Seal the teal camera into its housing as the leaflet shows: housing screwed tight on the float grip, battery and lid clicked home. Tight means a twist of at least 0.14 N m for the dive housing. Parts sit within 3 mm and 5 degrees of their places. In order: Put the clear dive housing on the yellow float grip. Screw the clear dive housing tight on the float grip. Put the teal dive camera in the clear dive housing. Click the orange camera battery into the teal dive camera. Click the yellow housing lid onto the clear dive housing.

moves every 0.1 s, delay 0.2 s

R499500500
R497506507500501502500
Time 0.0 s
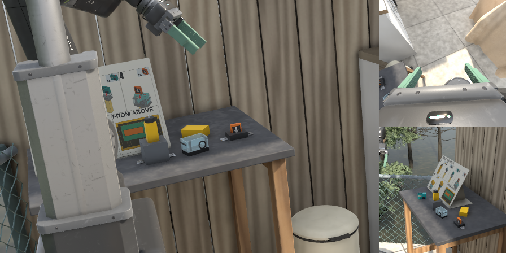C518 R502564600565575485486492401110e426494530

R495514518501502504496
R493523530502504506500
R491528537503506508500
R490531541504508509500
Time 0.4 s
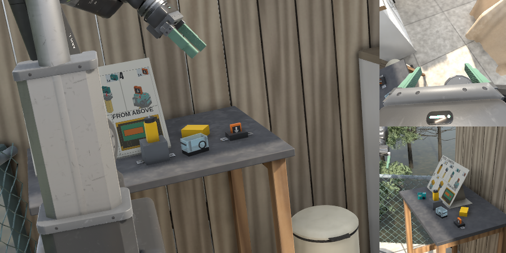C518 R501570607560579484483493402110e429492539

R490532541504509509500
R490532541504509509500
R490531541505509508500
R490531541505510508500
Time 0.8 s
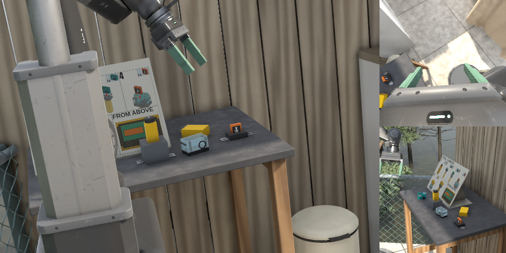C518 R498583625547586482471495404106e435490561

R490531541506511508500
R490531542506512507500
R490531541506513507500
R490531542506513507500
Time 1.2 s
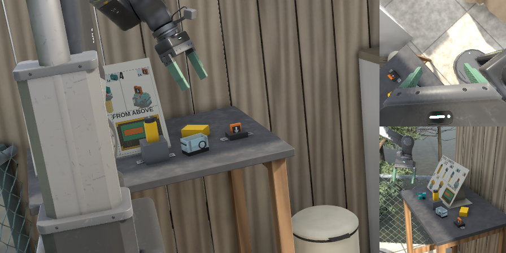C518 R494598645533593482454500411106e441494583

R491531541507513507500
R491531542507513507500
R491530542507514507500
R490530542507514507500
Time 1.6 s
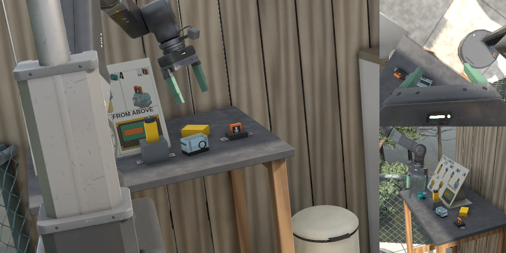C518 R492610661522597485439502421106e445501602

R490530541507514507500
R491530541507514506500
R491531541507514506500
R492530537506513506500
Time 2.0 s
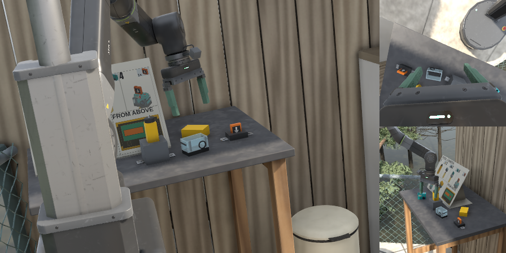C518 R488623680510599492423502436106e449510618

R493528532506511506500
R495525524505508504500
R496522515503506502500
R497515507502503501500
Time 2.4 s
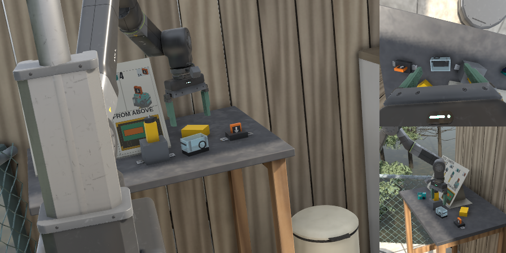C518 R486637695501600499413500451106e452520629

R499506502501501501500
hold
hold
hold
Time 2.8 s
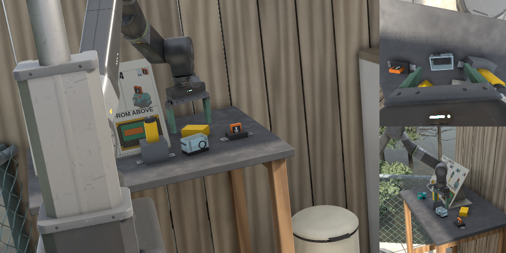C518 R486640697500600500412500452106e453523632

hold
hold
R499499498
R498499498
R498499498
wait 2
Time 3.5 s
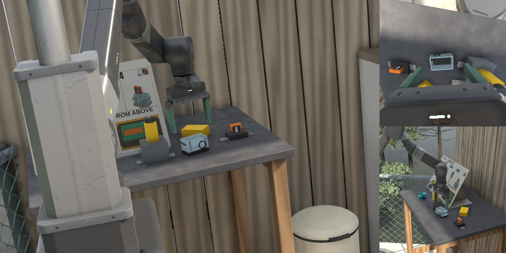C518 R486640696500600500412500452106e452523632

R500500499
R500504500
R501509501500501500500
R501514501
R501518500500501499500
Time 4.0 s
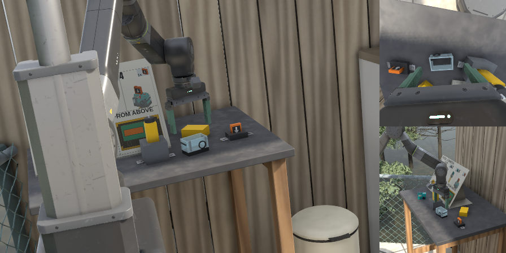C518 R486641697500600500412500453106e453524633

R500519499
R499517499
R499516499
R500514499
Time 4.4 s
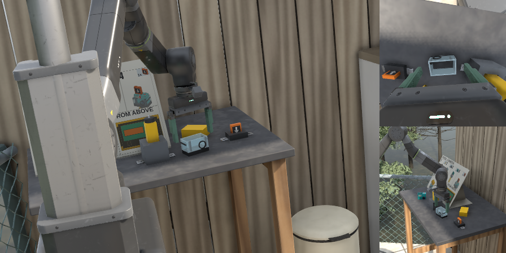C518 R486649697501600500411500454106e454528636

R500511499
R499507499
hold
hold
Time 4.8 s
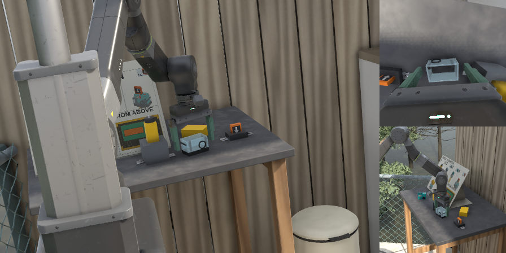C518 R486654697501600500411500453106e454531639

R500499499500501500460
R500500499500501500460
R499500499501500500460
hold
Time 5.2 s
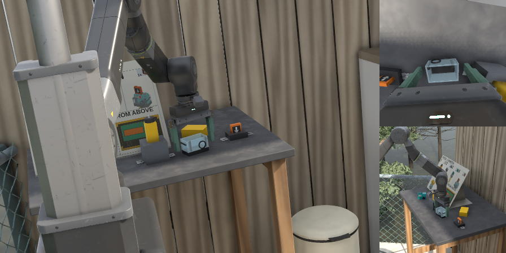C518 R487654697500600500411500454106e454531639

R499499499500500500467
hold
hold
hold
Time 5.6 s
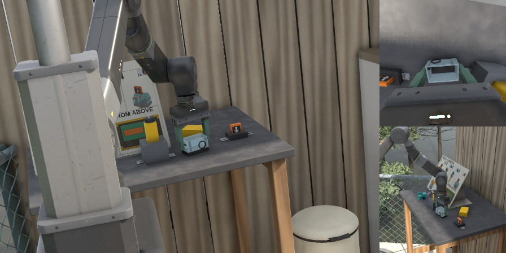C518 R486654697500600500411500454075e454531638

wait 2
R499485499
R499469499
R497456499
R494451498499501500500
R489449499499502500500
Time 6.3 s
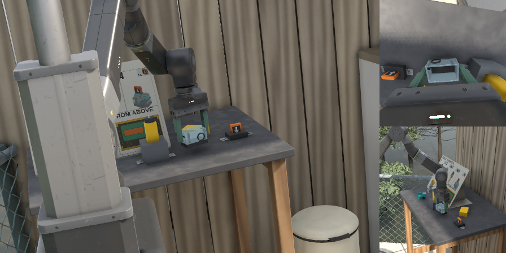C518 R486641697500600500411500454075e453525634

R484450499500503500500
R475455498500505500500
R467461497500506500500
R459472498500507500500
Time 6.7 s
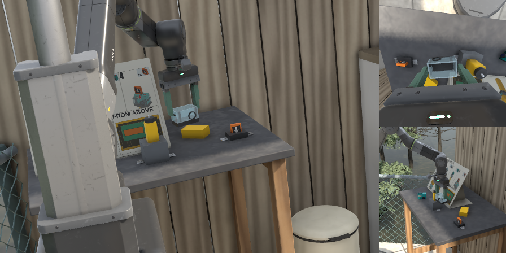C518 R479622697500600500409500459062e447515624

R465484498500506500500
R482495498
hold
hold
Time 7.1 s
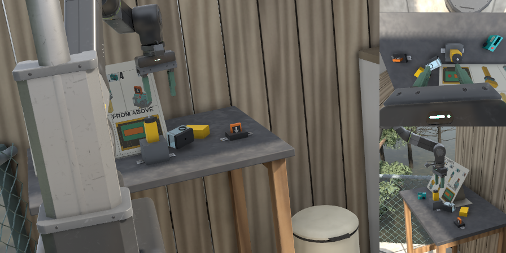C518 R466614697501600500406501466062e441511620

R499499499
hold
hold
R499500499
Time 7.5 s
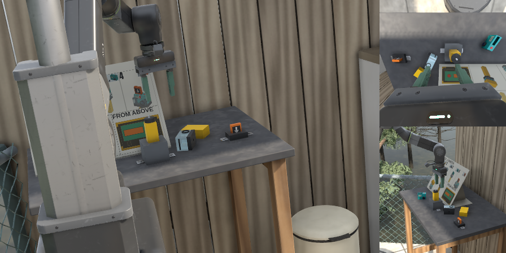C518 R467614697500600500406500466062e441511620

R502502503500493499532
R507506510499480497500
R513513518497467495500
R516521524496457495500
R517530524496456495500
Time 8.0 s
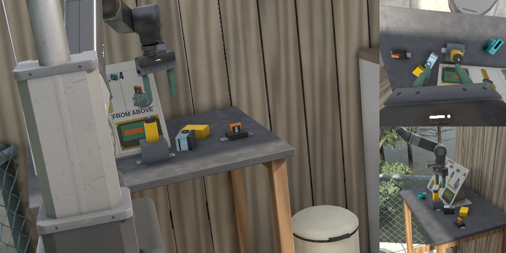C518 R470617701505600498419503441062e441515624

R516538521496460495500
R512541516497469496500
R508541510498480498500
R504535505499489499500
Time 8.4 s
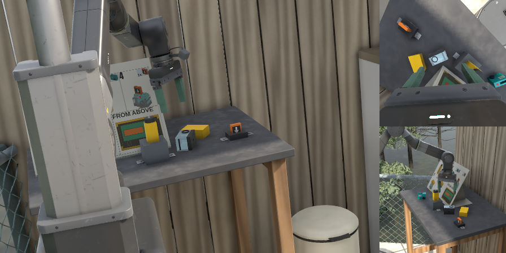C518 R477632710512599496465501406094e444527637

R501528502500495499500
R500518500
R499508499
hold
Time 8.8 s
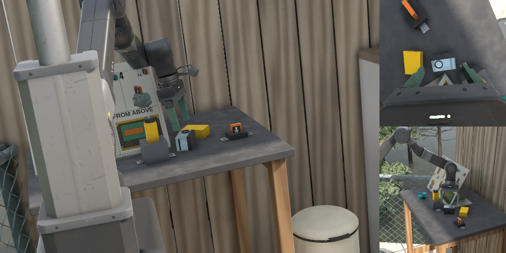C518 R478645712514599496475500403094e444534643

R499500499
hold
hold
hold
R499504498500498501500
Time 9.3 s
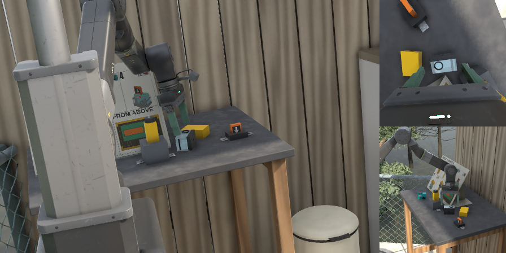C518 R478645712514599496475500403094e444534643

R499510497500496503500
R500515497501496503500
R500516497501497502500
R499515498500498501500
R498513499
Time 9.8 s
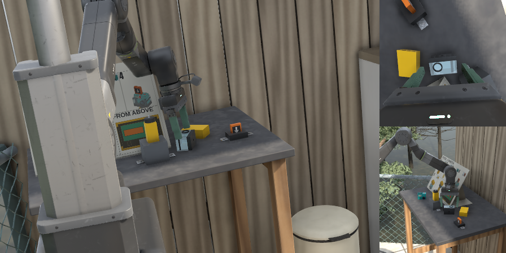C518 R478650711511599498479500402094e446536644

R499510500
R499506499
R499502499
R499500499
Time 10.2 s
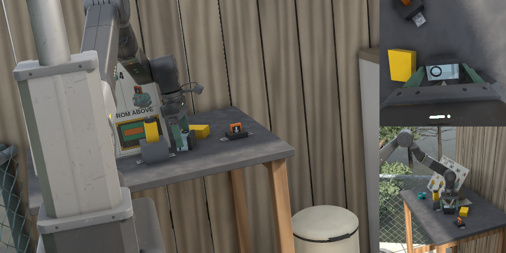C518 R478655712510599497480499402094e446539646

R499500499501500500468
hold
R500499499500500500500
hold
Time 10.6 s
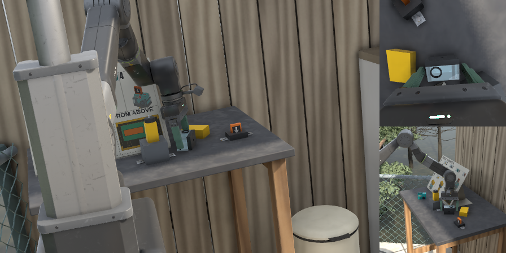C518 R478656711510599498480500402094e446538646

hold
hold
hold
hold
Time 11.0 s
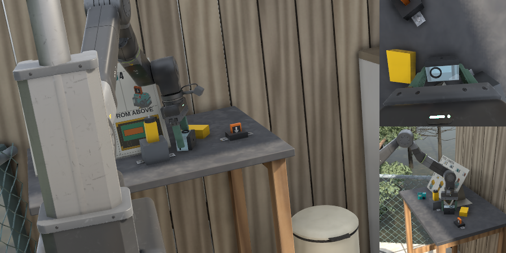C518 R478656711510599498480500402075e446539646

R499484498
R500470497500501502500
R503465492501503511500
R506471486502505520500
R507480484504507524500
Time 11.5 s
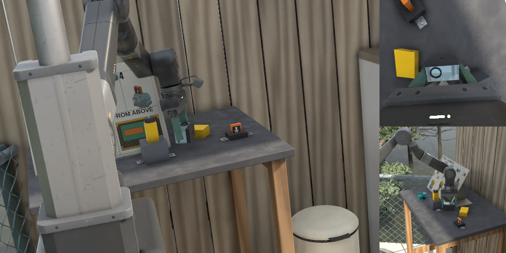C518 R479645709500600499478499403075e448533641

R506489484505507526500
R506495484507507526500
R508497485508508526500
R508498485510509525500
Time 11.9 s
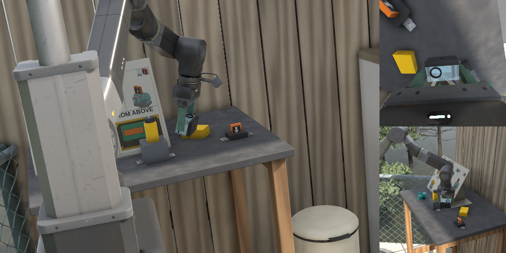C518 R482640703464593511468499405075e461528634

R509499486512510525500
R509499486513511524500
R510499487513512523500
R511499486514514522500
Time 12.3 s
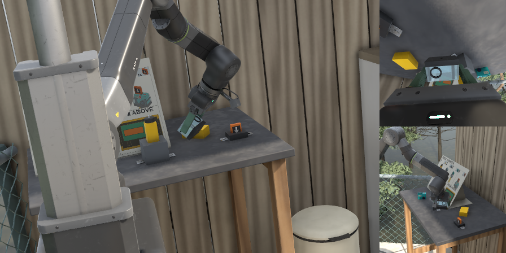C518 R485640698441574531456502410075e476529629

R513499487515516522500
R514500487516518520500
R514502487515519519500
R515504487514521517500
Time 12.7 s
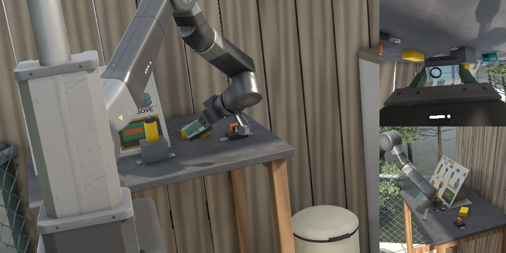C518 R491639692434541563433505426075e491534622

R516507487513522515500
R515512488511521512500
R512517490509518509500
R507520494505511505500
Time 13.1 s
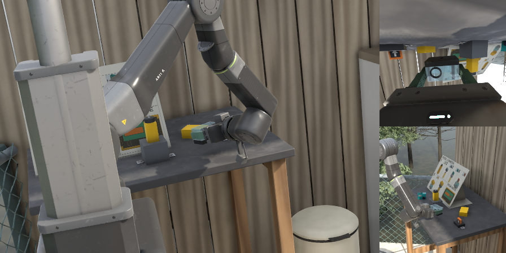C518 R497643688449517584415501448075e504542618

R502519497
R499512499
R499504499500500500500
hold
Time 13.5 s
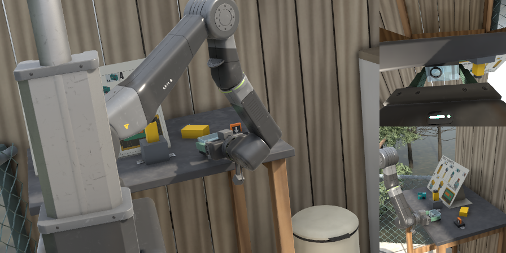C518 R499650686457511590410500457075e509551618

hold
R499500500
R499502500
R499503500
R499503499
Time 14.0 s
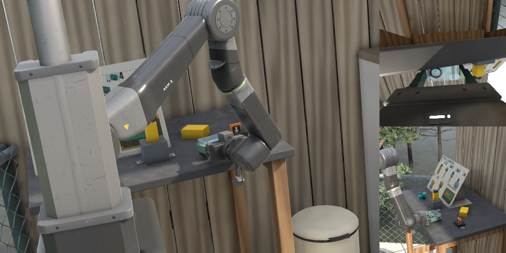C518 R499650686457511590410500457075e509551618

R499503499
hold
R499502500
hold
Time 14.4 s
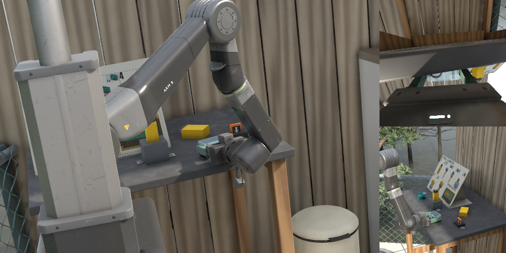C518 R499652686457511590410500457075e510552619

R499501499
hold
hold
hold
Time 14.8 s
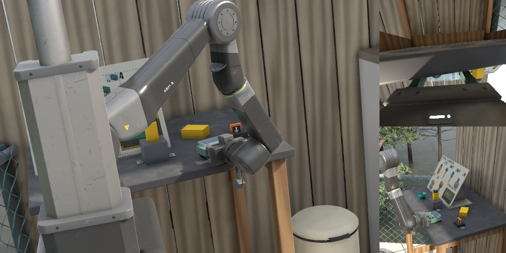C518 R499652686457510590410500457075e510553619

R499500499500500500531
hold
hold
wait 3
R499499500499500499500
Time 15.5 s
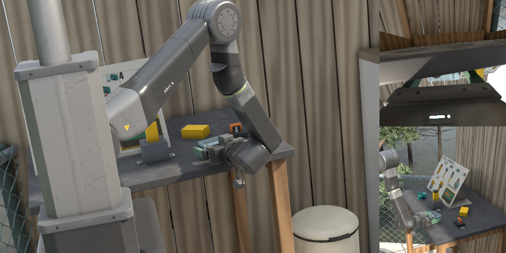C518 R499652686457510590410500457106e510553619

R499496500494500497500
R499493500489500494500
R498491500483500491500
R498490501479500489500
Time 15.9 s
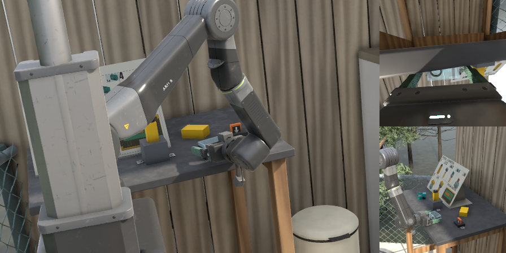C518 R499650686458520588410500457106e507547618

R498490500478500488500
R500491499478500488500
R500493499478500489500
R500494499480500489500
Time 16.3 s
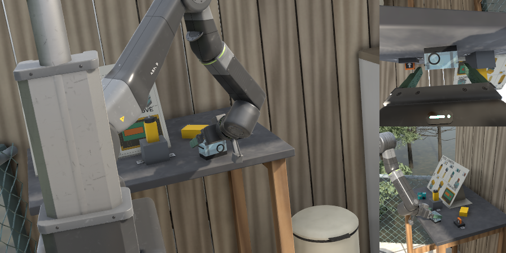C518 R499647686463552577410500456106e492529616

R500495499482500490500
R500496499483500491500
R499498499483500491500
R499498498484500491500
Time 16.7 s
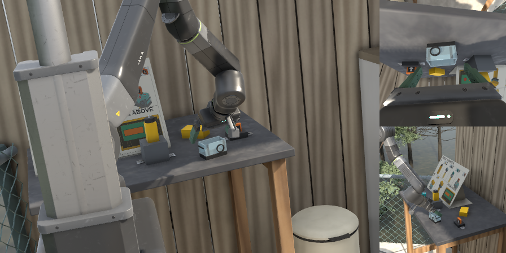C518 R499644686473578556410500457106e478520616

R500499498485500492500
R500499498485500492500
R500499498484500491500
R499499497483500491500
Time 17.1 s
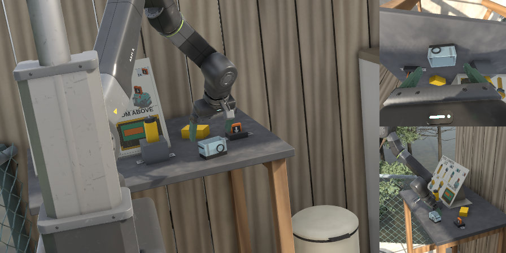C518 R499643685481590539410500457106e470517619

R500500496481500490500
R501500496481500490500
R501499498483500490500
R500500497486501492500
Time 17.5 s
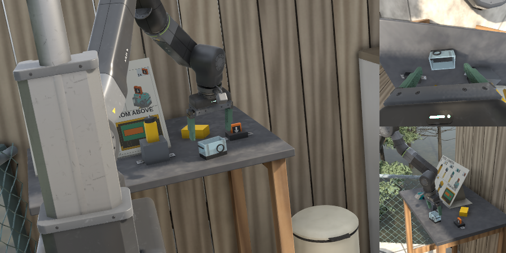C518 R500643684495599510410500456106e463519624

R500500498492501495500
R500500498497500498500
hold
hold
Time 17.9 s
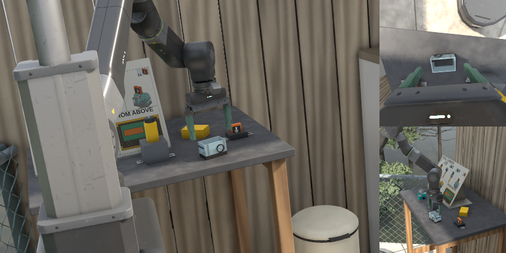C518 R500643684501600500410500457106e461521628

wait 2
R498506500500500501500
R497513500
R498517500
R498517499501499500500
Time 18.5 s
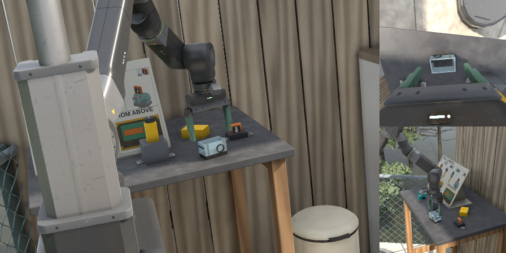C518 R500647684500600499410499457106e461523629

R499516499
R499514499500500500500
R499510499
R499507499
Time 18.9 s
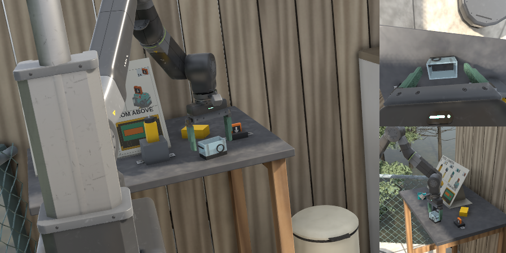C518 R500653684499600500410499456106e462526632

hold
hold
R499499499501500500460
R499500499500500500460
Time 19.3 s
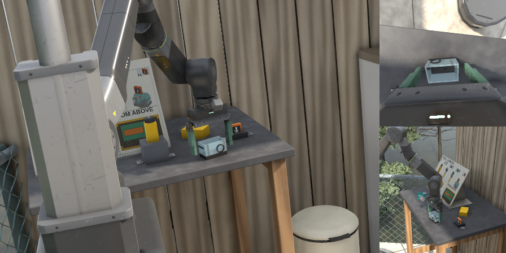C518 R500655684499600500410499456106e463527633

R500500499500500500460
hold
R499499499500500500460
hold
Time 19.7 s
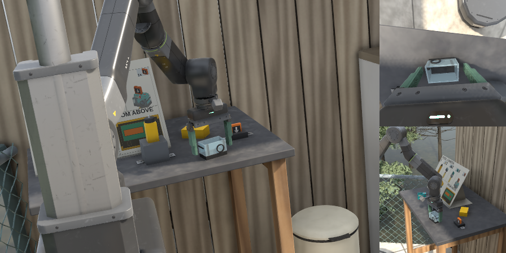C518 R500655684499600500410499456075e463527633

hold
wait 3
R499485499
R499469499
R496456500
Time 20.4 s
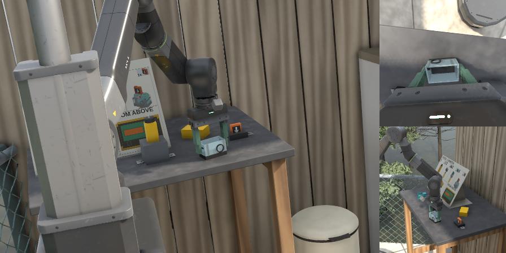C518 R499650684499600500410499456075e462526632

R492452501499501500500
R486450503499502500500
R480452504500502500500
R472457506500503500500
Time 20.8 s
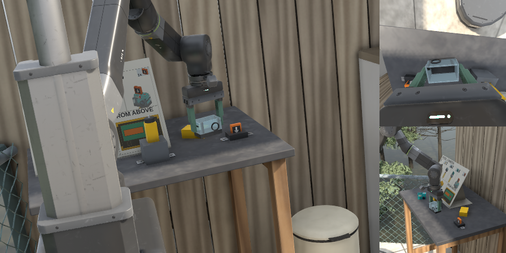C518 R496633685499600499409499458075e457517624

R464464509500504500500
R457474511500505500500
R453481512500506500500
R452487512500506500500
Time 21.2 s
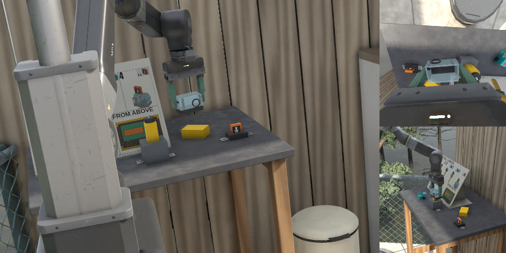C518 R482617690500600500407500463075e448510618

R452491512500505500500
R457496511501505501500
R463500509501504501500
R474505506501503500500
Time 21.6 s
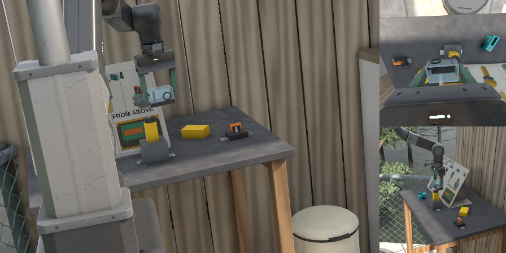C518 R461613696500600500404500471075e439510618

R484509503500502500500
R492507500
R497503499
hold
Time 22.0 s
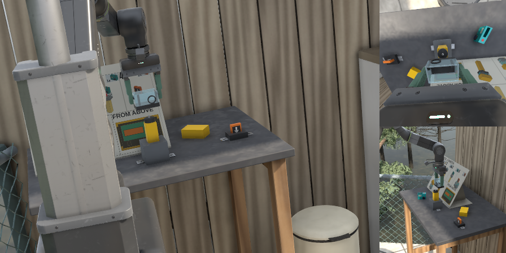C518 R455616698499600500404499474075e436511620

hold
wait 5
R501499495
R502499490
R503500488
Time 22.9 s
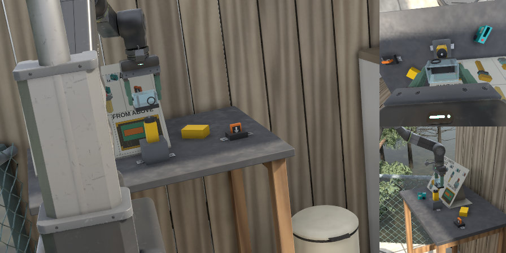C518 R455616698499600500404499474075e436511620

R502500488
R502501490
R501502493
R500504495
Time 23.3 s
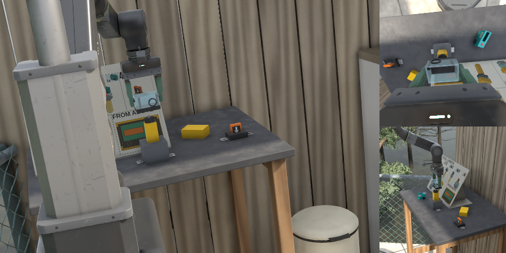C518 R456616693499600500404499474075e436509617

R499505497
R499505498
R499504499
hold
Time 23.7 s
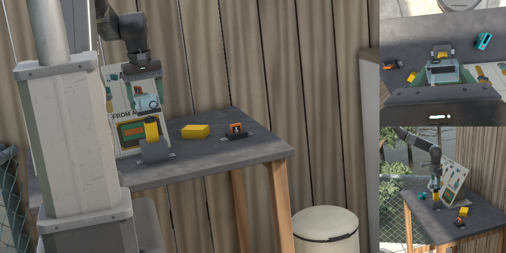C518 R457618692499600500404499474075e437509617

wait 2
R499500498
R499502498500500499500
hold
R499502499
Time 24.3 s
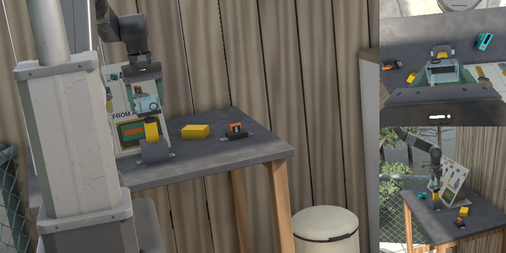C518 R456619692500600500404500474075e436509617

R500501499
R500502499
hold
R499501499
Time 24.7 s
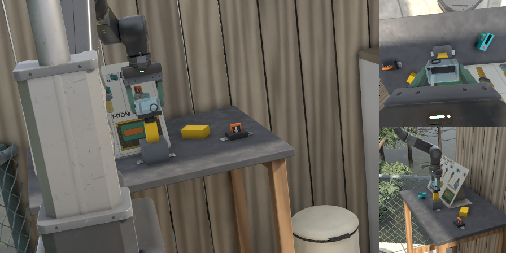C518 R457620692500600500404500474075e436509618

R499501499
hold
R499501498
R499502498
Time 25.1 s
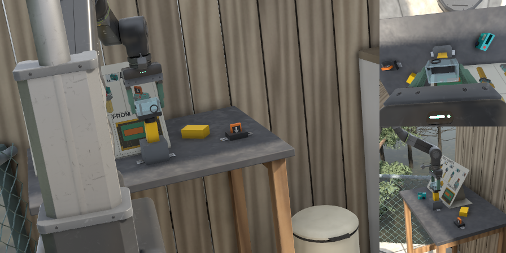C518 R457621692500600500404500474075e436509618

hold
R499502499
hold
R499503499
R499500499
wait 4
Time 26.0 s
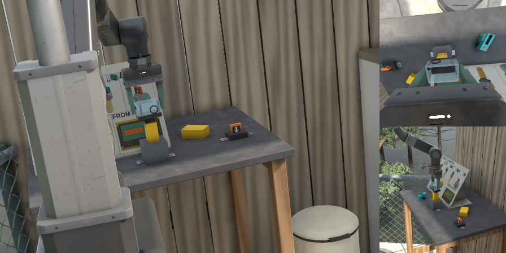C518 R456621692500600500404500474075e436510618

hold
R500499499500521500500
R500499499500542500500
R500498499500552499500
R499499499500555499500
R500499499500556499500
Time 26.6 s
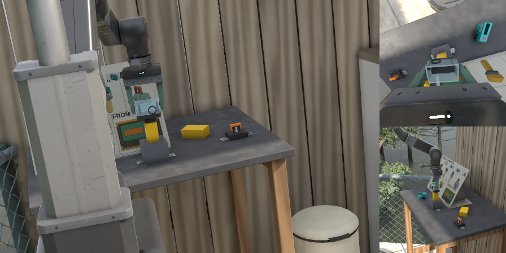C518 R457621692500600500401500513075e436510618

R500499499500556499500
R500499499500556499500
R500499499500556499500
R500500498500556499500
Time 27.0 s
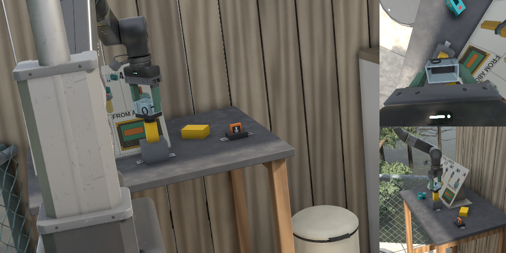C518 R457621692500600500443500582075e437510618

R500500498501556499500
R499500498501556499500
R499499499500557499500
R499499499500557499500
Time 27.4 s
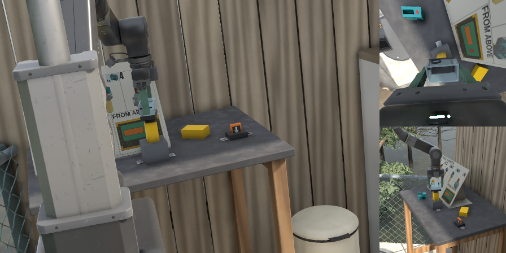C518 R457621692500600500533500594075e437509618

R500499499500555500500
R500499498500548500500
R500500498500539499500
R499500499500523499500
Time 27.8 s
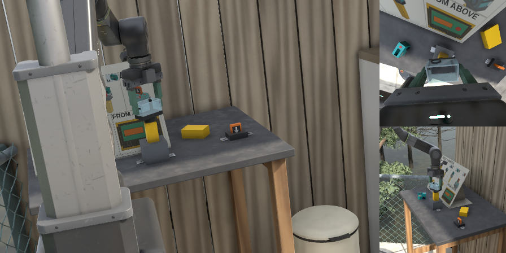C518 R457621692500600500590500543075e437510618

hold
R499499499
hold
R500499498500500500520
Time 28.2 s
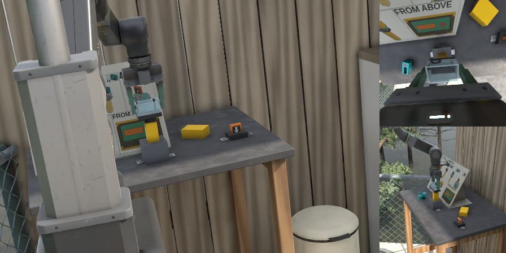C518 R457621692500600500597500523075e437510618

hold
hold
R499500499
hold
hold
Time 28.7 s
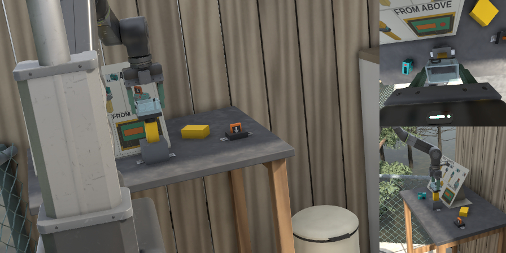C518 R457621692500600500597500523089e437509618

R499499499500497499500
R499499499500480499500
R499500499500460500500
R499500499500449500500
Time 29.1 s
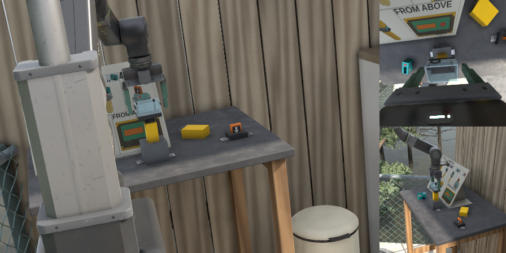C518 R457621692501600500594499535095e436509618

R499500499500446500500
R499500499500445500500
R499500499500445500500
R499500499499444500500
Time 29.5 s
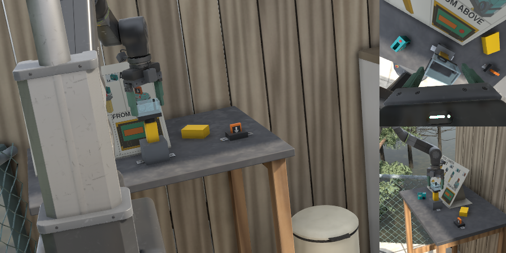C518 R457621692501600500541500591095e436509618

R499499499499444500500
R500500499500445500500
R500500499500445500500
R499500499499444500500
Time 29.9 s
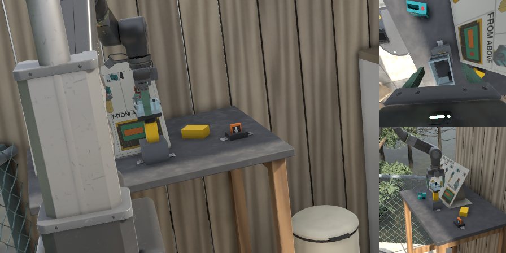C518 R457621692501600500471500596095e436509618

R499499499499444500500
R499499499500445500500
R499500499500446500500
R499500499500452500500
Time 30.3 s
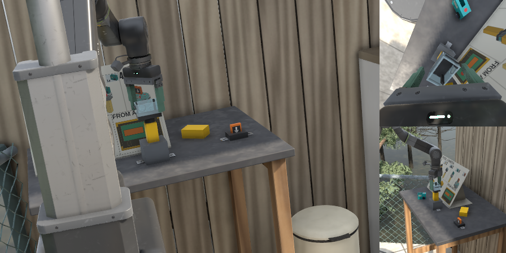C518 R457621692501600500406501534095e436509618

R499500499500461500468
R499499498500477500500
R499500499
R499500499500499500500
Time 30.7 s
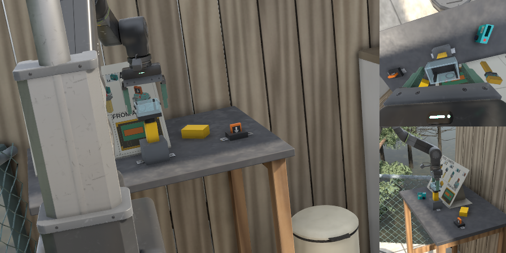C518 R457621692500600500402500480094e436509618

hold
hold
R499500499500504500500
R499500499500521500500
R500500499500539500500
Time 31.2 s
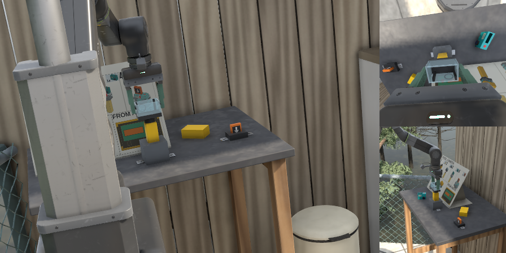C518 R457621692500600500403500477075e436509618

R500500499500550500500
R500500499500554500500
R499500499500556499500
R499500499501556499500
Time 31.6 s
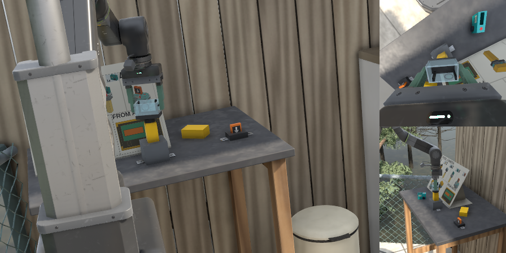C518 R457621692500600500411500545075e437510618

R499500499501555499500
R500500499501555499500
R500500499500556499500
R500500499500556499500
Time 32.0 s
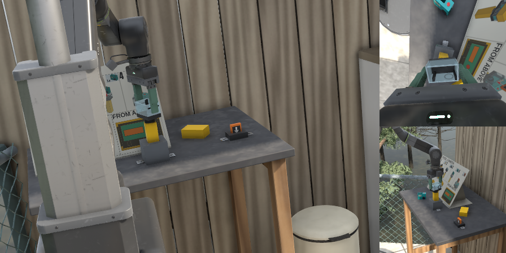C518 R456621692500600500463500593075e436509618

R500500499501556499500
R500500499501556499500
R500500499500555499500
R500500499500554499500
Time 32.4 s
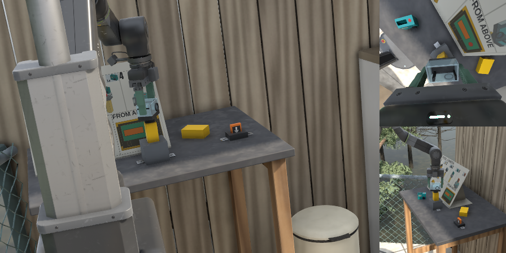C518 R457621692500600500544500590075e437509618

R500500499500548499500
R500500499500539499500
R499500499500523499500
hold
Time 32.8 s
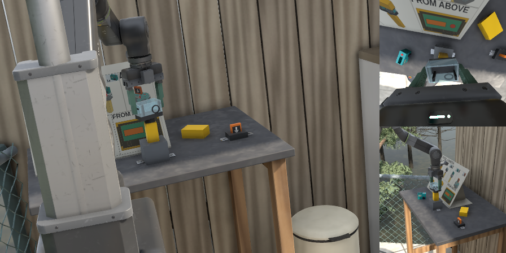C518 R457621692499600500593501536075e437510618

R499500499500501499500
hold
R500500499500500499520
hold
hold
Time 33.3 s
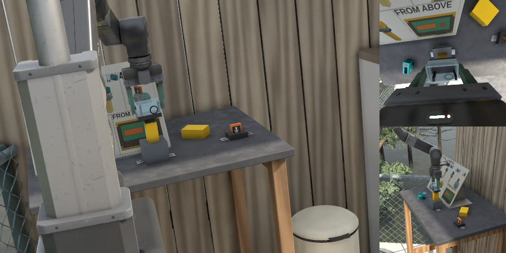C518 R457621692500600500597500523075e437510618

hold
R499500499500497499500
R499500499500479500500
R499500499500460500500
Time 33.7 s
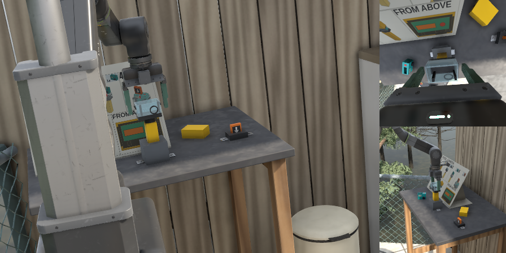C518 R457621692500600500597500525095e437510618

R499500499500450500500
R499500498500446500500
R499500499500444500500
R499499499500444500500
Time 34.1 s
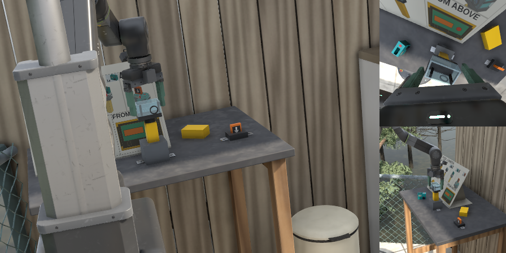C518 R457621692500600500551500586095e436510618

R499499499500445500500
R499500499500445500500
R499500499500444500500
R499500499499444500500
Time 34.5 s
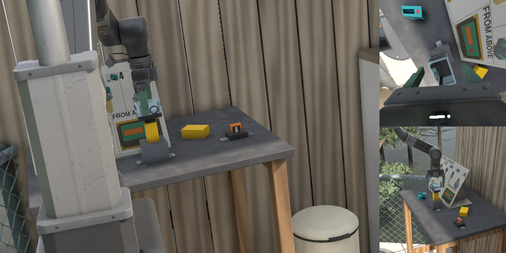C518 R457621692500600500471500596095e436509618

R500499499499445500500
R500500499500445500500
R499500499500444500500
R499500499500445500500
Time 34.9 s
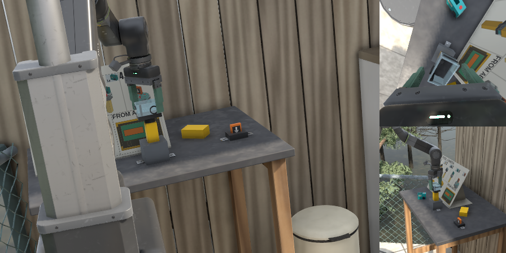C518 R457621692500600500415500552095e436510618

R499500499500452500500
R499500499500461500468
R499499499500477500500
hold
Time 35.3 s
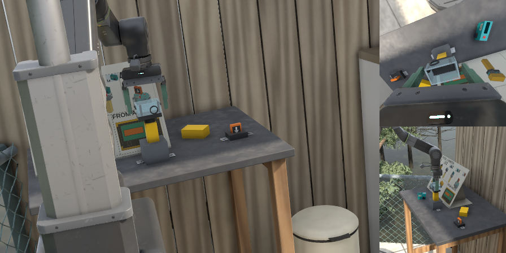C518 R457621692500600500401500484095e436510618

hold
hold
hold
R499500499500503500500
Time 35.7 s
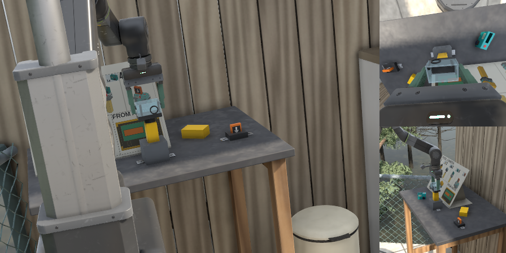C518 R457621692500600500403500477075e436509618

R499500499500521500500
R499500499500540499500
R499500499500550499500
R500500499500554500500
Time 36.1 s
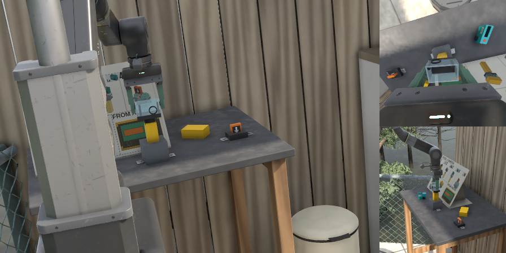C518 R456621692500600500401500516075e436510618

R500500499501556500500
R500500499501556499500
R499500499500555499500
R500500499500555499500
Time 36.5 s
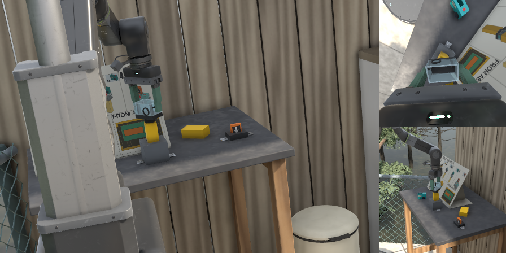C518 R457621692500600500445500584075e436510618

R500500499501556499500
R500500499501556499500
R500500499501555499500
R500500499500555499500
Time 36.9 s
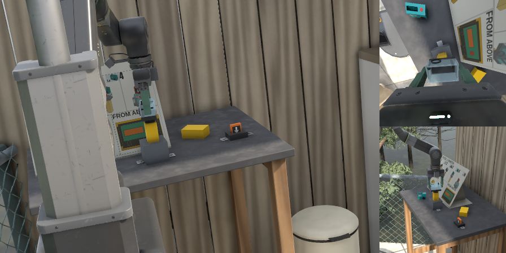C518 R457621692500600500514500599075e437510618

R500500499500556499500
R499500499500555499500
R499500499500548499500
R499500499500539499500
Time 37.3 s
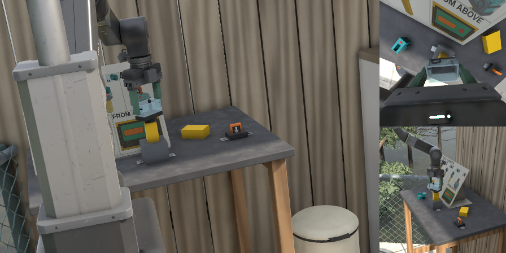C518 R457621692499600500582501557075e437510618

R500500499500523499500
hold
R500500499500501499500
hold
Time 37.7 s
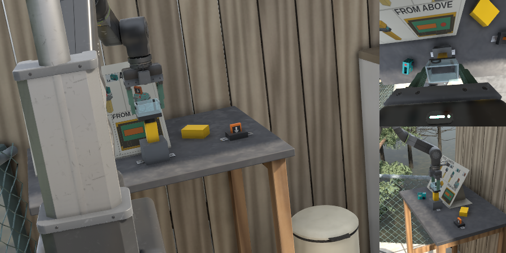C518 R457621692499600500597501523075e437510618

R500500499500500499520
hold
hold
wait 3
R498500498500497499500
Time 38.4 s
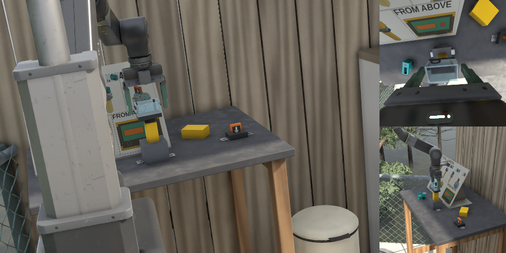C518 R457621692500600500597500523095e437510618

R499500499500479500500
R499500499500460500500
R499500499500450500500
R499499499500446500500
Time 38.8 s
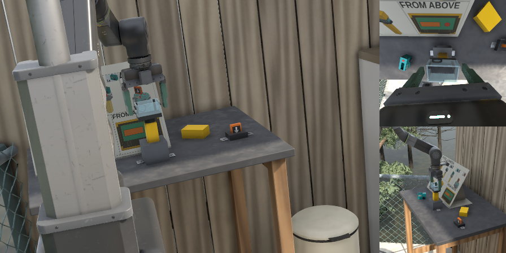C518 R457621692500600500586500551095e437510618

R499499499500444500500
R499500499500444500500
R499500499500445500500
R500500499500445500500
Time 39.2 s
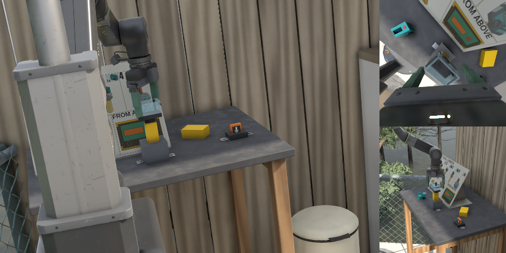C518 R457621692501600500522500598095e436510618

R500500499500444500500
R499500499499444500500
R499499499499445500500
R499499499500445500500
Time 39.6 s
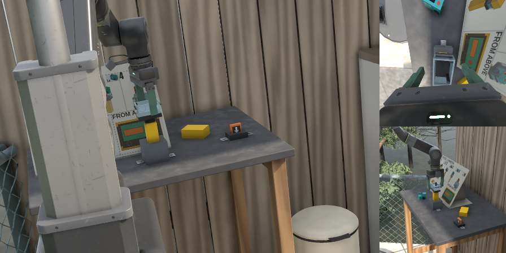C518 R457621692500600500435501576095e436510618

R499500499500444500500
R499500499500445500500
R499500499500452500500
R499500499500461500468
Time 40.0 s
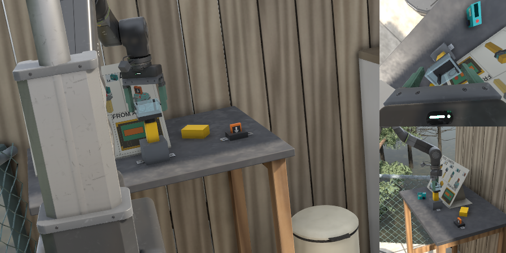C518 R457621692500600500400500505095e436510618

R499500499500477500500
hold
hold
hold
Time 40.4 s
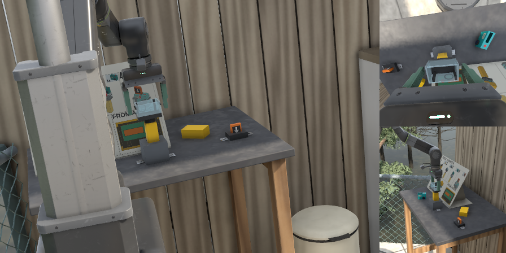C518 R457621692500600500403500477082e436510618

hold
R499500499500503500500
R499500499500521500500
R500500499500540500500
R500500499500550499500
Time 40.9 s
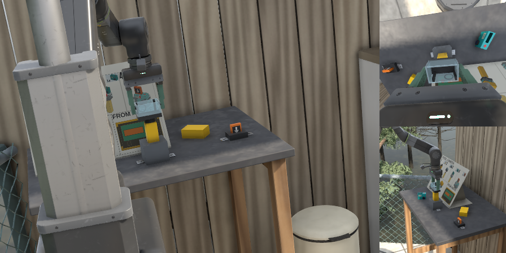C518 R457621692500600500402500482075e436510618

R500500499500554499500
R499500499500556499500
R500500499500556499500
R500500499500555499500
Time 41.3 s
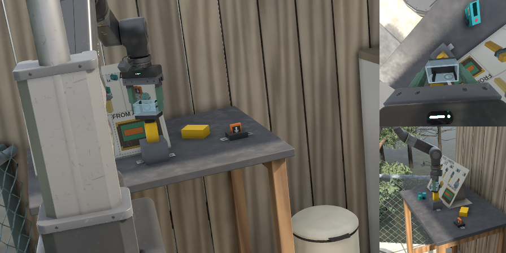C518 R457621692500600500416500554075e436510618

R500500498501555499500
R500500498501556499500
R499500499500556499500
R499500499500556499500
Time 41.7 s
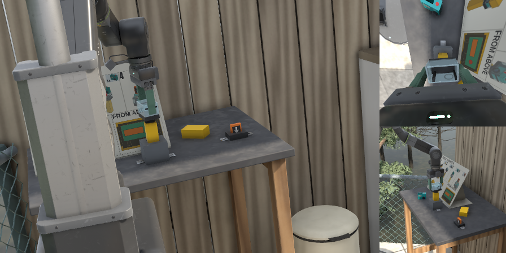C518 R457621692500600500494500600075e437510618

R499500499500555499500
R500500499501555499500
R500500499500554499500
R500500499500549499500
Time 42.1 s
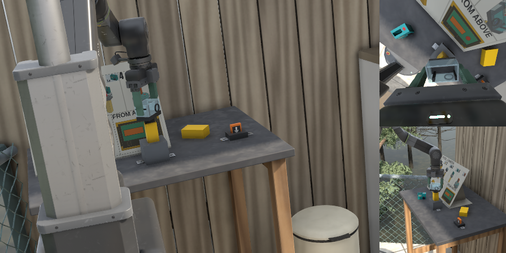C518 R457621692500600500569500572075e437510618

R500500499500539499500
R500500499500523499500
hold
hold
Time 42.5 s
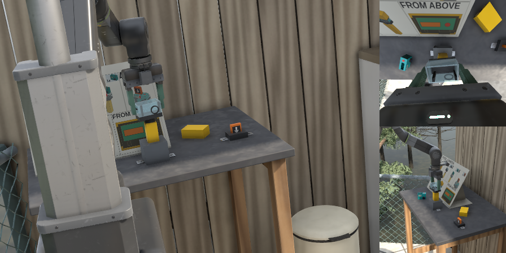C518 R457622692500600500597500526075e437510618

hold
R499500499500500499520
hold
hold
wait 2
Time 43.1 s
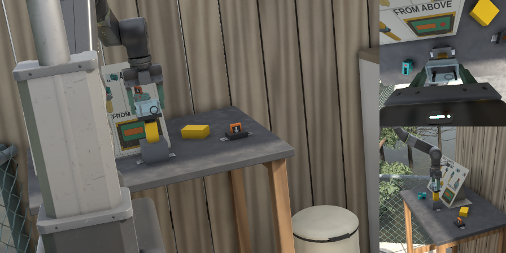C518 R457622692500600500597500523075e437510618

hold
R499499499500489500500
R500499499500469500500
R500500499500454500500
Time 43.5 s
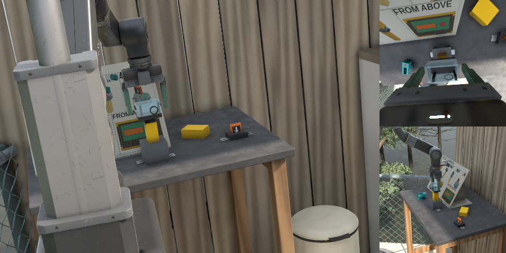C518 R457622692500600500596500529095e436510618

R499500498500447500500
R499500499500445500500
R499499499500444500500
R499500499500444500500
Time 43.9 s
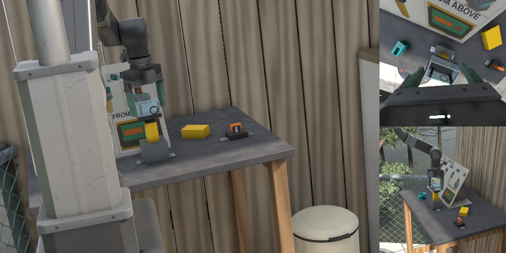C518 R457622692500600500551500586095e436510618

R499500499500445500500
R499500499500445500500
R499500499499444500500
R499499499499444500500
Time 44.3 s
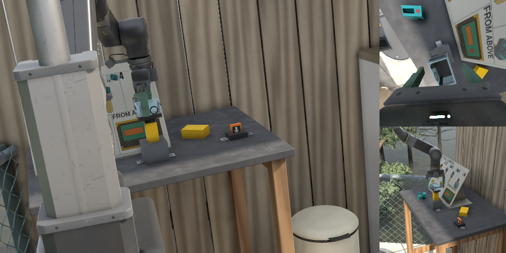C518 R457622692500600500481500598095e436510618

R499499499500445500500
R500500499500445500500
R500500499500444500500
R499500499500448500500
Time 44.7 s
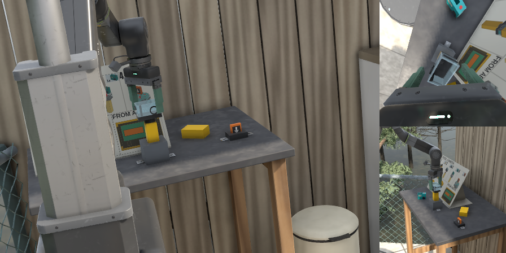C518 R457621692500600500415500552095e436510618

R499500499500456500500
R499500499500469500468
R499500499500485500500
hold
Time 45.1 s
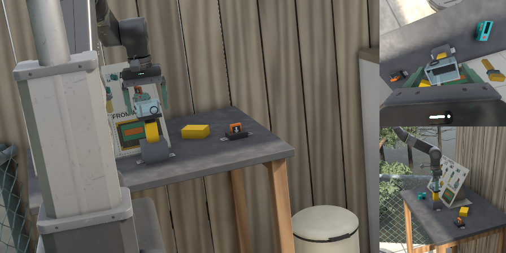C518 R457622692500600500402500480095e437510618

hold
hold
hold
R499499499500512500500
R499499499500531500500
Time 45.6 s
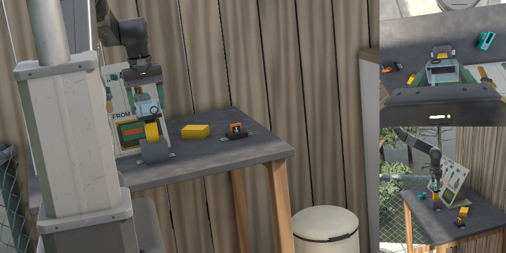C518 R457622692500600500403500477075e436510618

R500500499500546500500
R500500499500553500500
R500500499500555499500
R499500499500555499500
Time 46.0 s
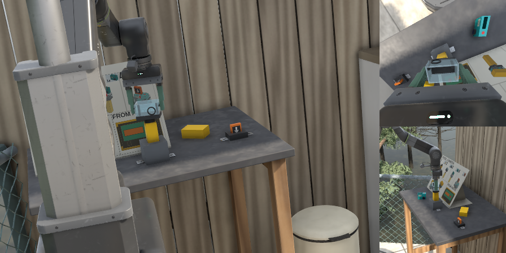C518 R457622692500600500407500536075e437510618

R499500499500556499500
R500500499500556499500
R500500499501555499500
R500500499501555499500
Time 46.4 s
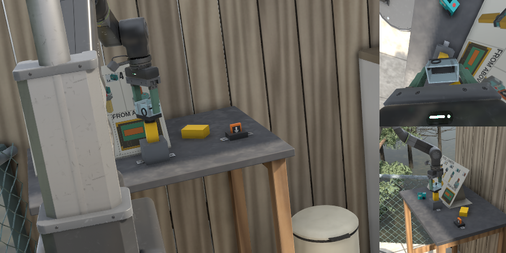C518 R457622692500600500463500593075e436510619

R500500499501556499500
R500500499500556499500
R500500499500556499500
R499500499501556499500
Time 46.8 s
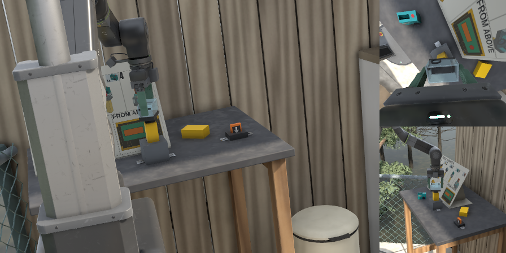C518 R457622692500600500534500594075e437510619

R499500499501551499500
R499500499500544499500
R500500499500531499500
R500500499500515499500
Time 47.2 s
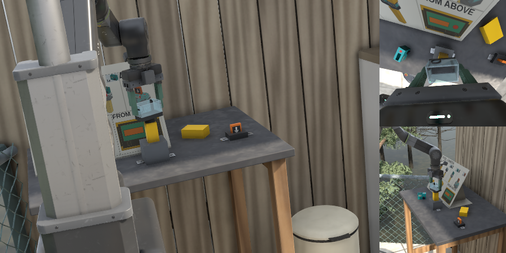C518 R457622692500600500591500542075e437510619

hold
hold
R500500499500500499520
hold
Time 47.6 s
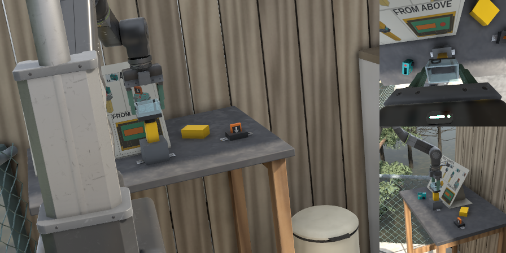C518 R457622692500600500597500523075e437510619

hold
hold
hold
hold
R499499499500496500500
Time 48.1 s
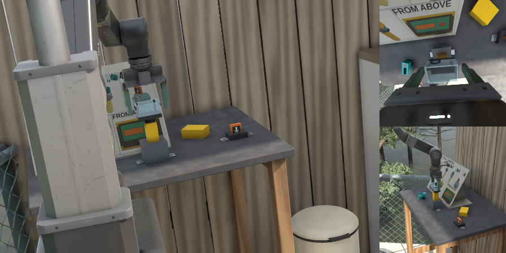C518 R457622692500600500597500523095e437510619

R499499499500479500500
R499500499500460500500
R499500499500449500500
R499500499500446500500
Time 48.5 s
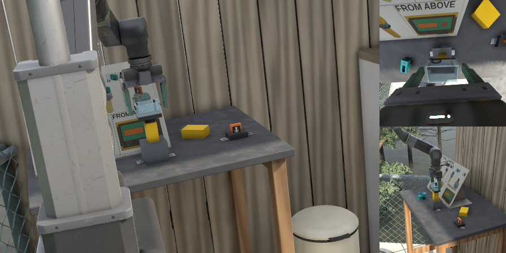C518 R457622692500600500590500543095e436510619

R499499499500445500500
R499500499500445500500
R499500499500444500500
R499500499500444500500
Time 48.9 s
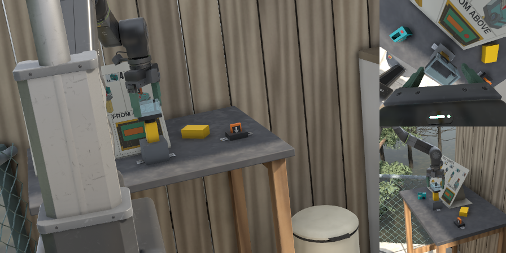C518 R457622692501600500532500595095e436510618

R499499499499445500500
R499499499499445500500
R499500499500444500500
R500500498500444500500
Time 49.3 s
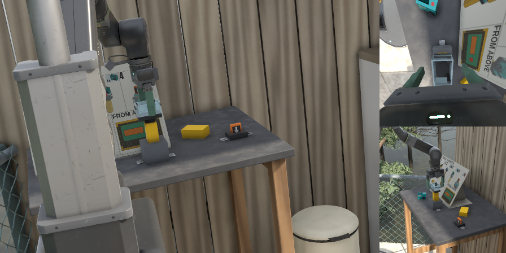C518 R457622692501600500452501588095e436510618

R500500499500445500500
R499500499499446500500
R499500499499452500500
R499500499500461500468
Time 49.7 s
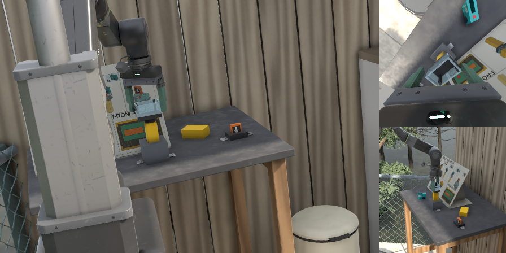C518 R457622692500600500403500524095e436510618

R499500499500477500500
R499499499
hold
hold
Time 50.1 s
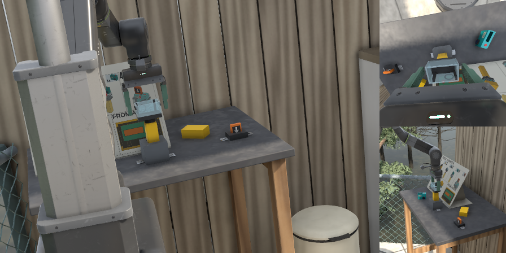C518 R457622692500600500403500477084e436510619

hold
R499500499500503500500
R499500499500519500500
R499500499501537500500
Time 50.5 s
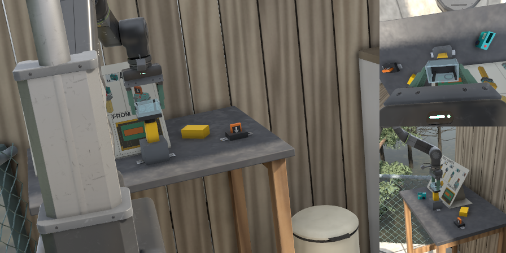C518 R457622692500600500403500478075e436510619

R500500498501547500500
R500500499500550500500
R500500499500551499500
R499500499500551499500
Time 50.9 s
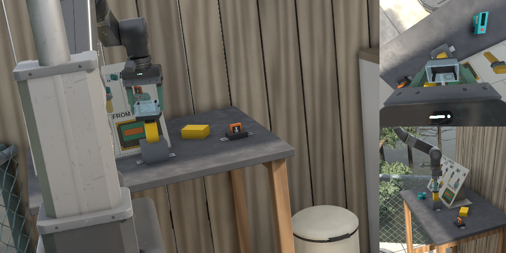C518 R457622692500600500409500541075e437510618

R499500499501551499500
R499500499501552499500
R500500499501552499500
R500500499501551499500
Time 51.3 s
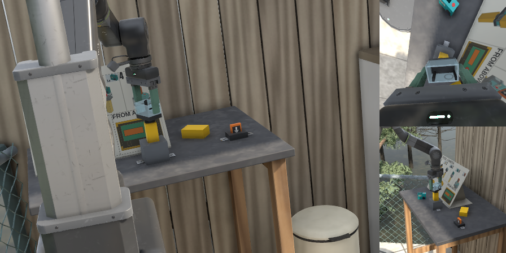C518 R457622692500600500463500593075e436510619

R500500499500551499500
R499500499500552499500
R499500499500552499500
R500500499501550499500
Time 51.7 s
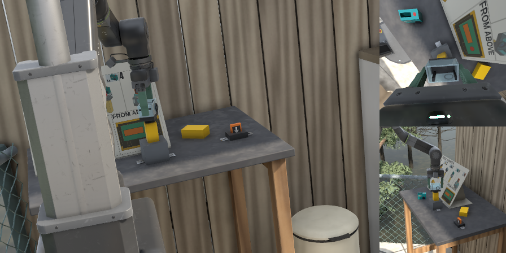C518 R457622692500600500538500593075e437510619

R500500499500544499500
R500500499500537499500
R500500499500528499500
R500500499500520499500
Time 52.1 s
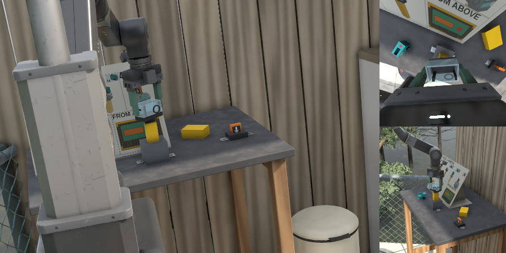C518 R457622692500600500583501555075e437510619

R500500499500515499500
R500500499500511499500
R500500499500508499500
R500500499500507499500
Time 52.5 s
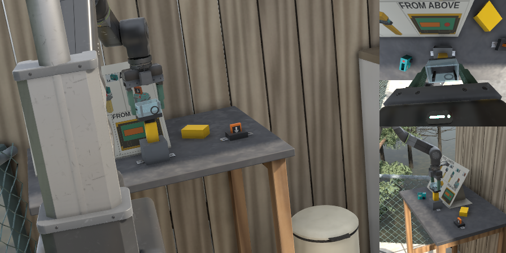C518 R457622692500600500595501530075e437510618

R500500499500506499500
R500500499500504499500
R500500499500503499500
hold
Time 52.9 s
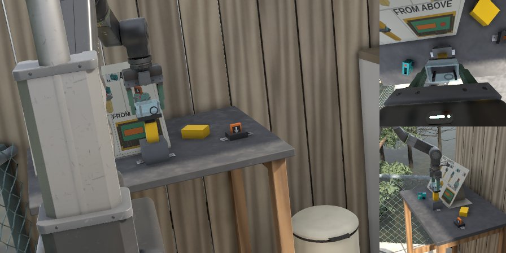C518 R457622692500600500597500522075e437510618

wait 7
R500500499500502499520
hold
hold
hold
hold
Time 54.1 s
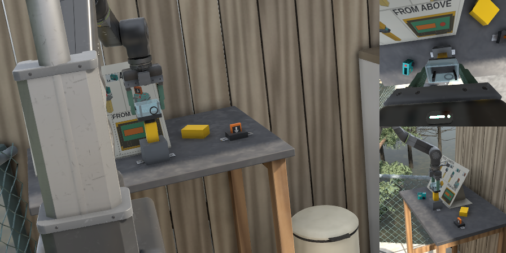C518 R457622692500600500598500521094e437510618

hold
hold
hold
R499486499
R498471498500499500500
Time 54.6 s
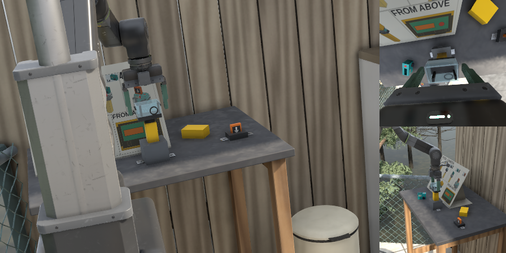C518 R457621692500600500598500520095e436510618

R492459495501494502500
R484459490501486505493
R471468483503474510500
R459482477505463514500
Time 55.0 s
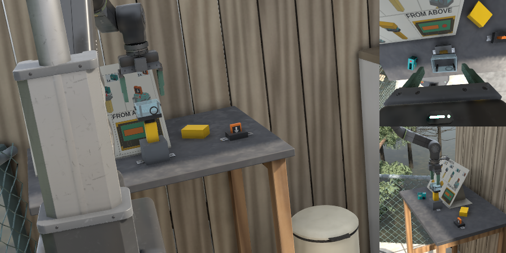C518 R452605689495600501594504535095e436504610

R452494473508458516500
R451503473510458517500
R454514474511461516500
R458524477512465514500
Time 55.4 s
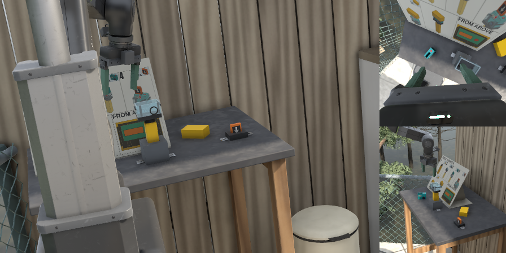C518 R432603679471596505555513583088e434499599

R466534481511472512500
R474542485509479509500
R482548489506486506500
R488549492504491504500
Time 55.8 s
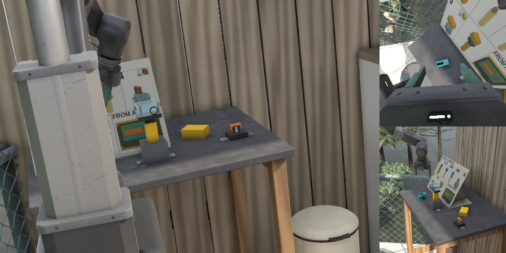C518 R419619673456589505518504598088e432500602

R493546495503495502500
R496541497502498500500
R498533498
R499525498
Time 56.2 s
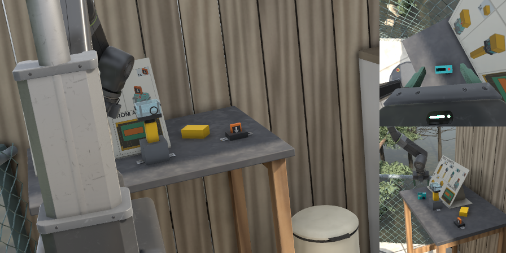C518 R416637671453588505511500599088e432507615

R500514499
hold
hold
hold
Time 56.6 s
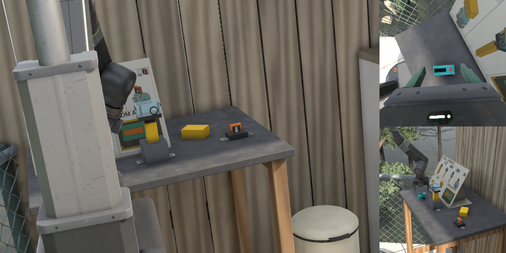C518 R416642671453588505512500599088e432511620

hold
R500505500
R501510500
R500513500
R499511500
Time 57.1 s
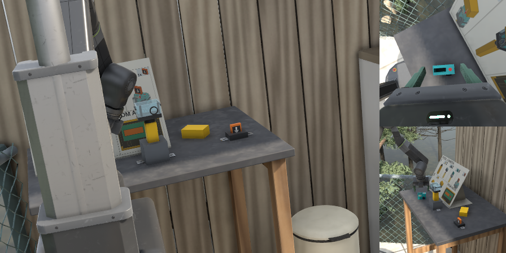C518 R416645671453588505512500599088e432512622

R499509499
R500506499
hold
R499501499
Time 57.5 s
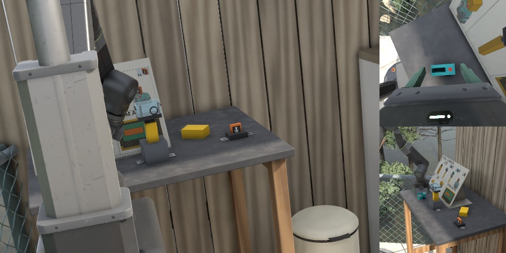C518 R417649671453588505512500599088e432514625

R499500499501500500461
hold
hold
hold
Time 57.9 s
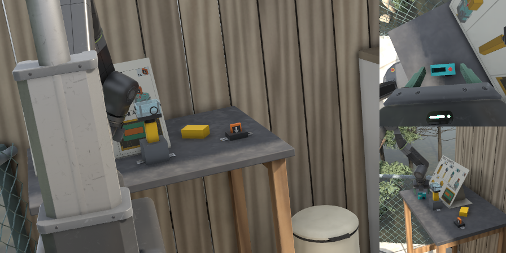C518 R417649671453588506512500599088e432514625

hold
hold
hold
hold
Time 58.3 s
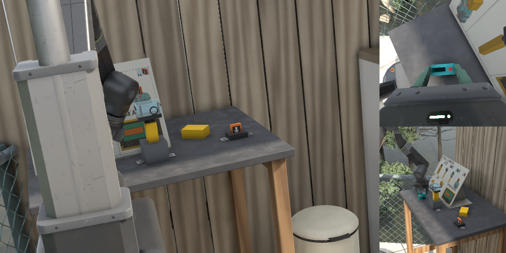C518 R417649671453588506512500599061e432514625

R499485499
R499468499499501501500
R500455499499502501500
R502450500499503500500
R505447501500505499500
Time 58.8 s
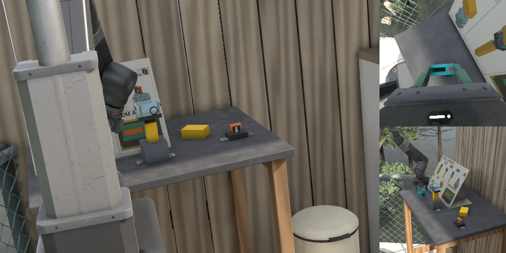C518 R417637671453588506513501599061e432508616

R509447502500507499500
R514449503499512498500
R520452505499518496500
R529458507500526495500
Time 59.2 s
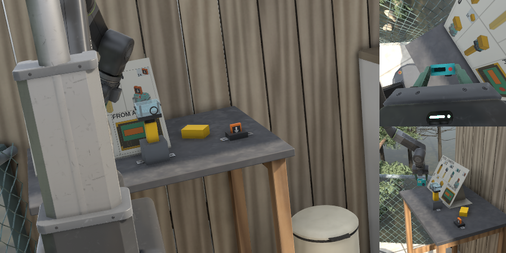C518 R422612673456589512528501596061e433499599

R539467509500534496500
R548481511501541498500
R551492513502543499500
R547498511503540500500
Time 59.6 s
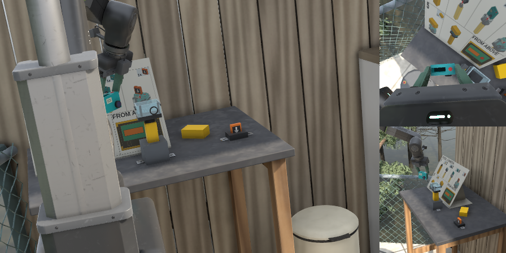C518 R437600676469591528567500574061e436494584

R541500509503534501500
R532500507503527502500
R523501505503519502500
R512501503502510500500
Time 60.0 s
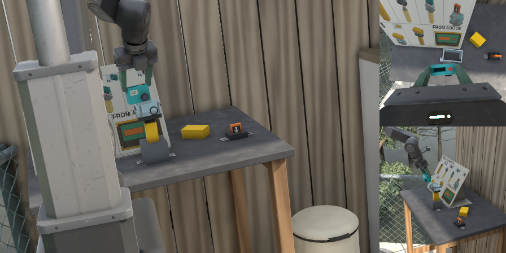C518 R456599679486589543595500532061e438493582

hold
R499500499500501500500
R499500499
hold
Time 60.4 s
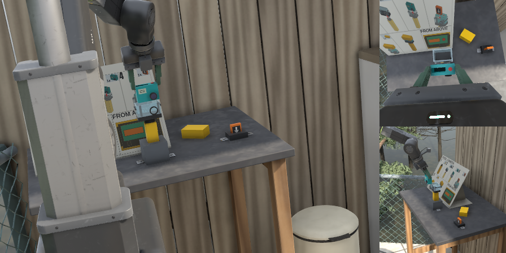C518 R459599680489588546597500523061e438493582

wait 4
R498501500
hold
hold
hold
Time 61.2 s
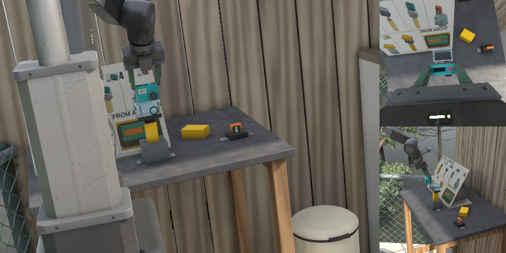C518 R459600680489588546597500523061e438493582

R496500509
R494500519
R493501524
R493501523
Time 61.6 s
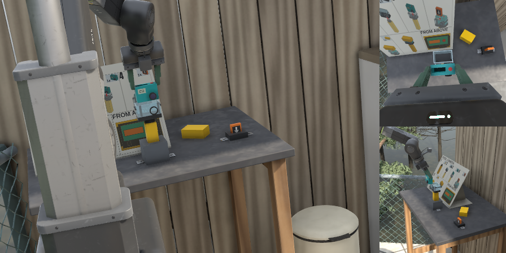C518 R458600684489588546597500523061e438494586

R493501518
R495502513
R497504507
R498506503
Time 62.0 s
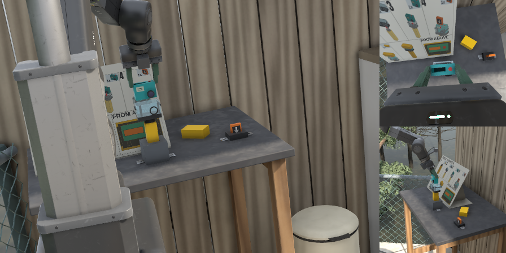C518 R456601693489588546597500523061e438496592

R498506500
R499505500
hold
R499500499
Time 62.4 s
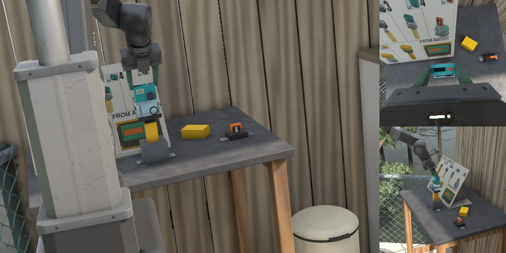C518 R456603694489588546597500523061e438497595

hold
hold
R499500499
R499501499499500500500
R499502499
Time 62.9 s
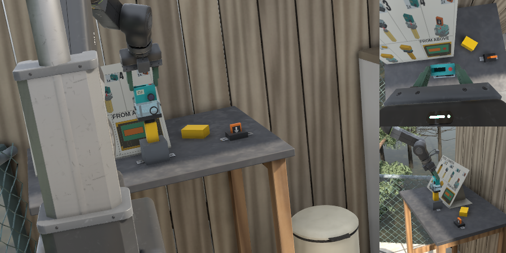C518 R456603694489588546597500523061e438497595

R499503499
R499503499
R499502499
R499502499
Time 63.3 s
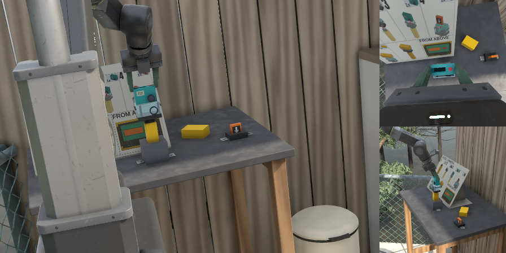C518 R456605694489589545597500523061e438498596

R499503499
R499504499
R499504499
R499504499
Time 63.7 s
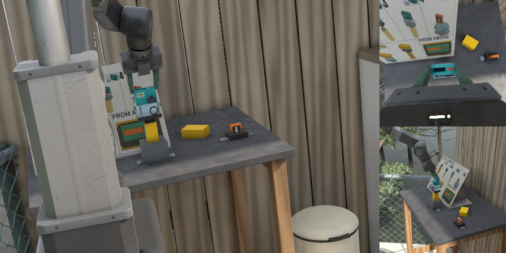C518 R456606694489589545597500523061e438498596

R499505499
R499505499
R499505500
R499505499
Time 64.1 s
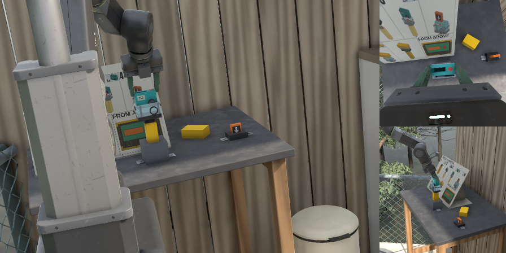C518 R456608694489589545597500523061e438498598

R498506499
R499506499
R499506499
R499505499
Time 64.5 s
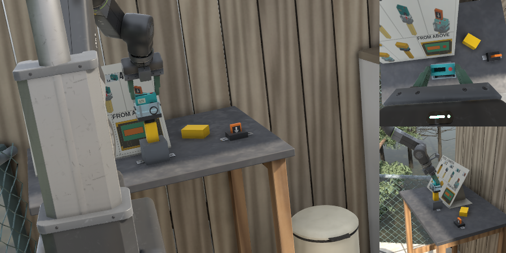C518 R456611694489589545597500523061e438499599

R499504499
R499503499
R499503499
hold
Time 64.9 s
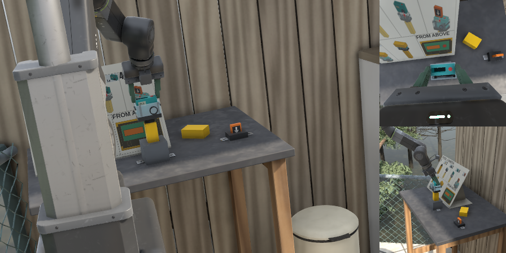C518 R456613694489589545597500523061e439500600

hold
hold
R499501499500500500514
hold
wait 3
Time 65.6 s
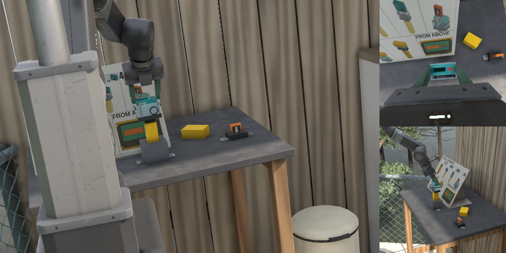C518 R456613694489588546597500523061e439500600

R499500500
hold
hold
hold
R504489502
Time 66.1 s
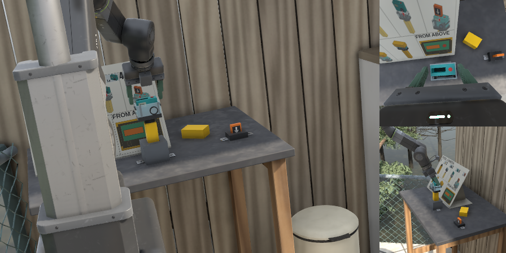C518 R456613694489589545597500523075e439500601

R513480506500500500485
R528485512500501501500
R542496518500502501500
R548504521500502501500
R548506522501501501500
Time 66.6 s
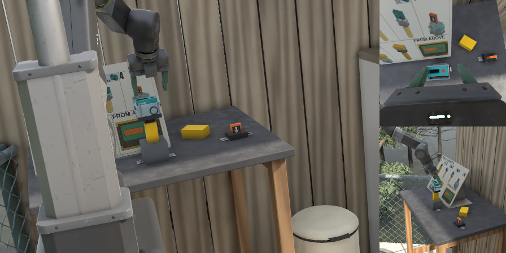C518 R465608697489588545598501522061e443501603

R547507522502500501500
R548507522502500501500
R548507522503499501500
R547509522504498501500
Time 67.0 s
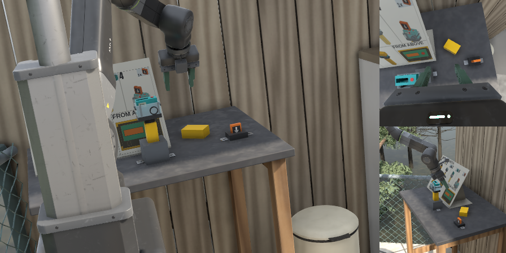C518 R489611708487587547598503521060e455508613

R545515520505498500500
R541523519505498500500
R534533516504498500500
R526541512504498500500
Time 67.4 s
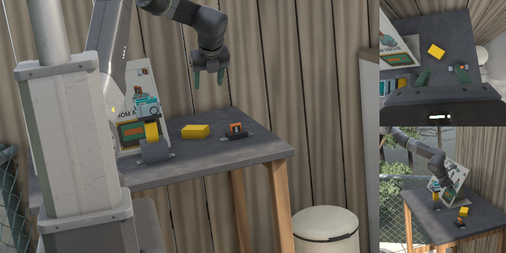C518 R509617716485584552597502525060e468519622

R517543507503499499500
R509540503502500499500
R503533501
R502526499
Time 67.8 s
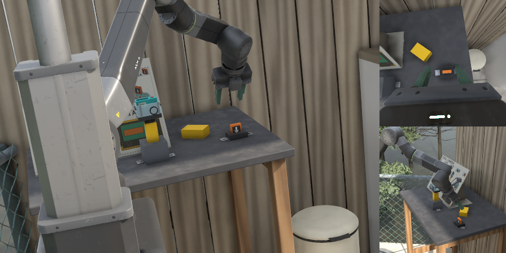C518 R518635720484582554596501527060e477531630

R500514499
hold
hold
hold
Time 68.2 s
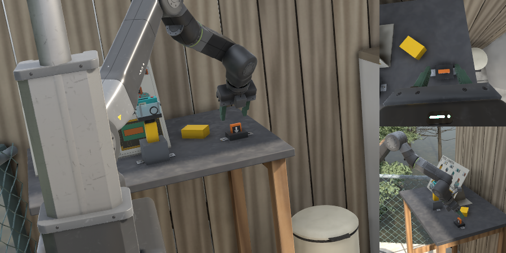C518 R518643720485582555596501526060e478535632

hold
hold
hold
R500499498
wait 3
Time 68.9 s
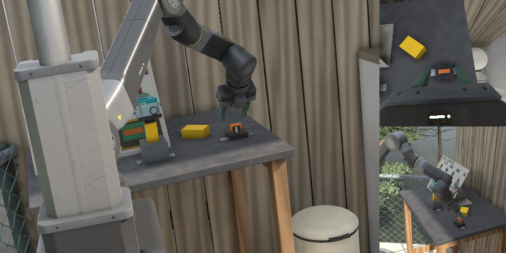C518 R518642720485582555596500526060e478535632

R500505499501499499500
R501511499
R501514499
R500513499
R499511499
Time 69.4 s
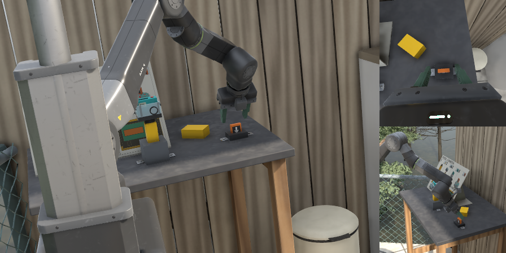C518 R519646720485582555596499527060e480537633

R499507499
R499502499
hold
R499500499500500500460
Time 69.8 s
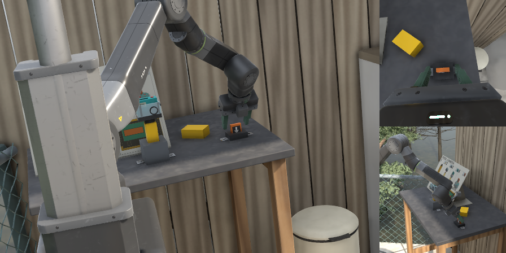C518 R519650720485582555596499527060e480539634

hold
hold
hold
hold
hold
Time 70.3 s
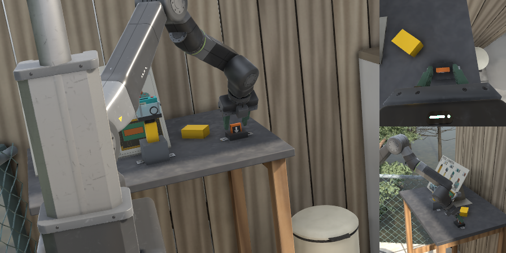C518 R519650720485582555596500527033e480539635

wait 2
R499483499
R499466498
R496453496500500500500
R491449495499501501500
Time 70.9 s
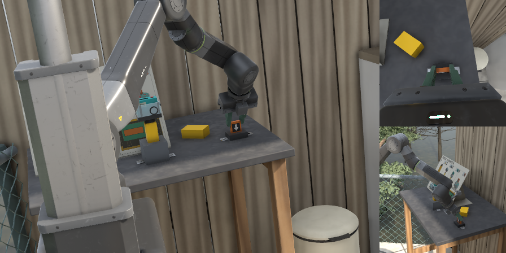C518 R519643720485582555596499527032e479535632

R484448490498501501500
R477453484498501501500
R470460479498502500500
R463467476497503500500
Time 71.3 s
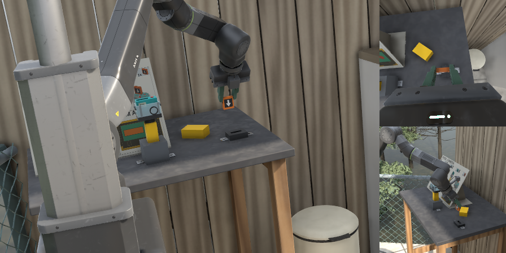C518 R513622716485583554597501526032e471522623

R459473473
R457478471498502500500
R456480470
R455481471499501500500
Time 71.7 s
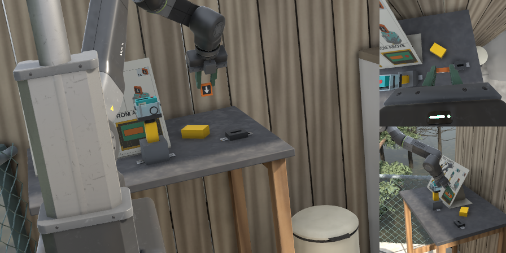C518 R493609704487585552598502521032e458508611

R455481471500501500500
R456481471
R456482471502499499500
R457484472
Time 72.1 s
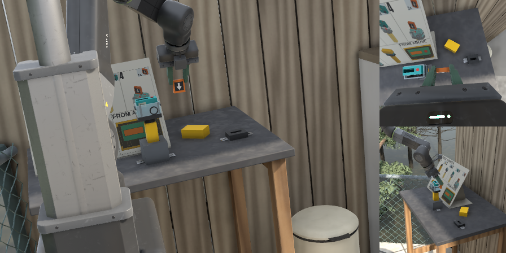C518 R476602694488585552598502520032e446498596

R460490474502499500500
R465497478503498500500
R476506485
R486512492501499500500
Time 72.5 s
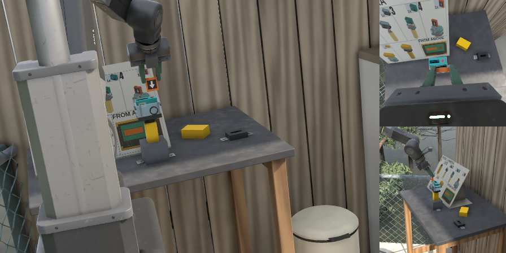C518 R459597684488583555597500522032e438493581

R494510497
hold
hold
hold
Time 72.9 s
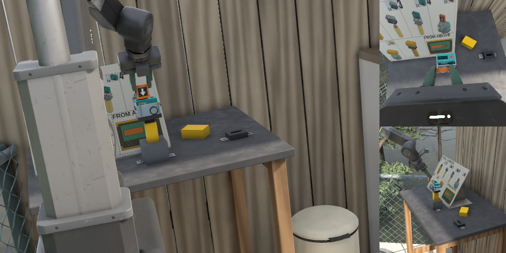C518 R456601682487582556597499523032e438493581

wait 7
R498500500
R498501500
hold
hold
hold
R497500508
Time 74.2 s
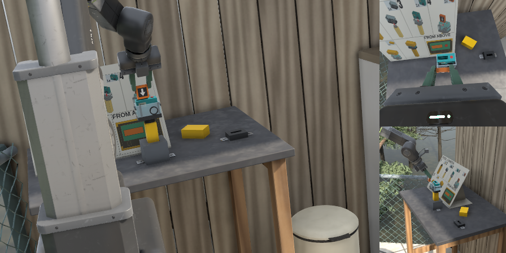C518 R456601682487582556597499523032e438493582

R495500516
R493501520
R493500519501501501500
R495501515
R496502511
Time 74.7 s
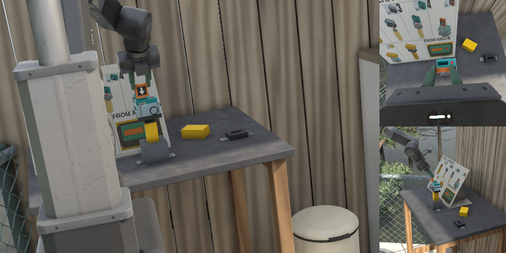C518 R454601689487582555597500523032e438495588

R497503506
R498504503
R498504500
R498503499
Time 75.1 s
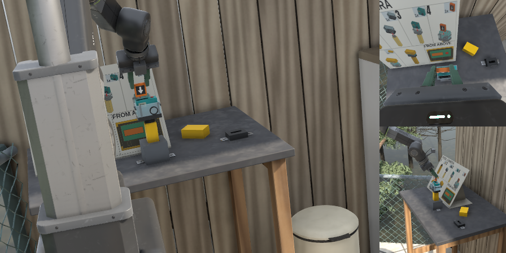C518 R453602693487582556597500522032e438496591

R499502499
hold
hold
hold
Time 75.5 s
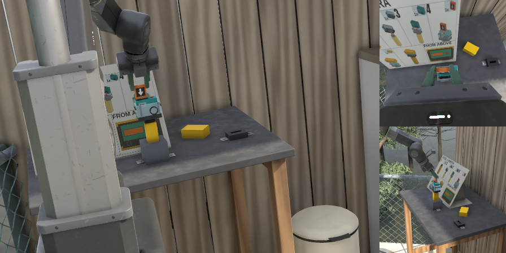C518 R453603694487582556597500522032e438496592

hold
R499500499499500500500
R499501499
R499502499
R499503499
R499503499
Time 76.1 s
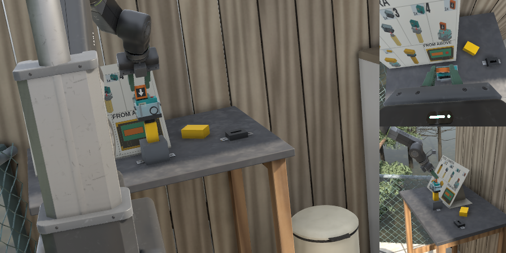C518 R453604693487582555597500522032e438496592

R499503499
R499503499
R499504500
R499505500
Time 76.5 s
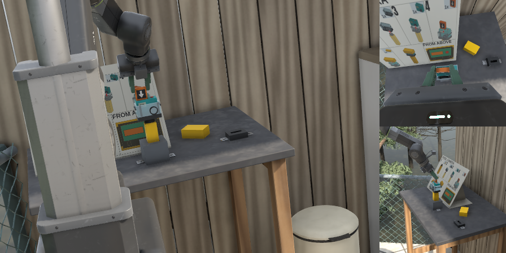C518 R453605693487582555597500522032e438497593

R499505499
R499504499
R498504499
R498504499
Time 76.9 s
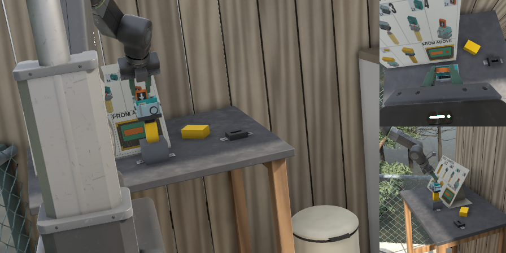C518 R453607693487582555597501522032e438497594

R499504499
R499504499
hold
R498502500
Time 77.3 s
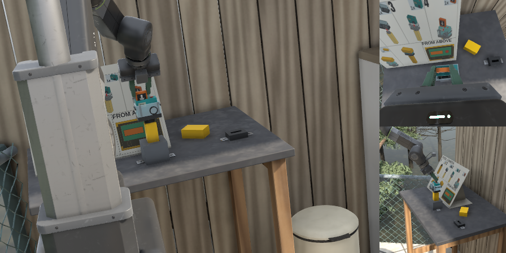C518 R453608693487582556597500522032e438497595

hold
hold
hold
R499501499500501500511
hold
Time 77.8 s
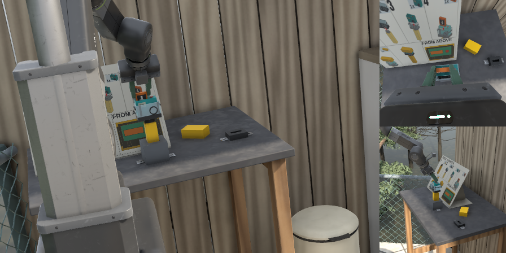C518 R453609693487582555597500522032e438498595

hold
hold
hold
hold
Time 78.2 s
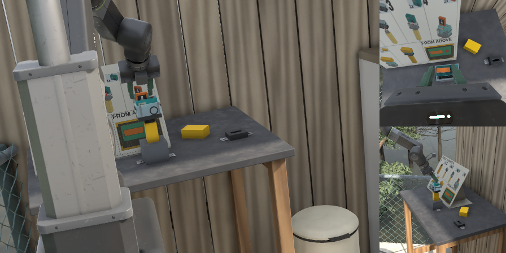C518 R453609693487582555598501522043e438498595

R499497500
R499492500
R499488500
R498489501
R498492502
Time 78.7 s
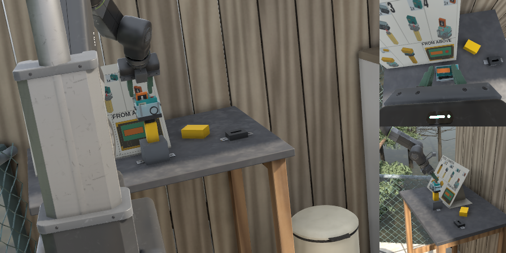C518 R453606694487582555598501522043e438497594

hold
hold
hold
R499500499500500499460
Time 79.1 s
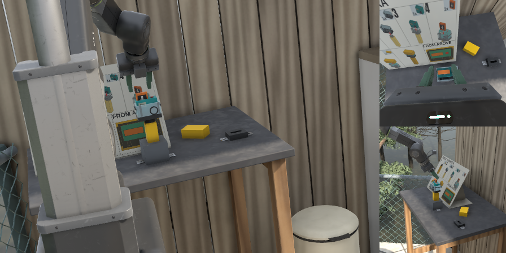C518 R453604694487582555598501522043e438497593

R499500499500500499460
R499500499500500500460
R499500499500500500465
hold
hold
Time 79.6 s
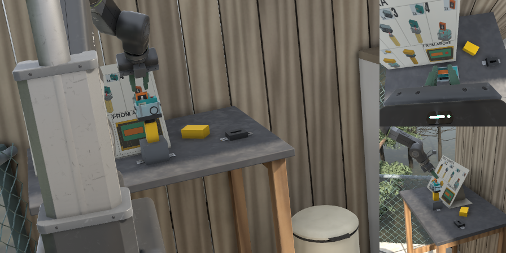C518 R453604694488582555598500522000e437497593

hold
hold
hold
hold
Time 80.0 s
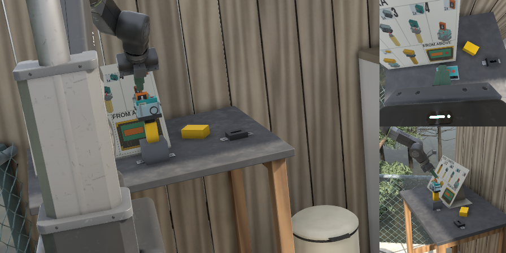C518 R453604694488582555598500522000e437497593

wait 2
R499501499
R499503500
R499504500
R499504499
R499504499
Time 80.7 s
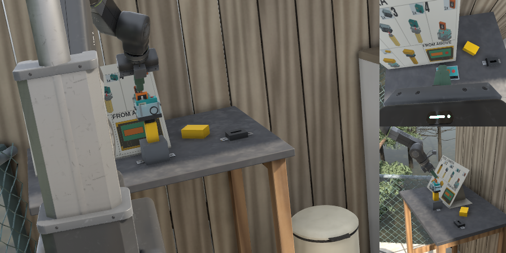C518 R453605694488582555598500522000e438497594

R499504499
R499505499
R499506499
R499507499
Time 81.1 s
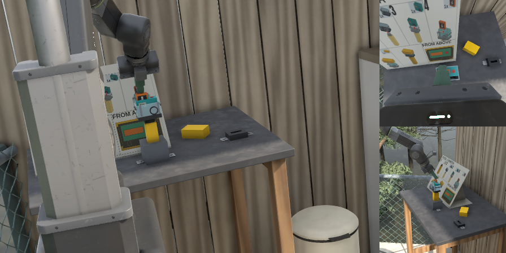C518 R453606694488582556598500522000e438497594

R498509499
R498510499
R499510500
R499508499
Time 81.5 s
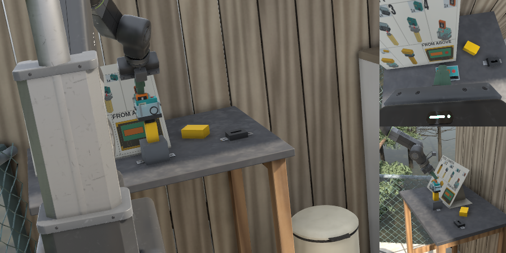C518 R453608694488582556598500522000e438498595

R499507499
R499506499
hold
hold
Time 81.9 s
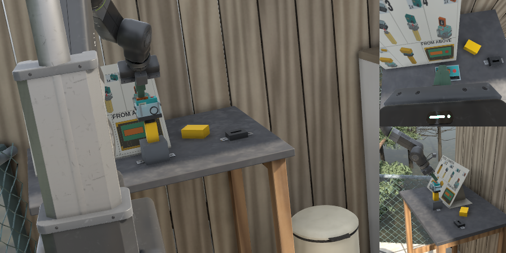C518 R453610694488582556598500522000e438498597

R501492502499499500500
R505482508498497500540
R512484518496492499540
R519496527493486499540
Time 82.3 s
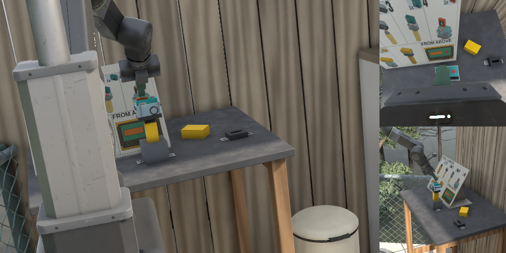C518 R455605697486583554597500525000e438498596

R523504532493484500540
R523507531494483501540
R521507529496482502531
R521508529498482503500
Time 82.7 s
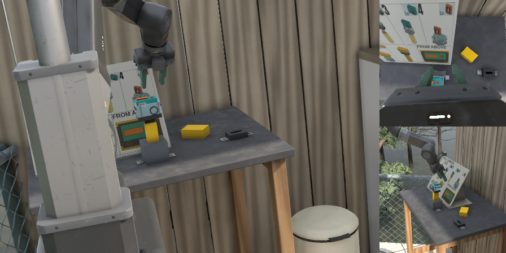C518 R464606708475587542590504544067e446505610

R520507528500482503500
R519508527501482502500
R518510526503482502500
R517515525504482503500
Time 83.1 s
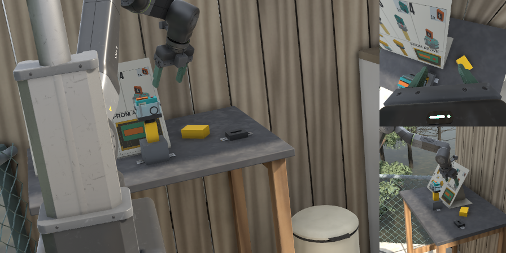C518 R473609720462587532574508567077e456518626

R517524524504482503500
R516533523505482502500
R513542518505485501500
R509546513505489501500
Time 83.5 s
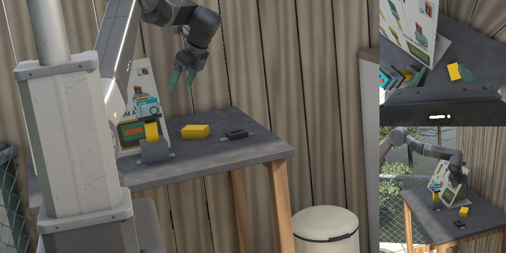C518 R481620731451584525552506585077e466537640

R506545507504494501500
R503541504503497500500
R501534501
R499526500
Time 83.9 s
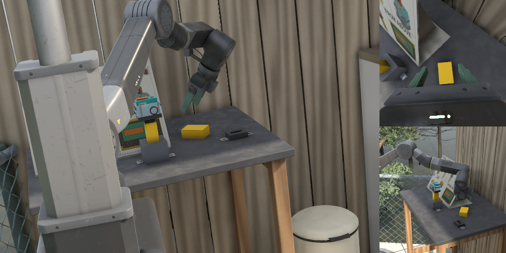C518 R485641736448582523542501591077e471552648

R499514499
hold
hold
hold
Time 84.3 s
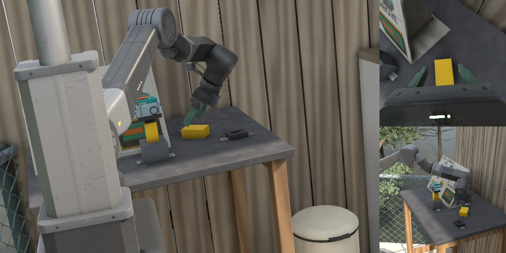C518 R485646736448582524542501591077e471556649

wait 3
R500499498
hold
hold
R499499499500499500500
hold
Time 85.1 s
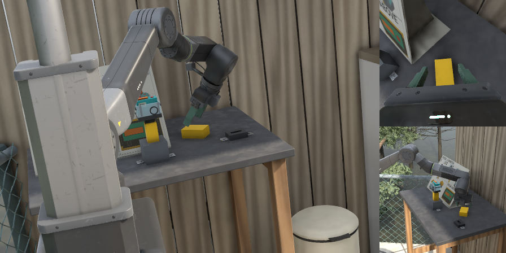C518 R485646735448582524542501591077e471556649

R499500499
R500505499
R501511499501499500500
R501514499
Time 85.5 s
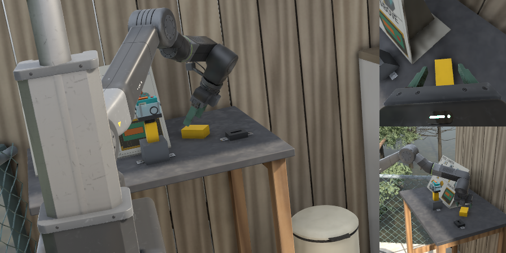C518 R485647736448582523541501591077e472557649

R500513499
R499512499
R499511499
R499508499
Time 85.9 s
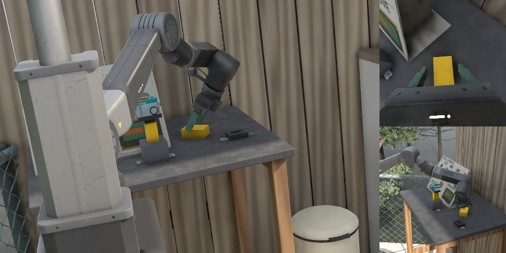C518 R486652736447582523541500591077e472561651

R499505499
hold
hold
R499499499500500500461
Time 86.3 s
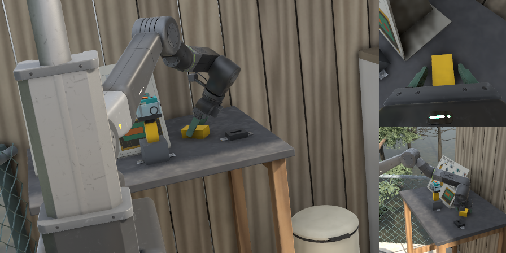C518 R486655736447582523541500591077e473562651

hold
hold
hold
hold
hold
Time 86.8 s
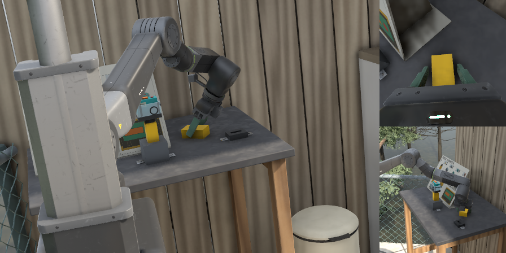C518 R486655736447582523541500591050e473562651

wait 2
R499484499
R499468498
R499454497500498499500
R498449497500497499500
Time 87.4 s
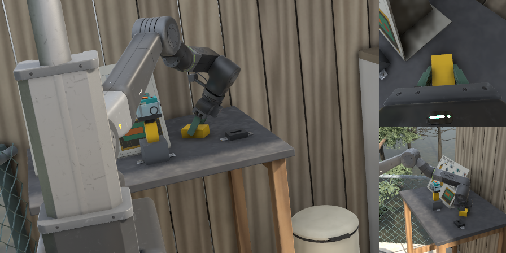C518 R486651736447582523541500591050e472558650

R496446496501495497500
R495447494502492496500
R493448491504488493500
R491449488506484490500
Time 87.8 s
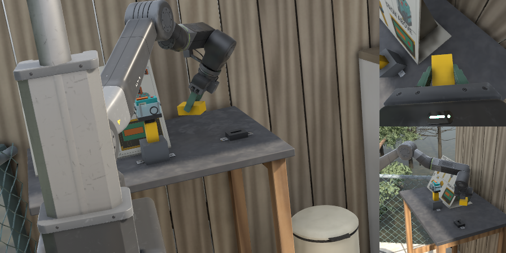C518 R485629734449583521535498594050e469547645

R486451483508476486500
R483457479509468482500
R481469476509461479500
R480481474508455479500
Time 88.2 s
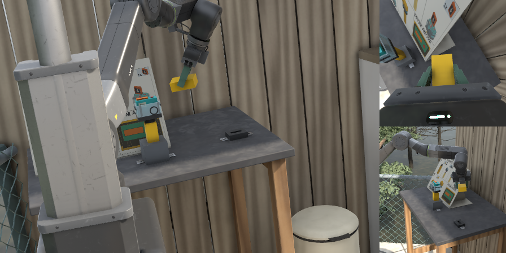C518 R479606728461591514498483599050e460532638

R479490474506452480500
R480493474504452480500
R480494474502452481500
R481494475500451482500
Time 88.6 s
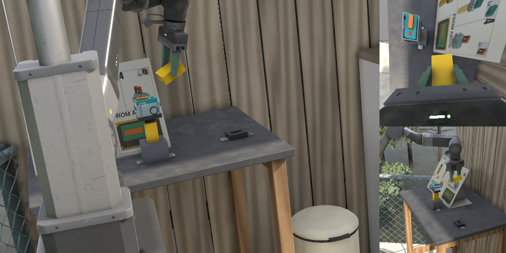C518 R470600718484599504431486571050e447520630

R482495476498451483500
R482494477496451484500
R481494478493451485500
R481494478492451485500
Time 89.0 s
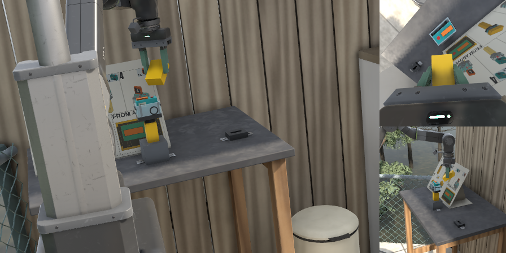C518 R463598709506600499401506515050e437512622

R482493478490451485500
R483493478489451485500
R483495480487452485500
R482496481486453485500
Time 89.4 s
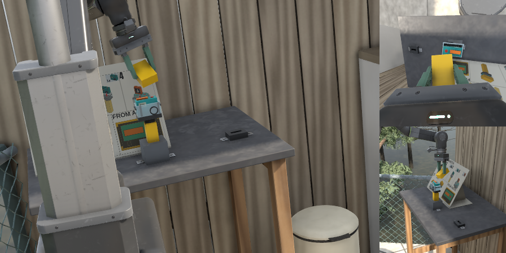C518 R456595700529596499421524444050e428507614

R482500481485454485500
R483504482484456485500
R485511484485462486500
R488518487488469489500
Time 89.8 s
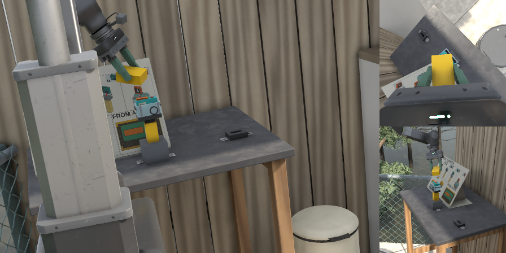C518 R448595693548588506482517403050e422503606

R492521492492480493500
R495519496496491497500
R498511498499497499500
R499504498
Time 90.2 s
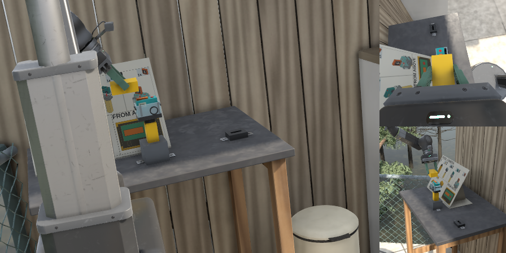C518 R444602689556582513522500402050e419504606

hold
hold
hold
hold
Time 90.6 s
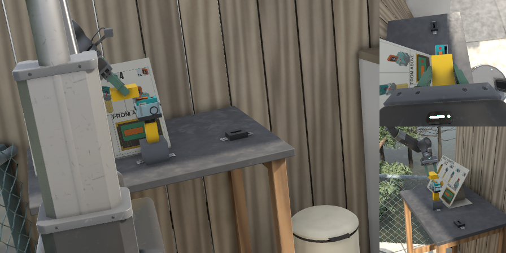C518 R444604688556582514523500403050e419504607

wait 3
R508500502
R517500505
R522500506
R521500505
R518501504
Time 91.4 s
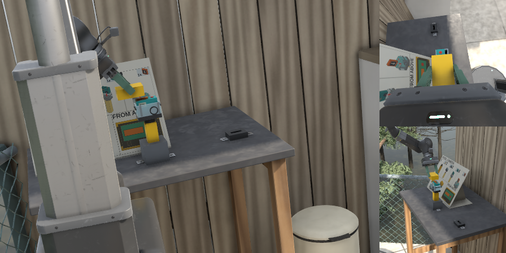C518 R451604691556582513523500403050e422504608

R514502504
R509504503
R507505501
R504506500
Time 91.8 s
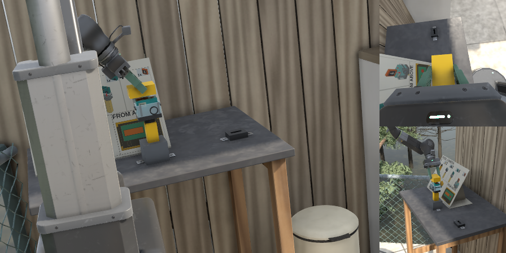C518 R457605692556582513523500403050e424505610

R501507499
R500508499
R500507499
R499505499
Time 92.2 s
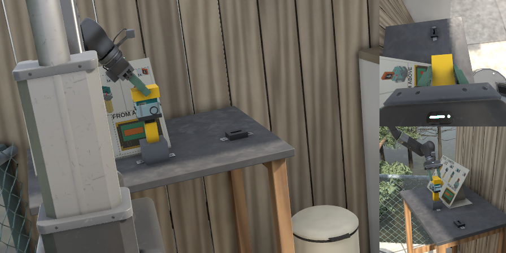C518 R458608692556582513523500403050e425506611

R499503499
hold
hold
hold
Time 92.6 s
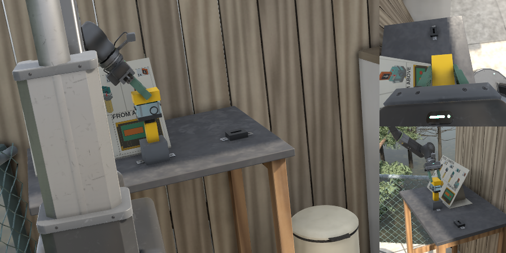C518 R458610692556582513523500403050e424506612

R498500499500499500500
R498502499
hold
R499502499
R499502499
R499503499
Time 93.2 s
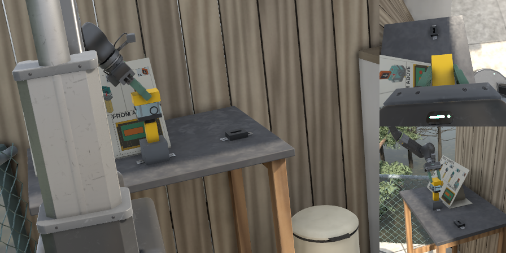C518 R458611692556582514524500403050e424506613

hold
R499502499
R499502499
R499502499
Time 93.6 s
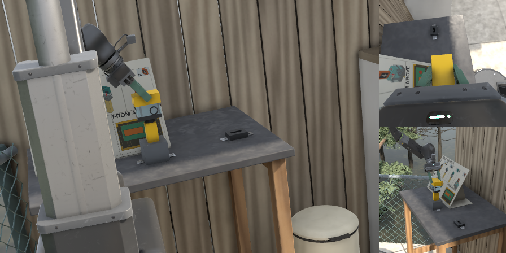C518 R458612692556582514524500403050e424507613

R499502499
hold
hold
hold
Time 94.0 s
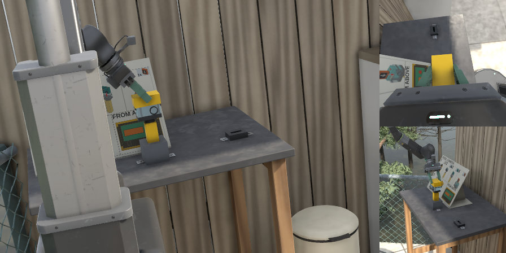C518 R458613692556582514524500403050e424507614

hold
R499501499
R499502499
R499503499
R499504499
R499505499
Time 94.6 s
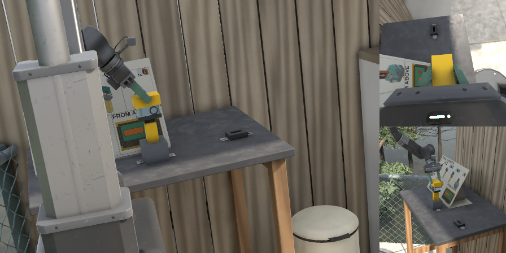C518 R458613692556582514524500403050e424507614

R500506499
R500507499499500501500
hold
hold
R499503499
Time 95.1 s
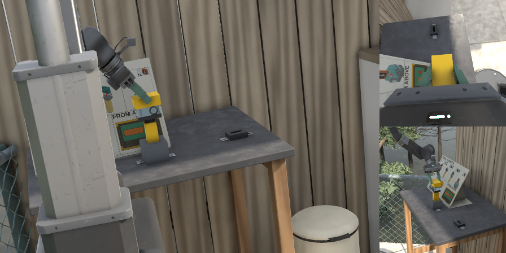C518 R458613692556582514524500403050e424507614

R499501499499500500522
hold
hold
hold
hold
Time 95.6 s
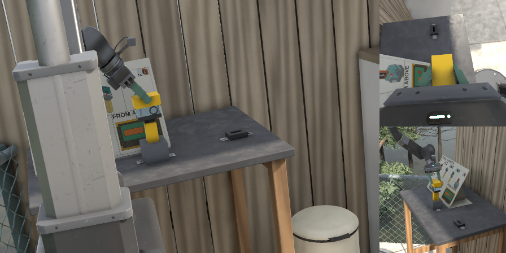C518 R458613692556582514524499403067e424507614

R499499499
R499498499
R499492499
R499485498
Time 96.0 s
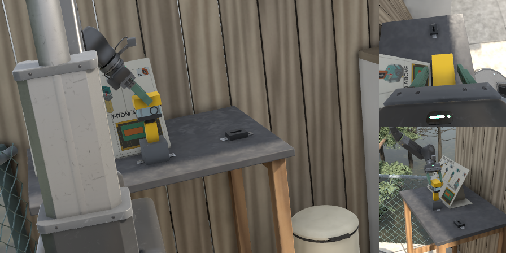C518 R458613692556582513524499403072e424507614

R499478497
R498473495501500500538
R498469491
R498468487500500500500
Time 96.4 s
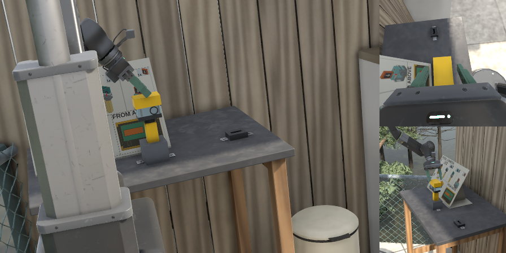C518 R458604692556582514524500403072e425504609

R498469483
R497472479
R497478475
R497483475
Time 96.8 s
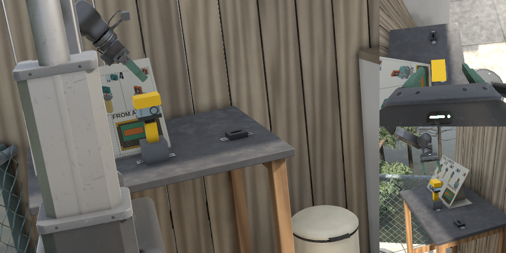C518 R457591685556582514525500403110e426499597

R497489478
R497493483
R498497490
hold
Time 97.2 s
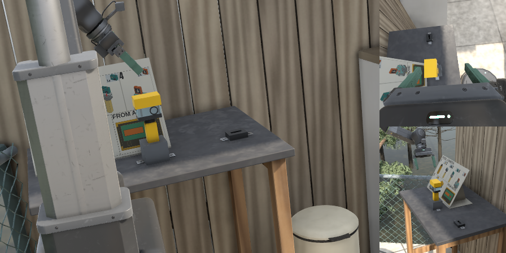C518 R455586675556582514525500403110e427495587

hold
hold
hold
hold
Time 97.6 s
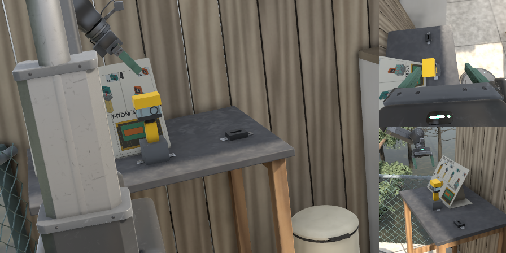C518 R455586675556582514524500403110e427495587

hold
hold
hold
hold
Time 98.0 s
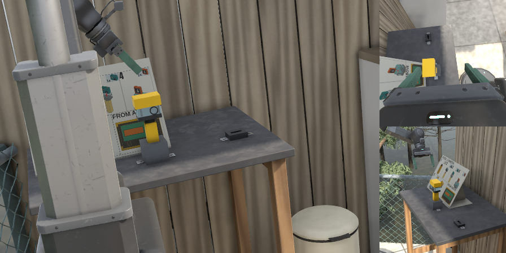C518 R455586675556582514524500403110e427495587

hold
hold
hold
hold
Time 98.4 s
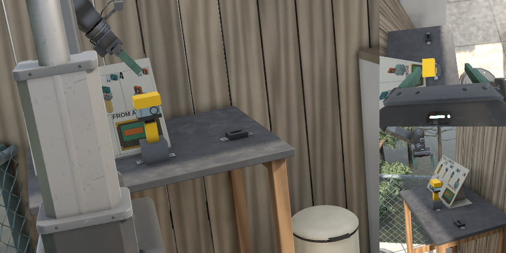C518 R455586675556582514524500403110e427495587

done
